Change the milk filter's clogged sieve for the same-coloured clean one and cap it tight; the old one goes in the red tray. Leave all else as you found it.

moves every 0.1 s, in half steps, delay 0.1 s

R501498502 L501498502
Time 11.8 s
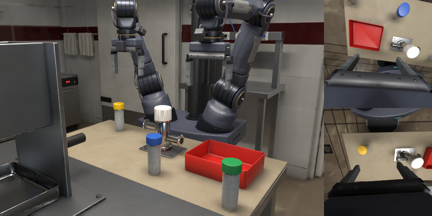C514 R468537524500600500584500446110e461479602 L534539466500600500416500554110e587480524

R501494502 L501494502
R501484502e500484500 L501482502e500484500
R501468502e500466500 L499466503e500466500
R499452503e500456500 L499452503e500456500
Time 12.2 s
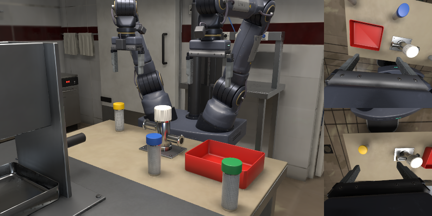C514 R468534524500600500584500446110e461476602 L534535466500600500416500554110e587477524

R499446503e500456500 L499446503e500456500
R501448502e500458500 L501448502e500458500
R501454502e500458500 L501454502e500458500
R501458502e500458500 L501458502e500458500
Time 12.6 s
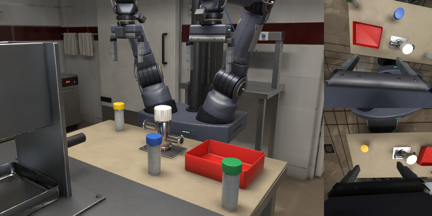C514 R468523524500600500584500446110e461466602 L534524466500600500416500554110e587468524

R499458503e500458500 L501458502e500458500
R499458503e500458500 L501458502e500458500
R501460502e500458500 L501460502e500458500
R501466502e500456500 L499466503e500456500
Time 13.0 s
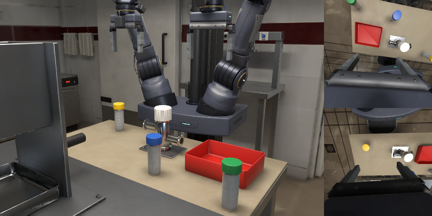C514 R468513524500600500584500446110e461457602 L534515466500600500416500554110e586459524

R502482503e500470500 L500482504e500470500
hold
R499500503
hold
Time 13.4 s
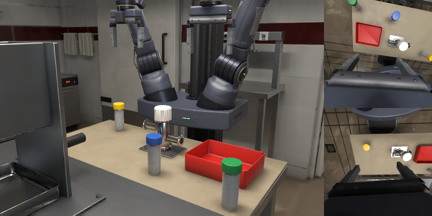C514 R468512524500600500584500446110e461454602 L534514466500600500416500554110e587455524

hold
R513510490500522500480 L515496491
R525524476500548500500 L533498478
R539540460500572500500 L553498464
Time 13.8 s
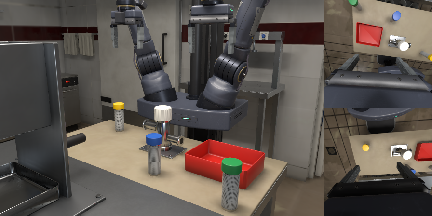C514 R471516521500600501570500429110e461454599 L539514463500600500416500554110e587455524

R547546453500586500500 L558500460
R549552449500594500500 L552498466
R551554448498598501500 L538498475
R551552448498598501500 L521498488
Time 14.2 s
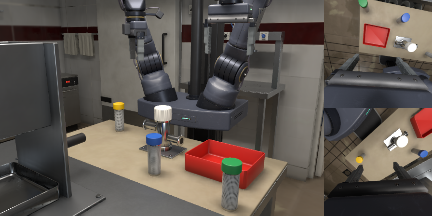C514 R481527509500600501510501401090e465454586 L548514456500600501416500554110e588456523

R551550448497598499500
R549552449497600499500
R549552449500598500500
R549552449500598500500
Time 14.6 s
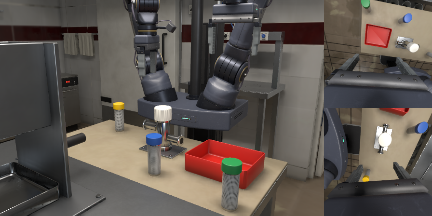C514 R490537500500600501450501413090e474456573 L548514455500600500416500554110e588456523

R548554448498598501500
R541558456497596499500
R535564465499590498500e581522456
R521558480500576500500e609520472
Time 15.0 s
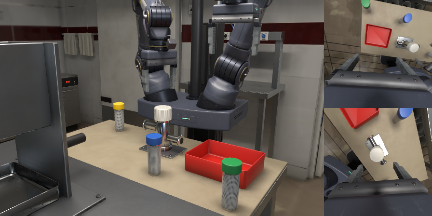C514 R499550490501600501406501465090e487461561 L548514455500600500416500554110e588456523

R509542492498554501500e612520488
R502520499498530501500e571514497
Re525506499
hold
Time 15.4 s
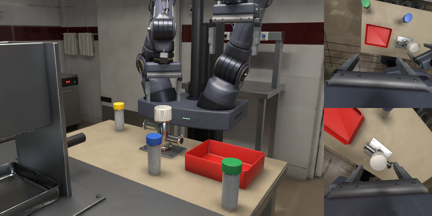C514 R501555488500600501400500491090e503464559 L548514455500600500416500554110e588456523

R498500504
hold
hold
R499498505 L500496504
hold
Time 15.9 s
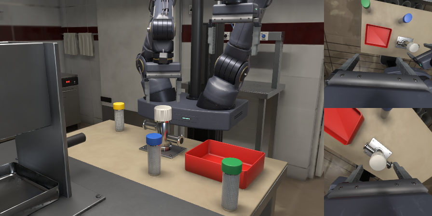C514 R500555489500600501400500490090e503464559 L549514456500600500416500554110e588456523

L499496505
R500498504
hold
R499498503
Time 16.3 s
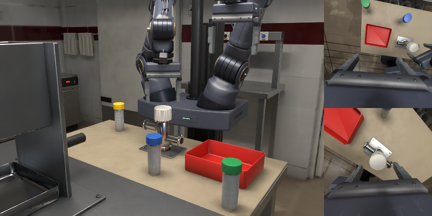C514 R501555489500600501400500490090e503464560 L548513456500600500416500554110e588455523

R498506501498500501486
R498522501e518510491
R499540503e531518486
R499552503e534524479
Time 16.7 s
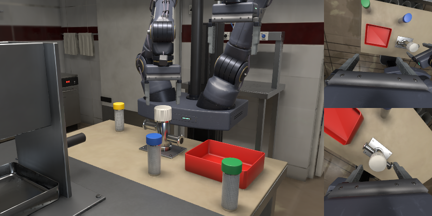C514 R501560489500600500400500490082e506465558 L548513456500600500416500554110e588456523

R499550503e533524480
R500540500499500498500e532524483
R501526502e525518487
R499510503
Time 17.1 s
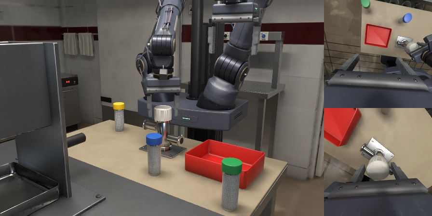C514 R501569488500600500400500490076e512470555 L548513456500600500416500554110e588456523

hold
hold
R499498503500500500470
hold
hold
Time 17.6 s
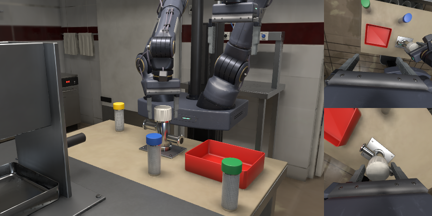C514 R501569489500600500400500490076e513470555 L548513456500600500416500554110e588455523

hold
hold
hold
hold
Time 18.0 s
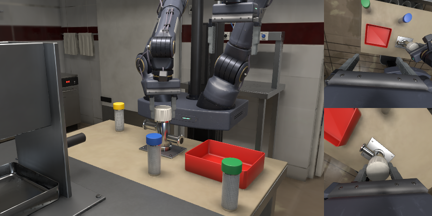C514 R501569489500600500400500490058e513470555 L548513456500600500416500554110e588455523

hold
R499498503500460500500
R499498503500420500500
R499496503500394500500
R501496502500388500500
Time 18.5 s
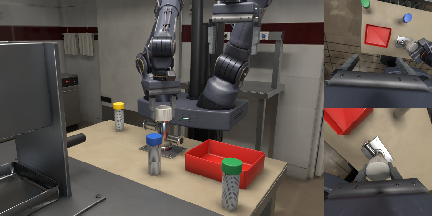C514 R500569489500600500415500447058e507468554 L548513456500600500416500554110e588455523

R501494502500384500500
R501494502500386500500
R501492502500384500500
R501492502500384500500
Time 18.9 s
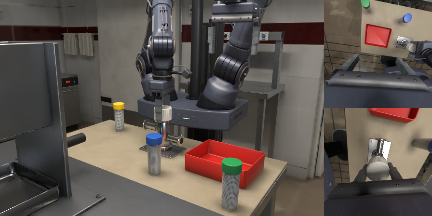C514 R500569488500600500482500402058e498467554 L548513456500600500416500554110e588455524

R502492503499386498500
R502492503499384498500
R502492503500386500500
R502492503500386500500
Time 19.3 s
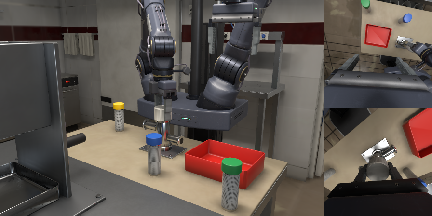C514 R500569488499600500561501421058e489466553 L548513456500600500416500554110e588455524

R502492503499384498500
R500492504502386499500
R500492504502386499500
R500492504502386499500
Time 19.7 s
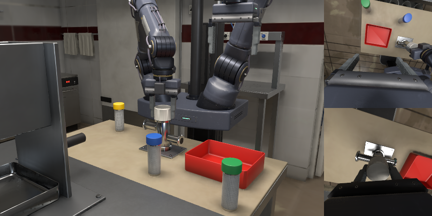C514 R500569488500600500600500492058e480468551 L548513456500600500416500554110e588455524

R500492504502386499500
R500492504500384500500
R500492504500384500500
R500492504500388500500
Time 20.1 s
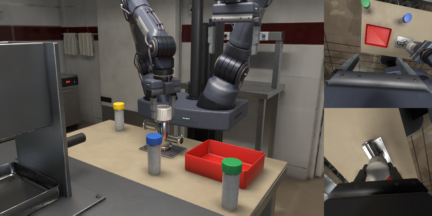C514 R501569488500600500573500569058e472470550 L548513456500600500416500554110e588455524

R499492505500386500500
R498492504500384500500
R498492504500386500500
R499492503500384500500
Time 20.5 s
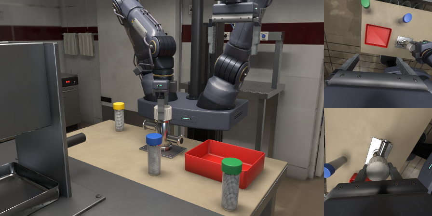C514 R501568488500600500499500600058e465473548 L549513456500600500416500554110e588455524

R499492503500384500500
R499492503500386500500
R499492503500386500500
R499492503500386500500
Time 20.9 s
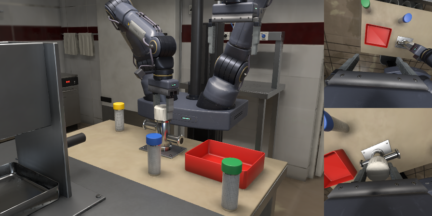C514 R501568489500600500419500559058e458478546 L548513456500600500416500554110e588455524

R499492503500386500500
R499492503500386500500
R499492503500402500500
R499492503500420500500
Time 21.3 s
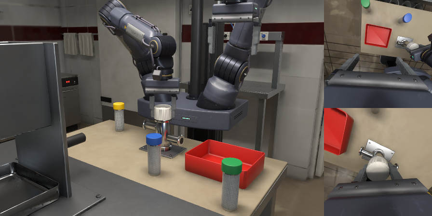C514 R500568489500600501400500494058e453483545 L548513456500600500416500554110e588455524

R501492502500454500500
R501492502500482500500
hold
hold
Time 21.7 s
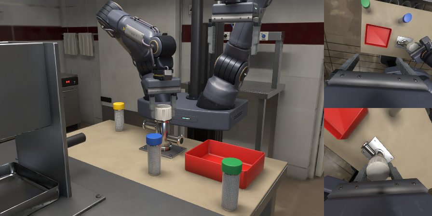C514 R500568489500600501404500473058e452484544 L548513456500600500416500554110e588455524

R501492502500500500512
hold
hold
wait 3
R498502504500506500500
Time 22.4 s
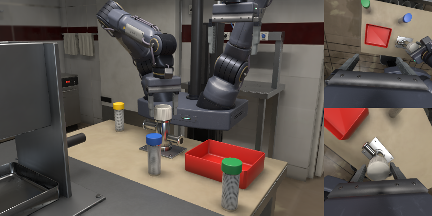C514 R501567488500600500404500474070e452484544 L548513456500600500416500554110e588455524

R498500504500540500500
R499500503500576500500
R501498502500600500500
R499498503500610500500
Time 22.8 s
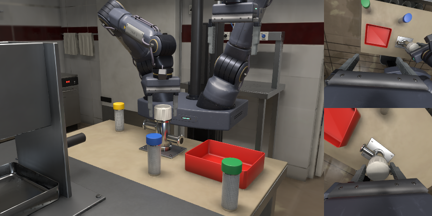C514 R501568488500600500400500509070e455481545 L548513456500600500416500554110e588455524

R499498503500616500500
R500500504500616500500
R499498503500616500500
R499498503500612500500
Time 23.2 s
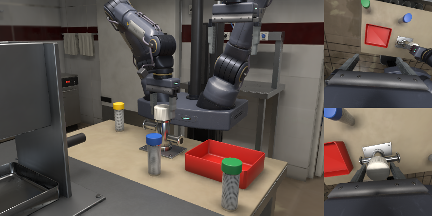C514 R501568488500600500448500586070e461476547 L548513456500600500416500554110e588455524

R499498503500614500500
R499500503500616500500
R499500503500616500500
R499498503500616500500
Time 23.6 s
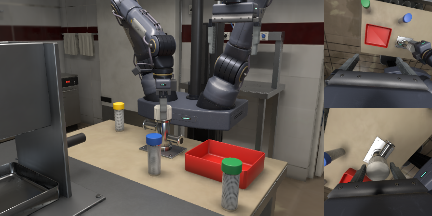C514 R500568488500600500519500598070e468472549 L548513456500600500416500554110e588455524

R499498503500614500500
R499498503500616500500
R499500503500614500500
R499500503500614500500
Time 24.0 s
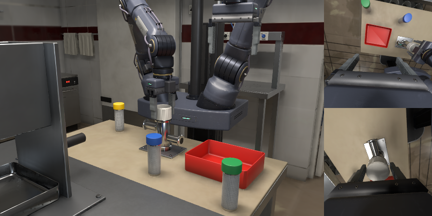C514 R500568488500600500590500543070e475469551 L548513456500600500416500554110e588455523

R499498503500614500500
R499498503500616500500
R499498503500616500500
R499500503500616500500
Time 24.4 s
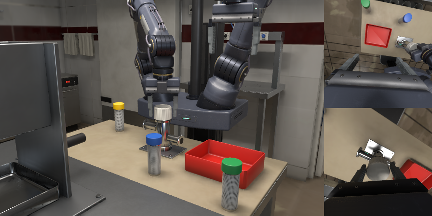C514 R500568488500600500593500462070e483467552 L548513456500600500416500554110e588455523

R499500503500614500500
R499500503500614500500
R499498503500612500500
R499498503500614500500
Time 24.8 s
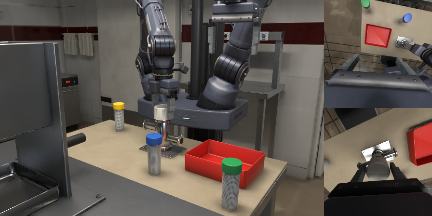C514 R501568488500600500535500406070e492466553 L548513456500600500416500554110e588455523

R499500503500616500500
R499500503500614500500
R499498503500616500500
R499498503500614500500
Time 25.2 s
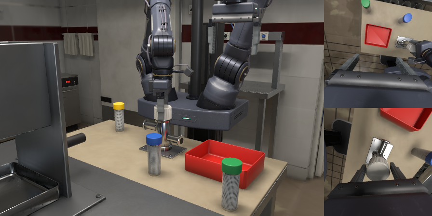C514 R500568488500600501454501411070e501467554 L548513456500600500416500554110e588455523

R499500503498614501500
R499500503498614501500
R499500503500600500500
R499500503500576500500
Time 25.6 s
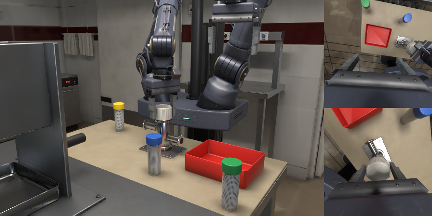C514 R501568488500600500407500463070e510469555 L548513456500600500416500554110e588455523

R499498503500546500500e526512501
hold
hold
R498498501500498500476
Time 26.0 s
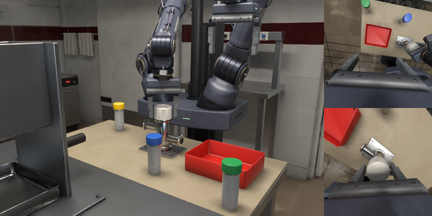C514 R501568488500600500400500490070e514470555 L548513456500600500416500554110e588456523

hold
R499500503500500500500
hold
hold
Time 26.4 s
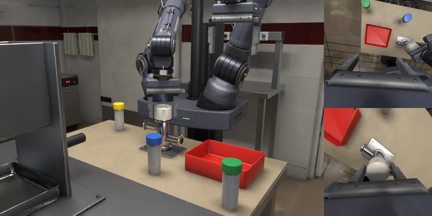C514 R501568488500600501400500490058e514471555 L548513456500600500416500554110e588456523

hold
R499498503500494500500
R499498503500460500500
R499496503500424500500
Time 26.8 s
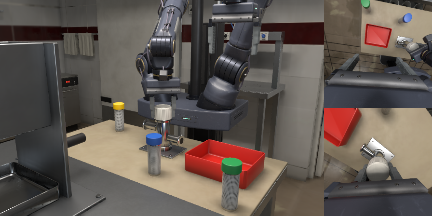C514 R501568488500600501402500479057e512470555 L548513456500600500416500554110e588456523

R499496503500400500500
R499494503500390500500
R499494503500386500500
R499494503499386498500
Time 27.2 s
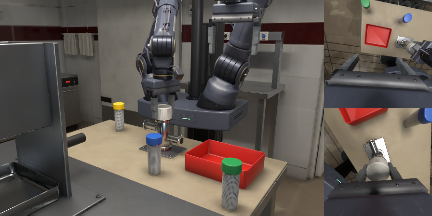C514 R501568488500600501436500423057e504468555 L548513456500600500416500554110e588456523

R499492503499384498500
R499492503500386500500
R499492503500384500500
R499492503499384498500
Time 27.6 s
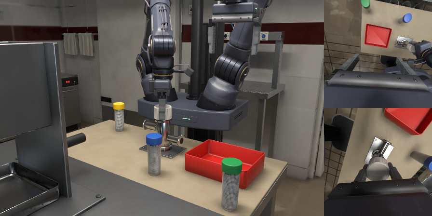C514 R500568488499600500524500403057e494466554 L548513456500600500416500554110e588456524

R499492503499384498500
R499492503500384500500
R499492503500386500500
R499492503502386499500
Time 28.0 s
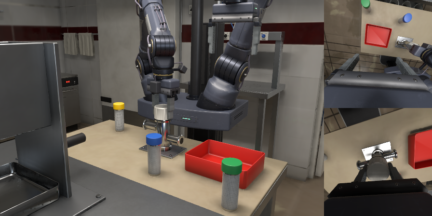C514 R500568488499600500582500443057e485467553 L548513456500600500416500554110e588456524

R499492503502384499500
R499492503502384499500
R499492503500384500500
R499492503502386499500
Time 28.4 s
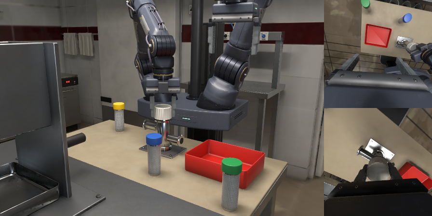C514 R500568488500600500597500523057e477468551 L548513456500600500416500554110e588456524

R499492503502386499500
R499492503500384500500
R499492503500384500500
R499492503500384500500
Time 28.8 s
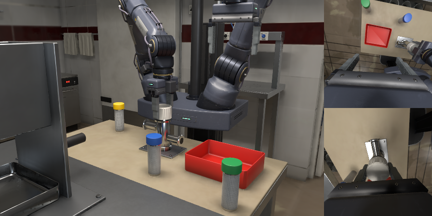C514 R500568488500600500540500592057e469471550 L548513456500600500416500554110e588456524

R499492503500384500500
R499492503500386500500
R499492503500384500500
R499490503500384500500
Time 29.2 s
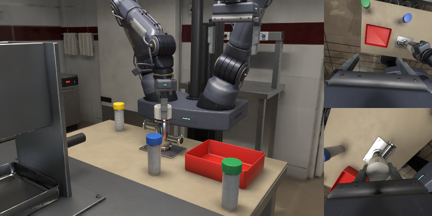C514 R500568488500600500469500595057e462475548 L548513456500600500416500554110e588456524

R499490503500384500500
R499490503500382500500
R499492503500384500500
R499492503500388500500
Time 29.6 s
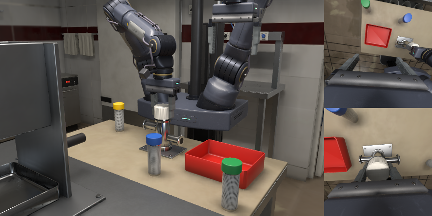C514 R500568488500600500405500531057e456480546 L548513456500600500416500554110e588456524

R499492503500400500500
R499492503500422500500
R499492503500454500500
hold
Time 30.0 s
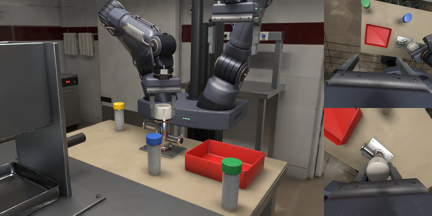C514 R500568488500600501403500477057e453483545 L548513456500600500416500554110e588456524

hold
hold
R499492503500500500512
hold
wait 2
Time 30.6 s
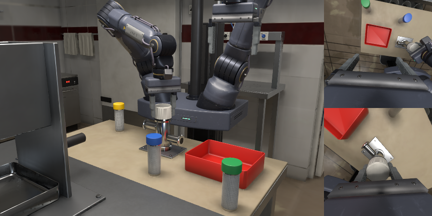C514 R500567488500600500404500474060e453483545 L548513456500600500416500554110e588456524

R500496504500500500500
hold
R500500504500522500500
R499500503500558500500
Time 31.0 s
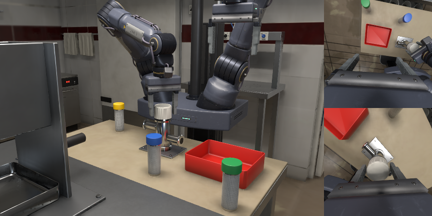C514 R501567488500600500402500479069e453482545 L548514456500600500416500554110e588456524

R499500503500590500500
R499500503500606500500
R499500503500612500500
R499498503500614500500
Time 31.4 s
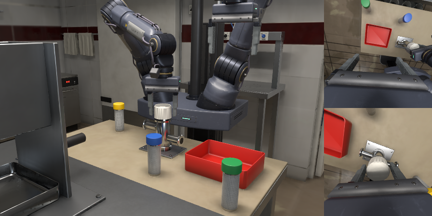C514 R501567488500600500408500540069e458478547 L548513456500600500416500554110e588456524

R499498503500614500500
R499498503500614500500
R499498503500616500500
R500500504500616500500
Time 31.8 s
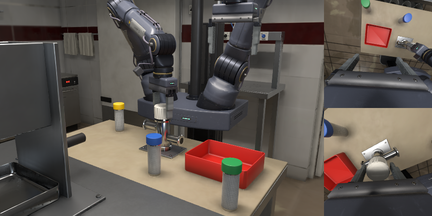C514 R500567488500600500477500597069e464474549 L548513456500600500416500554110e588456524

R499500503500616500500
R499498503500614500500
R499498503500616500500
R499498503500616500500
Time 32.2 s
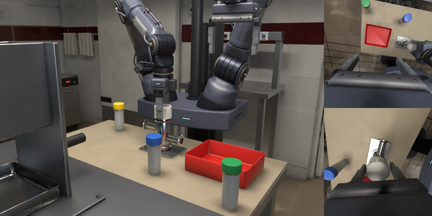C514 R500567488500600500547500588069e471470550 L548513456500600500416500554110e588456523

R499500503500616500500
R501500502500614500500
R499498503500614500500
R499498503500616500500
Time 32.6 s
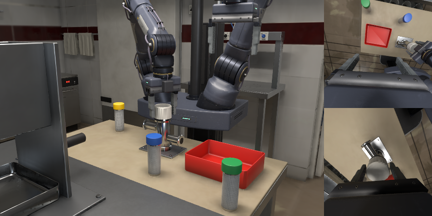C514 R501567488500600500599500513069e479468552 L548513456500600500416500554110e588456523

R499498503500614500500
R499500503500614500500
R499500503500616500500
R499500503500614500500
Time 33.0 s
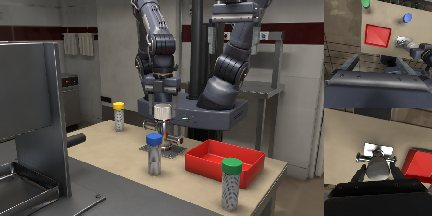C514 R500567488500600500583500444069e487466553 L548513456500600500416500554110e588456523

R499500503500614500500
R499498503500614500500
R499498503500614500500
R499500503500614500500
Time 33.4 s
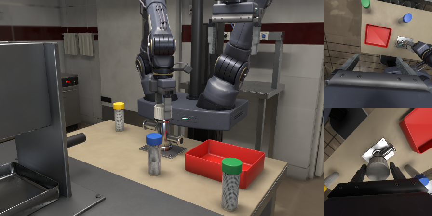C514 R501567488500600500515500401069e496466554 L548513456500600500416500554110e588456523

R499500503500616500500
R499498503500616500500
R499498503500616500500
R499500503498614501500
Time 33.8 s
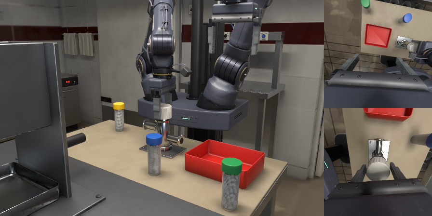C514 R501567488500600501429501430069e505468555 L548513456500600500416500554110e588456523

R499500503501606502500
R499498503500590500500
R499498503500562500500
R498500504498530501500
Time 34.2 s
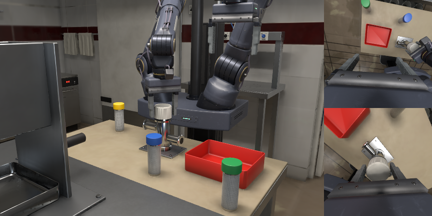C514 R501567488500600500401500483069e512470555 L548513456500600500416500554110e588456523

R499500503
hold
R499498503500498500476
hold
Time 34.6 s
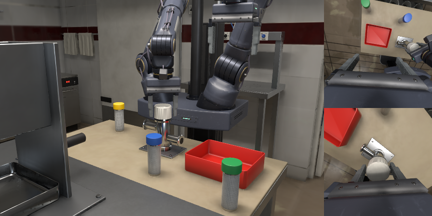C514 R501567488500600500400500491069e513470556 L548513456500600500416500554110e588456523

hold
hold
hold
hold
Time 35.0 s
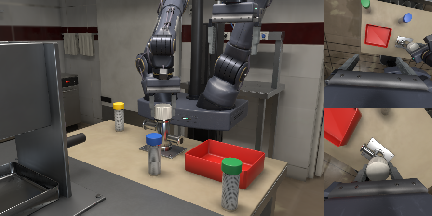C514 R501567488500600500400500490058e513470556 L548513456500600500416500554110e588456523

R499498503500478500500
R499498503500442500500
R499496503500410500500
R499496503500392500500
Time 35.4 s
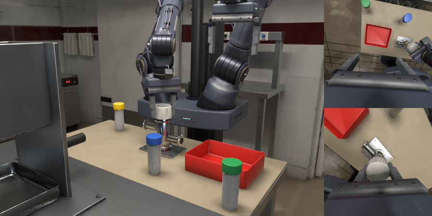C514 R500567488500600500416500446058e509468555 L548513456500600500416500554110e588456523

R499494503500386500500
R499494503500386500500
R499494503500384500500
R499492503500384500500
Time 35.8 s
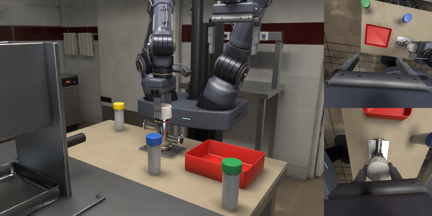C514 R500567488500600500483500401058e499466555 L548513456500600500416500554110e588456523

R499492503500384500500
R499492503500386500500
R500492504500384500500
R500492504500384500500
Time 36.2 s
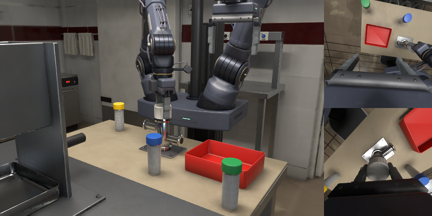C514 R500567488500600500553500415058e490466554 L548513456500600500416500554110e588456524

R500492504500386500500
R500492504500384500500
R500492504500384500500
R500492504500386500500
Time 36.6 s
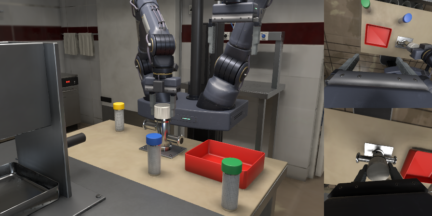C514 R500567488500600500600500492058e481467552 L548513456500600500416500554110e588456524

R500492504500386500500
R500492504500384500500
R500492504500386500500
R499492503500386500500
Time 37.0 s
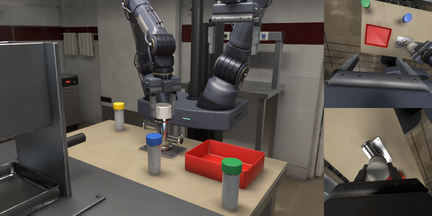C514 R501567488500600500573500569058e473469551 L548513456500600500416500554110e588456524

R499492503500386500500
R499492503500388500500
R499492503500386500500
R499492503500384500500
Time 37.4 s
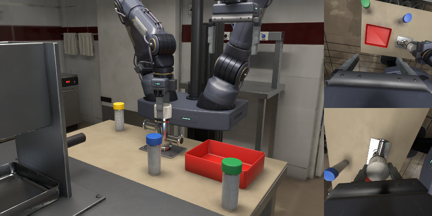C514 R501567488500600500498500600058e466472549 L548513456500600500416500554110e588456524

R499492503500386500500
R499492503500386500500
R499492503500384500500
R499492503500386500500
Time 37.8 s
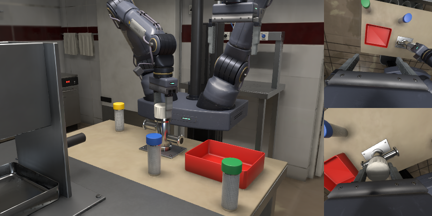C514 R501567488500600500426499567058e460477547 L548513456500600500416500554110e588456524

R499492503500386500500
R499492503499384498500
R499492503499392498500
R499492503500410500500
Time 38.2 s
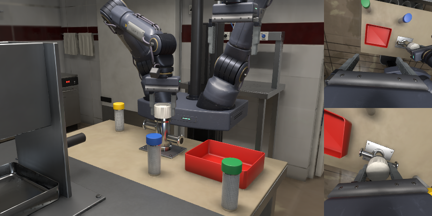C514 R500566488500600500400500494058e454481546 L548513456500600500416500554110e588456524

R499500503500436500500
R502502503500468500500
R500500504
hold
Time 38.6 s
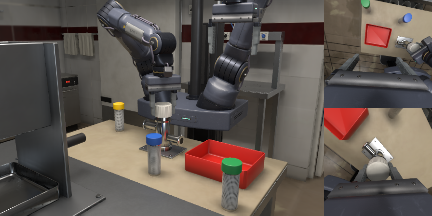C514 R501566488500600500404500473058e452483545 L548513456500600500416500554110e588456524

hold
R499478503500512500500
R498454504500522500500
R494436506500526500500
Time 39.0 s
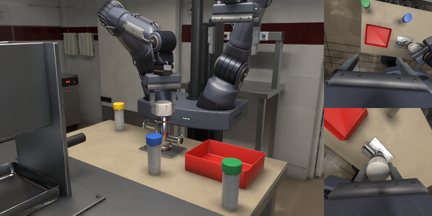C514 R500560489500600500401500483059e453481547 L548513456500600500416500554110e588456524

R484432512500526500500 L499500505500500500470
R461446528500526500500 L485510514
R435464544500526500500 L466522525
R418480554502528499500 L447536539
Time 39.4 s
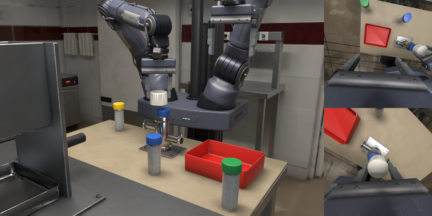C514 R493551493500600500400500500058e450474557 L545516458500600501416500554090e588456524

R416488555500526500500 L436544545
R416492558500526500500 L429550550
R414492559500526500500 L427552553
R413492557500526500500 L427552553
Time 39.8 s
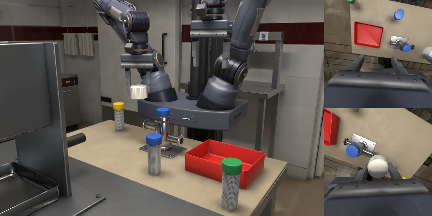C514 R475549505500600500402500519058e443468573 L531526468500600500416500554080e585455523

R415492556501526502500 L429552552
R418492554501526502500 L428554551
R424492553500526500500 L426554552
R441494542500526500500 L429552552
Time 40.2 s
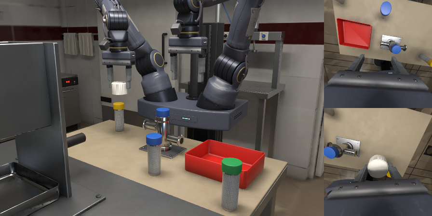C514 R456547517500600500408500540058e441464589 L514539479501600500416500554080e578456519

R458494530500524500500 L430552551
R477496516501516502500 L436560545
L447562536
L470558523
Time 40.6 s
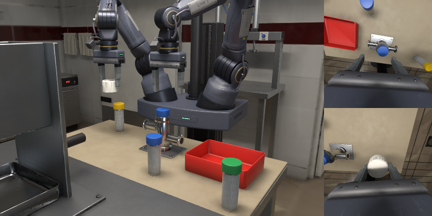C514 R452547520500600500412500548058e442463593 L501552488501600501416500554080e567458514

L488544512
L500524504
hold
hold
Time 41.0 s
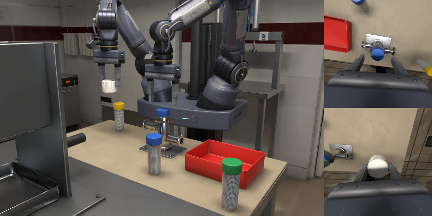C514 R452547520500600500412500548058e442463593 L500557489500600500416500554080e564459512

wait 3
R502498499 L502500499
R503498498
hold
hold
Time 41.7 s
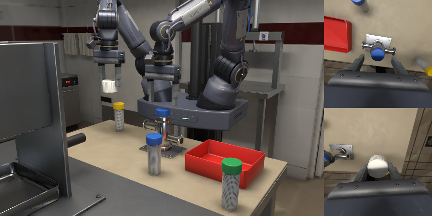C514 R452547519500600500412500548058e442463593 L500557488500600500416500554080e564459512

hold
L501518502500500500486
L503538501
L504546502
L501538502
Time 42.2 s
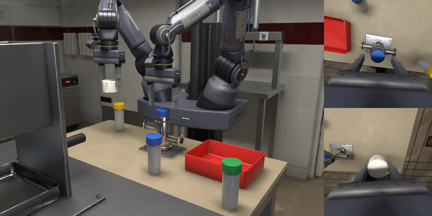C514 R452547519500600500412500548058e442463593 L501562488500600501416500554066e561460510

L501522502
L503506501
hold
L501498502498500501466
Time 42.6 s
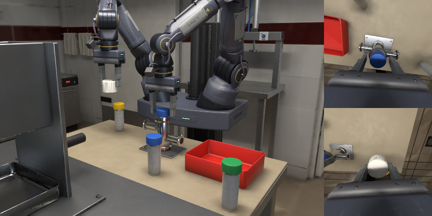C514 R452547519500600500412500548058e442463593 L501566488500600501416500554066e560461509

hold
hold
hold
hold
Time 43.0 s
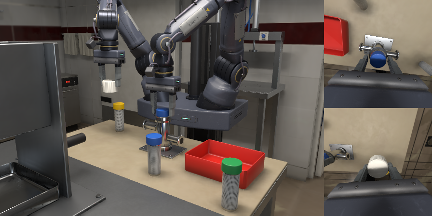C514 R452547519500600500412500548058e442463593 L501566488500600500416500554044e560461510

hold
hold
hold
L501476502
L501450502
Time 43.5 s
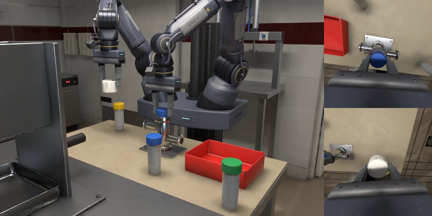C514 R452547519500600500412500548058e442463593 L500563488500600500416500554044e561460510

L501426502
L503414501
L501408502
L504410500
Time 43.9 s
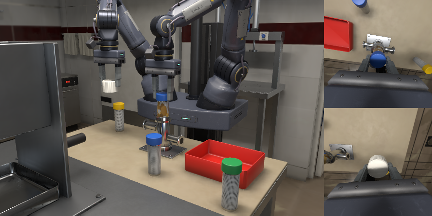C514 R452547519500600500412500548058e442463593 L501546488500600500416500554044e567457515

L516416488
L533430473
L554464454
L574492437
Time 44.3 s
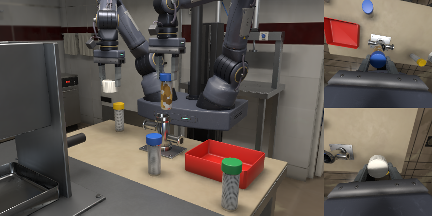C514 R452547519500600500412500548058e442463593 L509534481500600500416500554044e574456518

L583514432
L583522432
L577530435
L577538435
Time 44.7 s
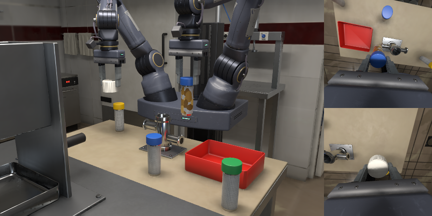C514 R452547519500600500412500548058e442463593 L526540466500600500416500554044e580456518

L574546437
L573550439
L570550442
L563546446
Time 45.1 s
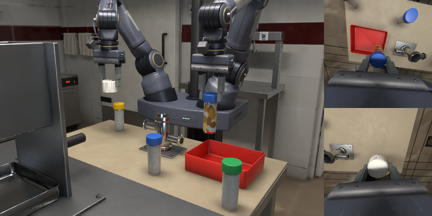C514 R452547519500600500412500548058e442463593 L539549455500600500416500554044e581459513

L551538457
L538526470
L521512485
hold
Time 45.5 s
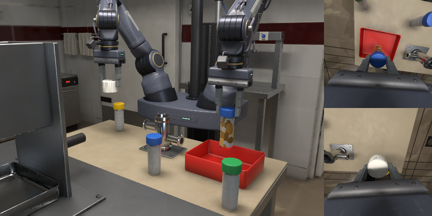C514 R452547519500600500412500548058e442463593 L547556447500600500416500554044e581461509

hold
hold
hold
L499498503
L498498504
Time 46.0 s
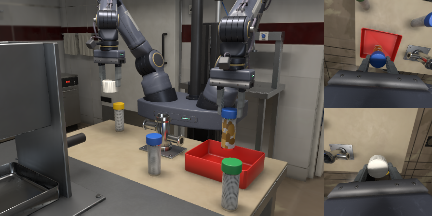C514 R452547519500600500412500548058e442463593 L547556448500600500416500554044e581461509

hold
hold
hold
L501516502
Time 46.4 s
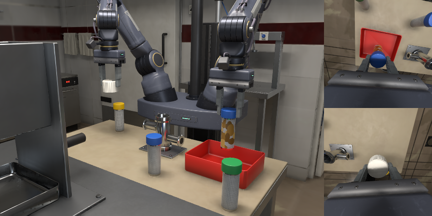C514 R452547519500600500412500548058e442463593 L547556448500600500416500554044e581461509

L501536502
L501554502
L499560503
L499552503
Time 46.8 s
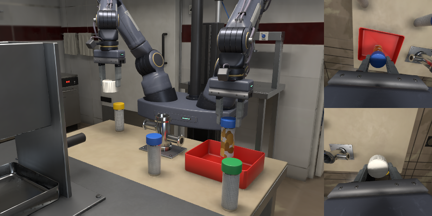C514 R452547519500600500412500548058e442463593 L547566448500600500416500554044e579463504

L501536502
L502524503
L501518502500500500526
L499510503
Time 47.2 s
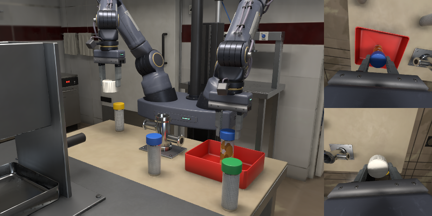C514 R452547519500600500412500548058e442463593 L547573448500600500416500554044e577465501

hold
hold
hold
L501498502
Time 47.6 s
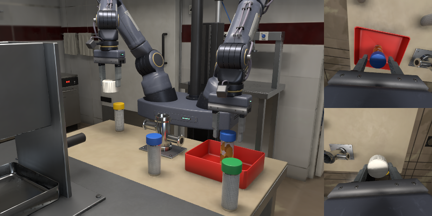C514 R452547519500600500412500548058e442463593 L547573448500600500416500554070e577465501

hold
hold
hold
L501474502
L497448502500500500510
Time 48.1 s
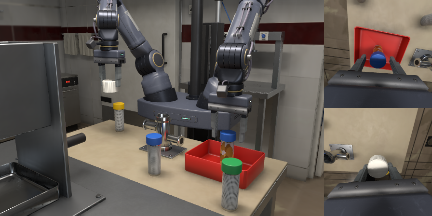C514 R452547519500600500412500548058e442463593 L547573448500600500416500554070e577465502

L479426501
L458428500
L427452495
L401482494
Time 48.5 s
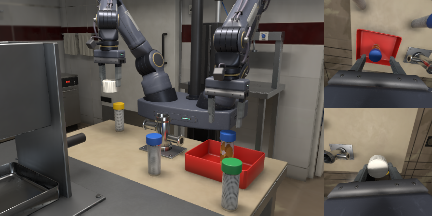C514 R452547519499600500412499548058e442463593 L538558447500600500416500554070e576462505

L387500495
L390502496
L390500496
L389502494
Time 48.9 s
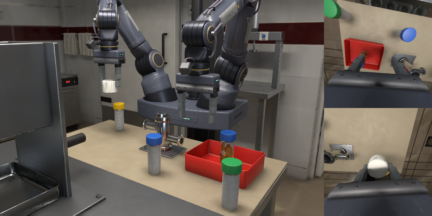C514 R452547519499600500412499548058e442463593 L515559446500600501416500553080e563467499

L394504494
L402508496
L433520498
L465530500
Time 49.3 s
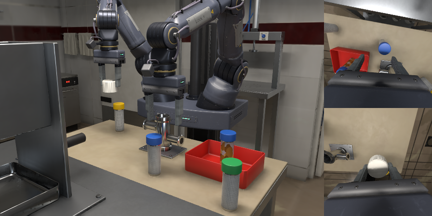C514 R452547519500600500412500548058e442463593 L495561445500600501416500554080e549474494

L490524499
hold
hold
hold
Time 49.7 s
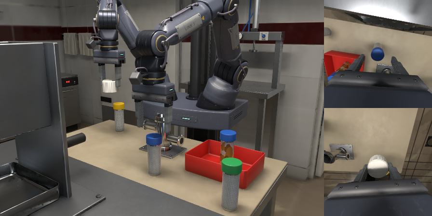C514 R452547519500600500412500548058e442463593 L494564444500600500416500553080e547475493

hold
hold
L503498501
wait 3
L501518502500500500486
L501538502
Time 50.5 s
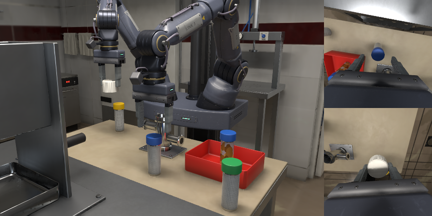C514 R452547519500600500412500548058e442463593 L494567444500600500416500554080e547476493

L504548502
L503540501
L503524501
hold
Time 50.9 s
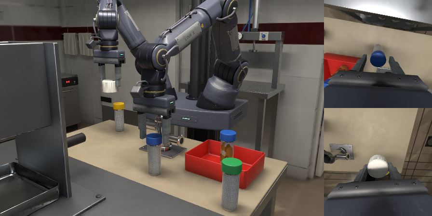C514 R452547519500600500412500548058e442463593 L494574444500600501416500554066e546479491

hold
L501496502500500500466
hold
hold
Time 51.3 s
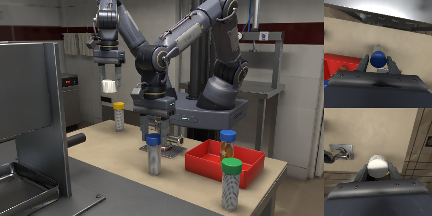C514 R452547519500600500412500548058e442463593 L494574444500600501415500553044e546479491

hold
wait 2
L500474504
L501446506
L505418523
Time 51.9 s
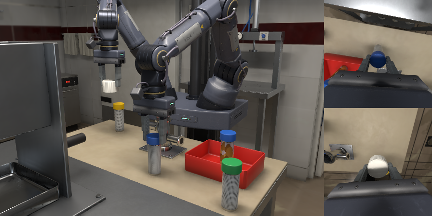C514 R452547519500600500412500548058e442463593 L494571444500600501416500554044e547477492

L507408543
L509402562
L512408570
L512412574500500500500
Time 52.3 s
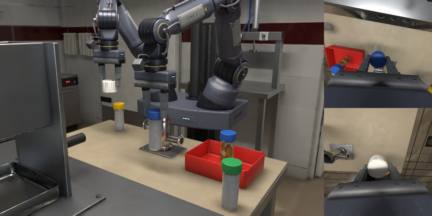C514 R452547519500600500412500548058e442463593 L495552454500600500416500554044e554466502

L513416579
L515434587
L517454597
L516476605
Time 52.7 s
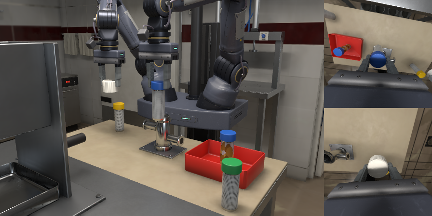C514 R452547519500600500412500548058e442463593 L498537471500600500416500554044e564458514

L516498596
L511520565
L507530535
L504522514
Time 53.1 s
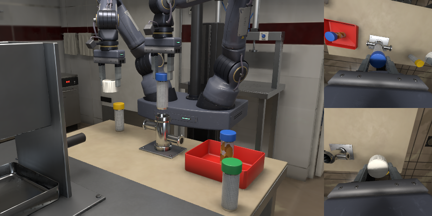C514 R452547519500600500412500548058e442463593 L501537487500600500416500554044e569455519

L500508504
L501500502
hold
L501500502
L501508502
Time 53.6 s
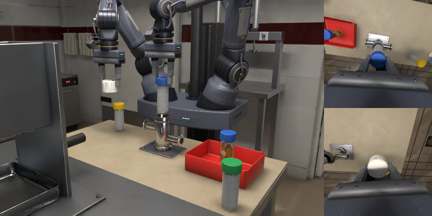C514 R452547519500600500412500548058e442463593 L501540488500600500416500554044e568456519

L501520502
L501528502
L501534502
L503548501
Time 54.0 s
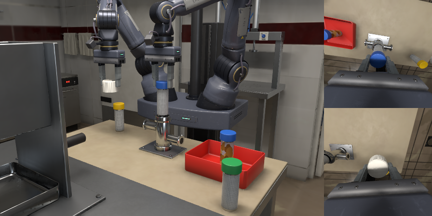C514 R452547519500600500412500548058e442463593 L501545488500600500416500554044e567456518

L503560501
L501568502
L501564502
L501554502
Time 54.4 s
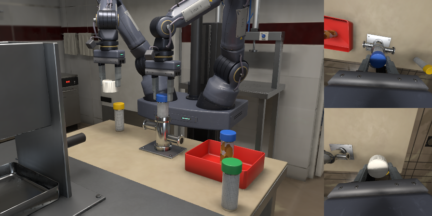C514 R452547519500600500412500548058e442463593 L501557488500600500416500554044e561458514

L501538502
L501526502
L504522502500500500526
hold
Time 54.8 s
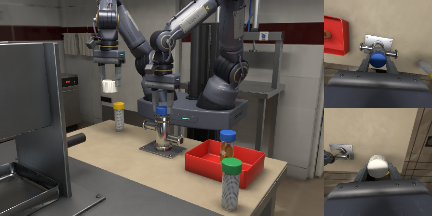C514 R452547519500600500412500548058e442463593 L501566488500600500416500554044e558460512

L501502502
hold
hold
hold
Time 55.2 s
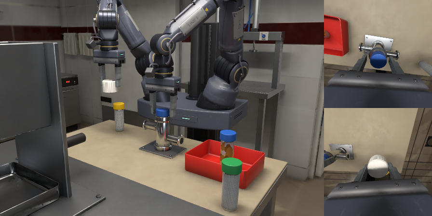C514 R452547519500600500412500548058e442463593 L501567489500600500416500554070e558460512

hold
hold
hold
L503476501
L504452500
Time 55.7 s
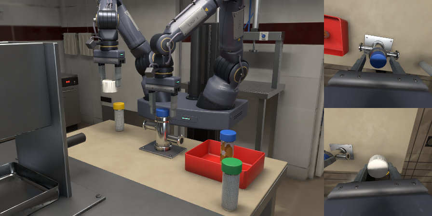C514 R452547519500600500412500548058e442463593 L501565488500600500416500554070e559459512

L515432491
R504500500500498500500 L532428479
R522500489500490500500 L556442461
R543500474500480500500 L576464447
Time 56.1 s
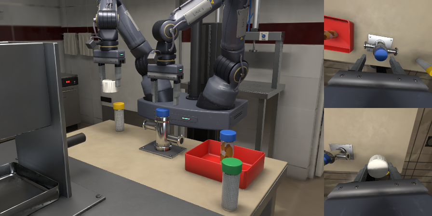C514 R453547519500600500411500546058e442463592 L507552484500600500416500554070e568457516

R565500461500472500500 L585478439
R580502451500466500500 L587482438
R584502449500462500500 L584482442
R584502449499462498500 L584480442
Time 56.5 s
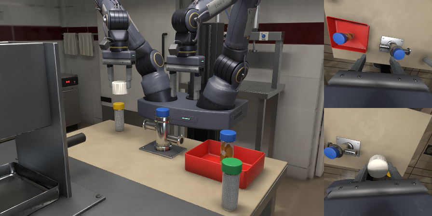C514 R466548510499600501404499527058e442467579 L522548472500600500416500554070e578456518

R583502448499462498500 L583480443
R585504447499462498500 L583480440
R586504448500462500500 L581482444
R584504449500462500500 L576482447
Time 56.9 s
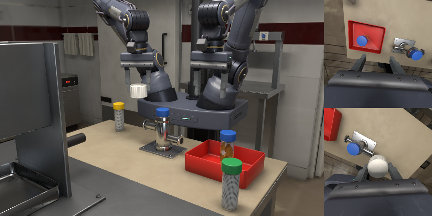C514 R486549497500600501400500496058e446472562 L542544458500600501416499554070e583456519

R577506454498464501500 L561486458
R567512460497468499500 L543490471
R543524474499480498500 L521494488
R522532489
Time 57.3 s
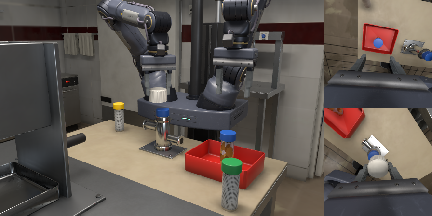C514 R499551489500600500403500475058e453478550 L551542452500600501416499554070e584457518

R506522499
R501506502
hold
hold
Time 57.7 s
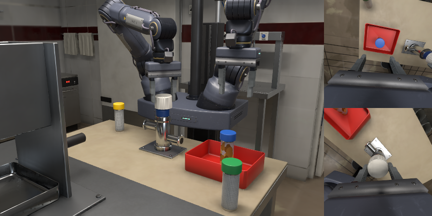C514 R501555488500600501404500474058e454479548 L551542451500600500416500554070e584457518

hold
hold
R498498504 L498498504
R496498505
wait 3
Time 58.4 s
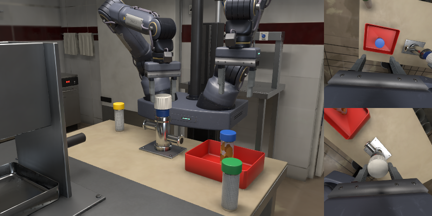C514 R500555488500600501404500474058e453479548 L551542452500600500416500554070e584457518

R501510502
R499522503
R499528503
R499528503
R499528503
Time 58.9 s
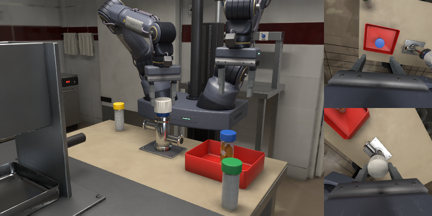C514 R500559488500600501403500474058e453481547 L551542452500600500416500554070e584457518

R499526503498506501500
R499516503498538501500
R501508502500576500500 L499498503
R501508502500602500500
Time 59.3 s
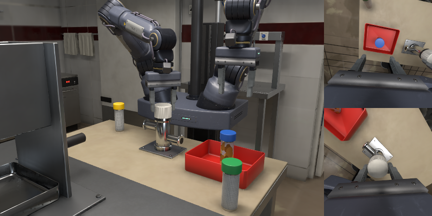C514 R500563488500600500400500491058e455480547 L551542452500600500416500554070e584457518

R499508503500612500500
R499508503500618500500
R499508503500618500500
R499508503500616500500
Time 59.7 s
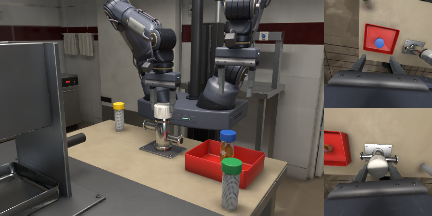C514 R501563488500600500424500565058e460475549 L551542452500600500416500554070e584457518

R499508503500618500500
R499508503500618500500
R499508503500618500500
R499508503500618500500
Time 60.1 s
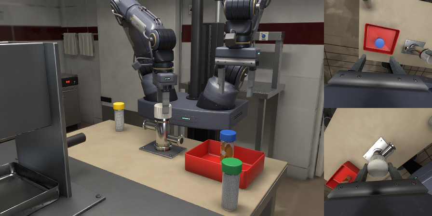C514 R501563488500600500507500600058e467471551 L551542452500600500416500554070e584457518

R499508503500618500500
R499508503500616500500
R499508503500618500500
R499508503500616500500
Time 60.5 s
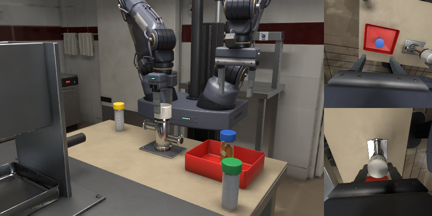C514 R501563488500600500579500562058e474468552 L551542452500600500416500554070e584457518

R499508503500616500500
R499508503500616500500
R499508503500616500500
R499508503500616500500
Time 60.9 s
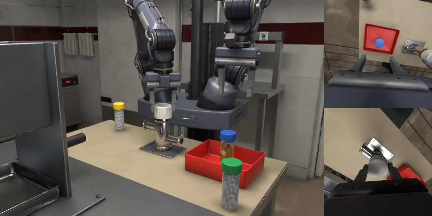C514 R500563488500600500599500483058e481466554 L551542452500600500416500554070e584457518

R499508503500616500500
R499508503500618500500
R499508503500618500500
R499508503500618500500
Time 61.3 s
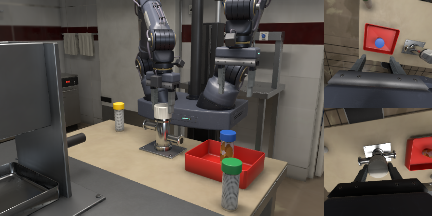C514 R500563488500600500554500416058e490465555 L551542452500600500416500554070e584457518

R499508503500616500500
R499508503500616500500
R499508503500616500500
R499508503500616500500
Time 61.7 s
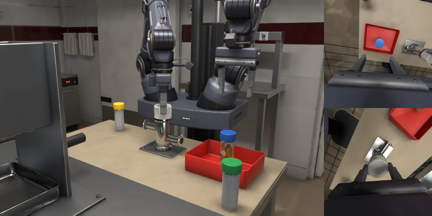C514 R500563488500600500485500401058e498465556 L551542452500600500416500554070e584457518

R499508503500618500500
R499508503500616500500
R499508503500614500500
R499508503500602500500
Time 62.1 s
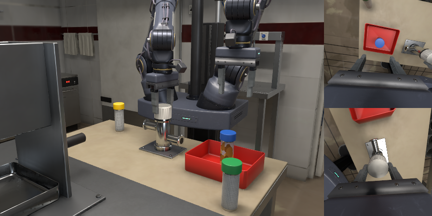C514 R500563488500600500412500453058e507467557 L551542452500600500416500554070e584457518

R499508503500582500500
R499508503500550500500e530514496
R499508503500520500500
hold
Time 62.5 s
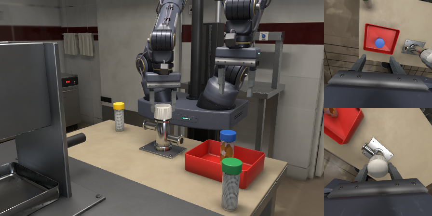C514 R501563488500600500401500490058e513469557 L551542452500600500416500554070e584457518

hold
R498508501500500500512
hold
hold
hold
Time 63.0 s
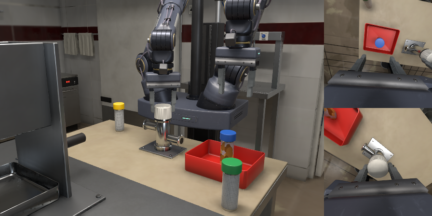C514 R500564488500600500401500490069e513470556 L551542452500600500416500554070e584457518

hold
hold
R502498503500480500500
R501500502500442500500
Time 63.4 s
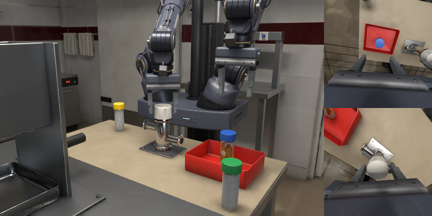C514 R501565488500600501401500485070e513469556 L551542452500600500416500554070e584457518

R499500503500410500500
R498500504499392498500
R499500503499386498500
R499500503500384500500
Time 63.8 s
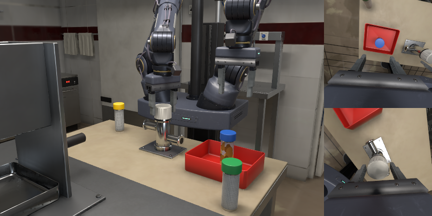C514 R500565488500600501428500431070e504467556 L551542452500600500416500554070e584457518

R499500503500384500500 L499498503
R499500503500386500500
R499500503499384498500
R499500503499384498500
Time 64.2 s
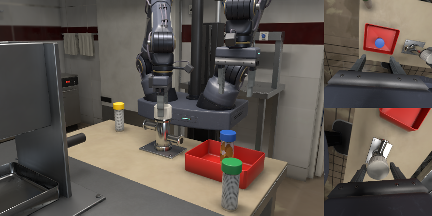C514 R500565488500600500503500400070e495465555 L551542452500600500416500554070e584457518

R499500503500386500500
R499500503500384500500
R501500502500384500500
R499502503500386500500
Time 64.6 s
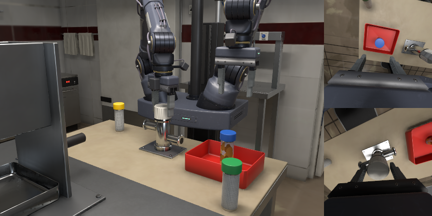C514 R500566488500600500582500443070e486466554 L551542452500600500416500554070e584457518

R499502503500384500500
R499500503500384500500
R499500503500386500500
R499500503500386500500
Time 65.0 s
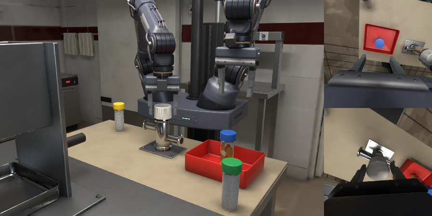C514 R500566488500600500599500513070e478468552 L551542452500600500416500554070e584457518

R499500503500386500500
R499500503500384500500
R500502504500384500500
R500502504500384500500
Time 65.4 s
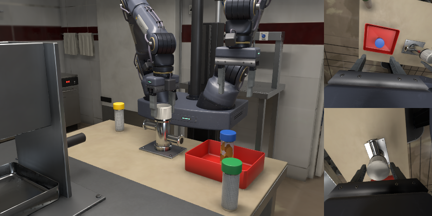C514 R500566488500600500549500587070e470470550 L551542452500600500416500554070e584457518

R499502503500386500500
R499500503500386500500
R499500503500384500500
R499500503499386498500
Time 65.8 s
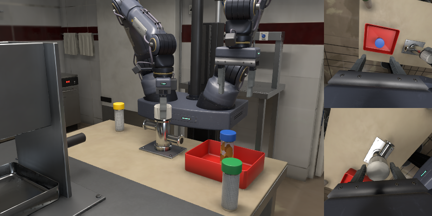C514 R500567488499600500468500595070e463474548 L551542452500600500416500554070e584457518

R499500503500386500500
R499500503500386500500
R501500502500386500500
R499502503500384500500
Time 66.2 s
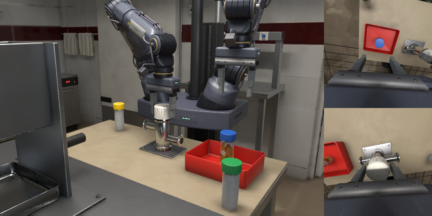C514 R500567488500600500413500550070e457479546 L551542452500600500416500554070e584457518

R499502503500394500500
R499500503499408498500
R499498503499436498500
R499498503500470500500
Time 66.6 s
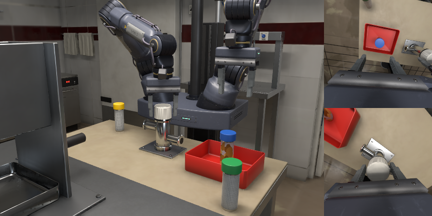C514 R500567488500600500402500481070e453483545 L551542452500600500416500554070e584457518

hold
hold
R499500503500502500476
hold
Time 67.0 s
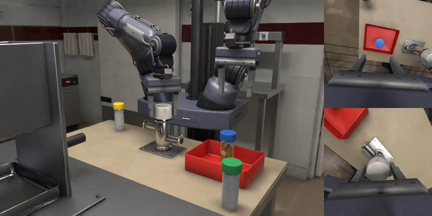C514 R500567488500600500404500473070e453483545 L551542452500600500416500554070e584457518

hold
hold
hold
hold
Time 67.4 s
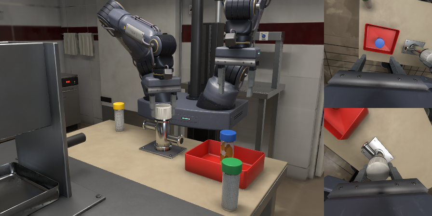C514 R500567488500600501403500474057e453483545 L551542452500600500416500554070e584457518

R499498503500520500500
R499498503500558500500
R499500503500592500500
R499500503500606500500
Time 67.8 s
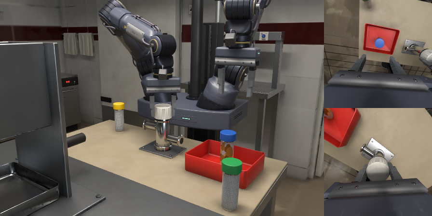C514 R500568488500600501400500510057e455481546 L551542452500600500416500554070e584457518

R499500503500614500500
R499500503500614500500
R499500503500616500500
R499500503500614500500
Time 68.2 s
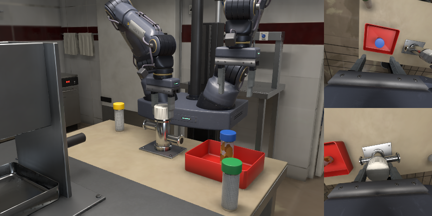C514 R500568488500600500448500586057e461476548 L551542452500600500416500554070e584457518

R499500503500616500500
R499500503500614500500
R499500503500616500500
R499500503500616500500
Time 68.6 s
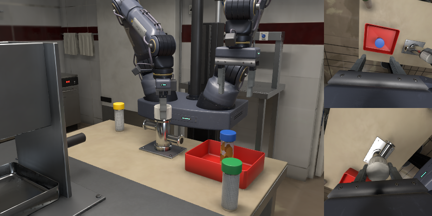C514 R500568488500600500518500598057e468472549 L551542452500600500416500554070e584457518

R499502503500616500500
R499502503500616500500
R499502503500616500500
R499502503502616499500
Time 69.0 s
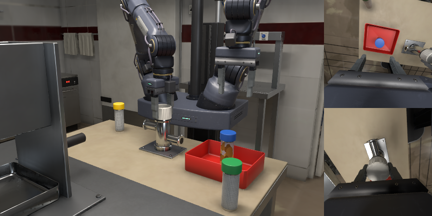C514 R500568488500600500590500543057e475469551 L551542452500600500416500554070e584457518

R499502503502614499500
R499502503500614500500
R499502503502616499500
R499502503502616499500
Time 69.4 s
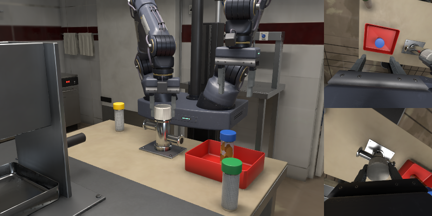C514 R500568488500600500596500472057e483467552 L551542452500600500416500554070e584457518

R499502503500614500500
R499502503500614500500
R499502503500614500500
R499502503500618500500
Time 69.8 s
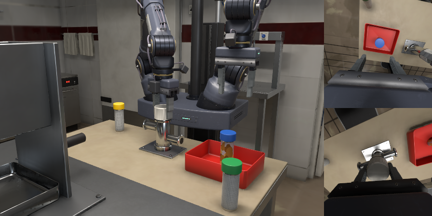C514 R500568488500600500535500406057e492466553 L551542452500600500416500554070e584457518

R499502503500616500500
R499502503500616500500
R499502503500614500500
R499502503500614500500
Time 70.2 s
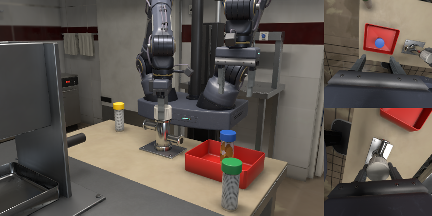C514 R501568488500600500454500411057e501467554 L551542452500600500416500554070e584457518

R499502503500614500500
R499502503500614500500
R499502503500606500500
R499502503500592500500
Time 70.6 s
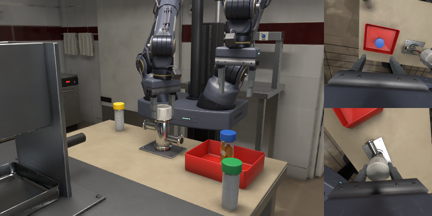C514 R501568488500600500405500470057e510469555 L551542452500600500416500554070e584457518

R499502503500564500500
R499502503500530500500
hold
hold
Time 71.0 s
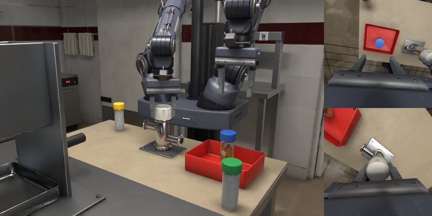C514 R501568488500600500400500491057e514471555 L551542452500600500416500554070e584457518

R499500503500498500512
hold
hold
hold
R499500503500494500500
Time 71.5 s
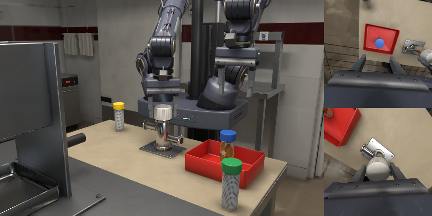C514 R501568488500600500400500490069e514471555 L551542452500600500416500554070e584457518

R499500503500462500500
R499498503500426500500
R499498503500402500500
R499498503500392500500
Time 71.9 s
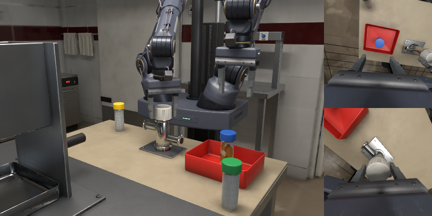C514 R500568488500600501414500448069e509469555 L551542452500600500416500554070e584457518

R499498503499388498500
R499498503499390498500
R499498503500388500500
R499498503500388500500
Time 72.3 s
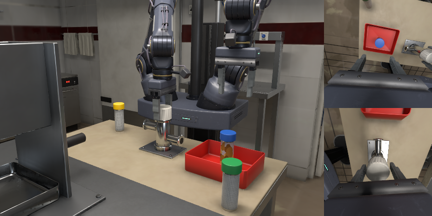C514 R500568488500600500469500405069e499467554 L551542452500600500416500554070e584457518

R499500503500390500500
R499500503500392500500
R499498503500388500500
R499498503499390498500
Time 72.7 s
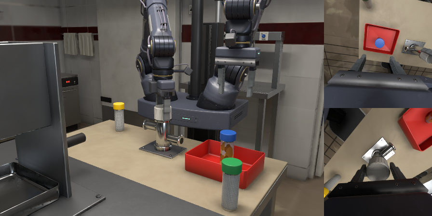C514 R500568488500600500555501417069e490466553 L551542452500600500416500554070e584457518

R499498503499388498500
R499498503500388500500
R499498503500390500500
R499498503500390500500
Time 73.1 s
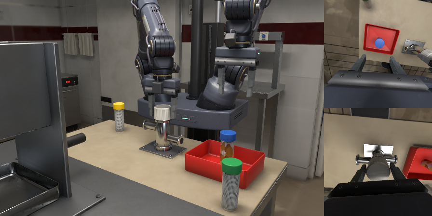C514 R500568488500600500598500483069e481467552 L551542452500600500416500554070e584457518

R499498503500388500500
R501500502500390500500
R499500503500390500500
R499500503500388500500
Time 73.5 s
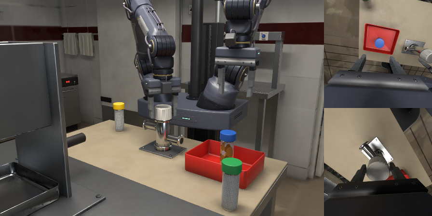C514 R501568488500600500586500550069e474470550 L551542452500600500416500554070e584457518

R499498503500388500500
R499498503500388500500
R499498503500390500500
R500498504499390498500
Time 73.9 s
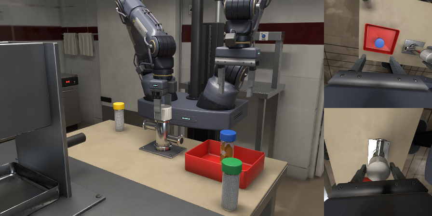C514 R500568488500600501523499597069e467473548 L551542452500600500416500554070e584457518

R499498503499388498500
R499500503500386500500
R499500503500388500500
R499498503500388500500
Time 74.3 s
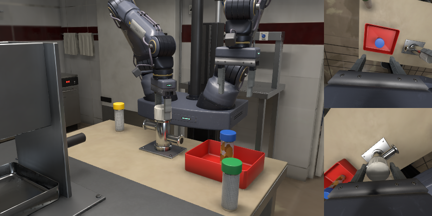C514 R501568488500600501446499584069e460477547 L551542452500600500416500554070e584457518

R499498503497388499500
R499500503499390498500
R499500503500404500500
R499498503500422500500
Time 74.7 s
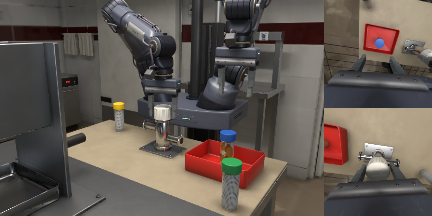C514 R500568488500600501402500521069e455481545 L551542452500600500416500554070e584457518

R501498502500454500500
hold
hold
R500498504497500499476
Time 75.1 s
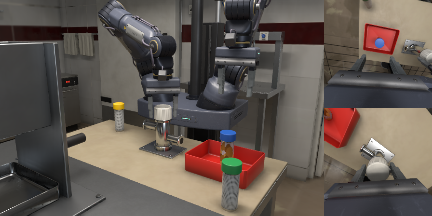C514 R500568488500600501400500493069e454483545 L551542452500600500416500554070e584457518

hold
R499498503500500500500
hold
hold
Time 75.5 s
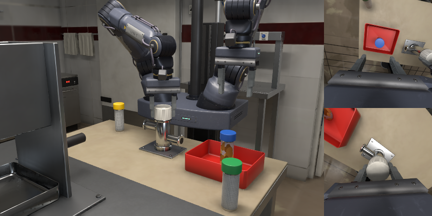C514 R500568489500600500400500493058e453482545 L551542452500600500416500554070e584457518

hold
R500498500500508500500
R500500500500538500500
R500500500500572500500
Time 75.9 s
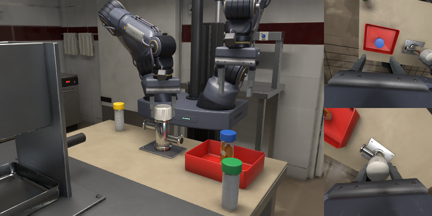C514 R500568489500600500401500510058e454482545 L551542452500600500416500554070e584457518

R500500500500596500500
R498500501500606500500
R498500501500610500500
R498500501500612500500
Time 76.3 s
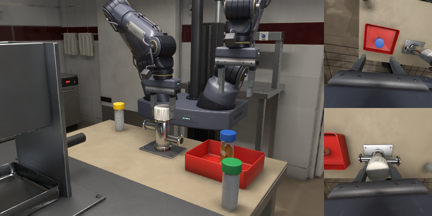C514 R501568488500600500434500575058e459477547 L551542452500600500416500554070e584457518

R498502501500610500500
R498502501500610500500
R498502501500610500500
R499502503502608499500
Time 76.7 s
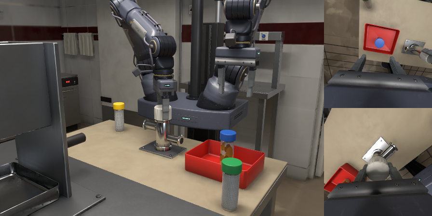C514 R501568488500600500507500600058e466473548 L551542452500600500416500554070e584457518

R499502503502608499500
R499502503502608499500
R499502503502608499500
R498502504500608500500
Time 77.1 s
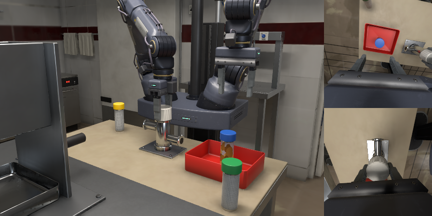C514 R501568488500600500569500573058e473470550 L551542452500600500416500554070e584457518

R499502503500608500500
R499502503502610499500
R499502503500610500500
R500502504500608500500
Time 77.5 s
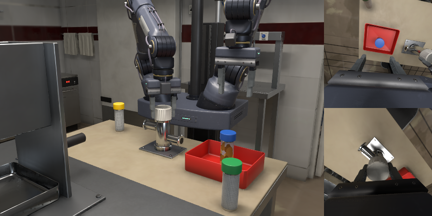C514 R500568488500600500600500503058e480468551 L551542452500600500416500554070e584457518

R500502504500608500500
R500502504500610500500
R500502504500608500500
R500502504500610500500
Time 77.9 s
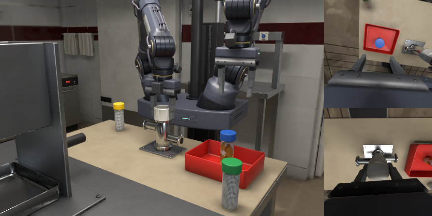C514 R500569488500600500573501432058e488467552 L551542452500600500416500554070e584457518

R500502504500608500500
R500502504500610500500
R501502502500610500500
R501502502500608500500
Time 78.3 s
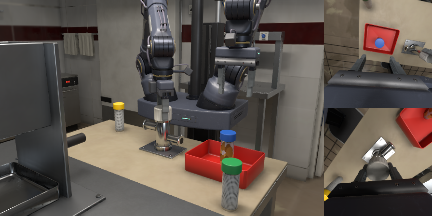C514 R500569488500600501493501400058e496467553 L551542452500600500416500554070e584457518

R501502502500608500500
R501502502500608500500
R501502502500608500500
R501502502500606500500
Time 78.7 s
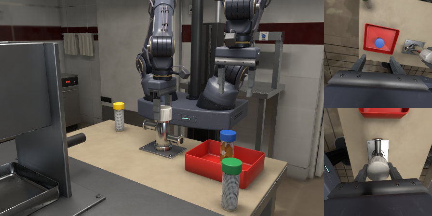C514 R500569488500600500425500434058e505468554 L551542452500600500416500554070e584457518

R501502502500596500500
R501502502500582500500
R500502500500564500500
R499502503500552500500
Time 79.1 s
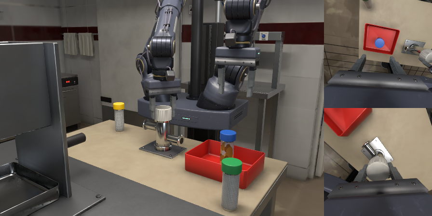C514 R501569488500600500402500479059e512470555 L551542451500600500416500554070e584457518

R497502507500536500500
hold
R499502505
hold
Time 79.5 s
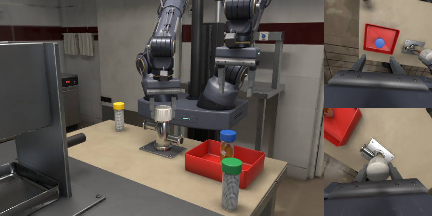C514 R501569488500600500401500488058e513470555 L551542452500600500416500554070e584457518

R499502505502506499500e512506497
R499502505502520499500e526514496
R499502505501532502500
R499502503500526500500e524514497
hold
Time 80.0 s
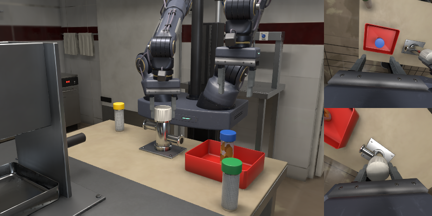C514 R501569488500600500400500499058e518472555 L551542452500600500416500554070e584457518

hold
hold
R499502503500510500528
hold
hold
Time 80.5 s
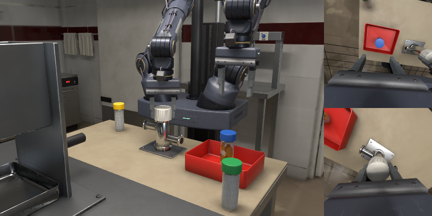C514 R501569488500600500400500501066e518473555 L551542452500600500416500554070e584457518

hold
hold
hold
R499486503
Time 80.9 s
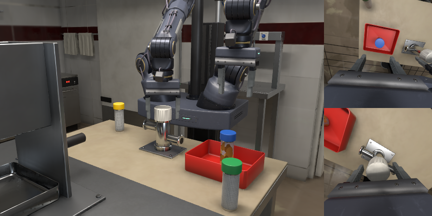C514 R501569488500600500400500504085e519473555 L551542452500600500416500554070e584457518

R499468503e513500511
R498442504e514494520
R495422508e502482527
R479414515
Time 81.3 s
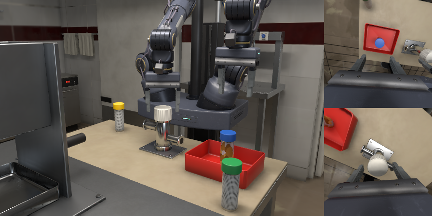C514 R500559489500600500400500504085e520471559 L551542452500600500416500554070e584457518

R455428534
R436444548
R428456555
R426462556
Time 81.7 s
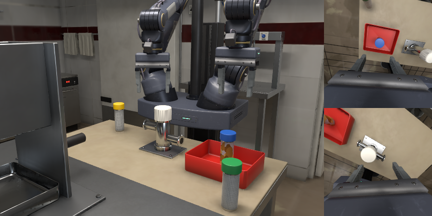C514 R487545498500600500400500504085e513463567 L551542452500600500416500554070e584457518

R428464555
R439470546
R453478538
R471486525
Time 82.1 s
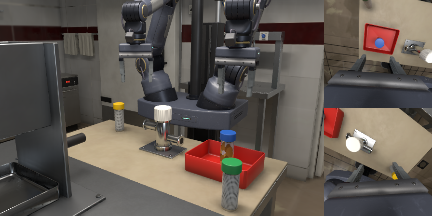C514 R476540506500600500400500504085e506457574 L551542452500600500416500554070e584457518

hold
hold
hold
hold
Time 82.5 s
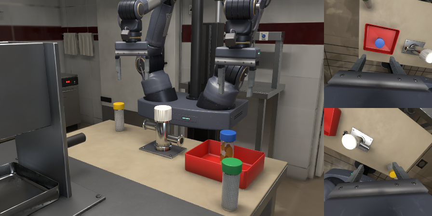C514 R474539507500600500400500504085e506457575 L551542452500600500416500554070e584457518

hold
hold
hold
hold
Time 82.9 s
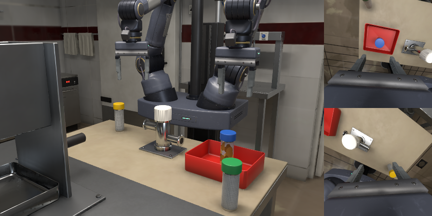C514 R474539507500600500400500504085e506457575 L551542452500600500416500554070e584457518

hold
hold
hold
hold
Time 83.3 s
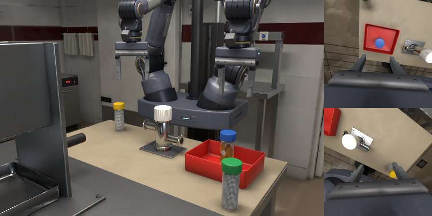C514 R474539507500600500400500504085e506457575 L551542452500600500416500554070e584457518

done
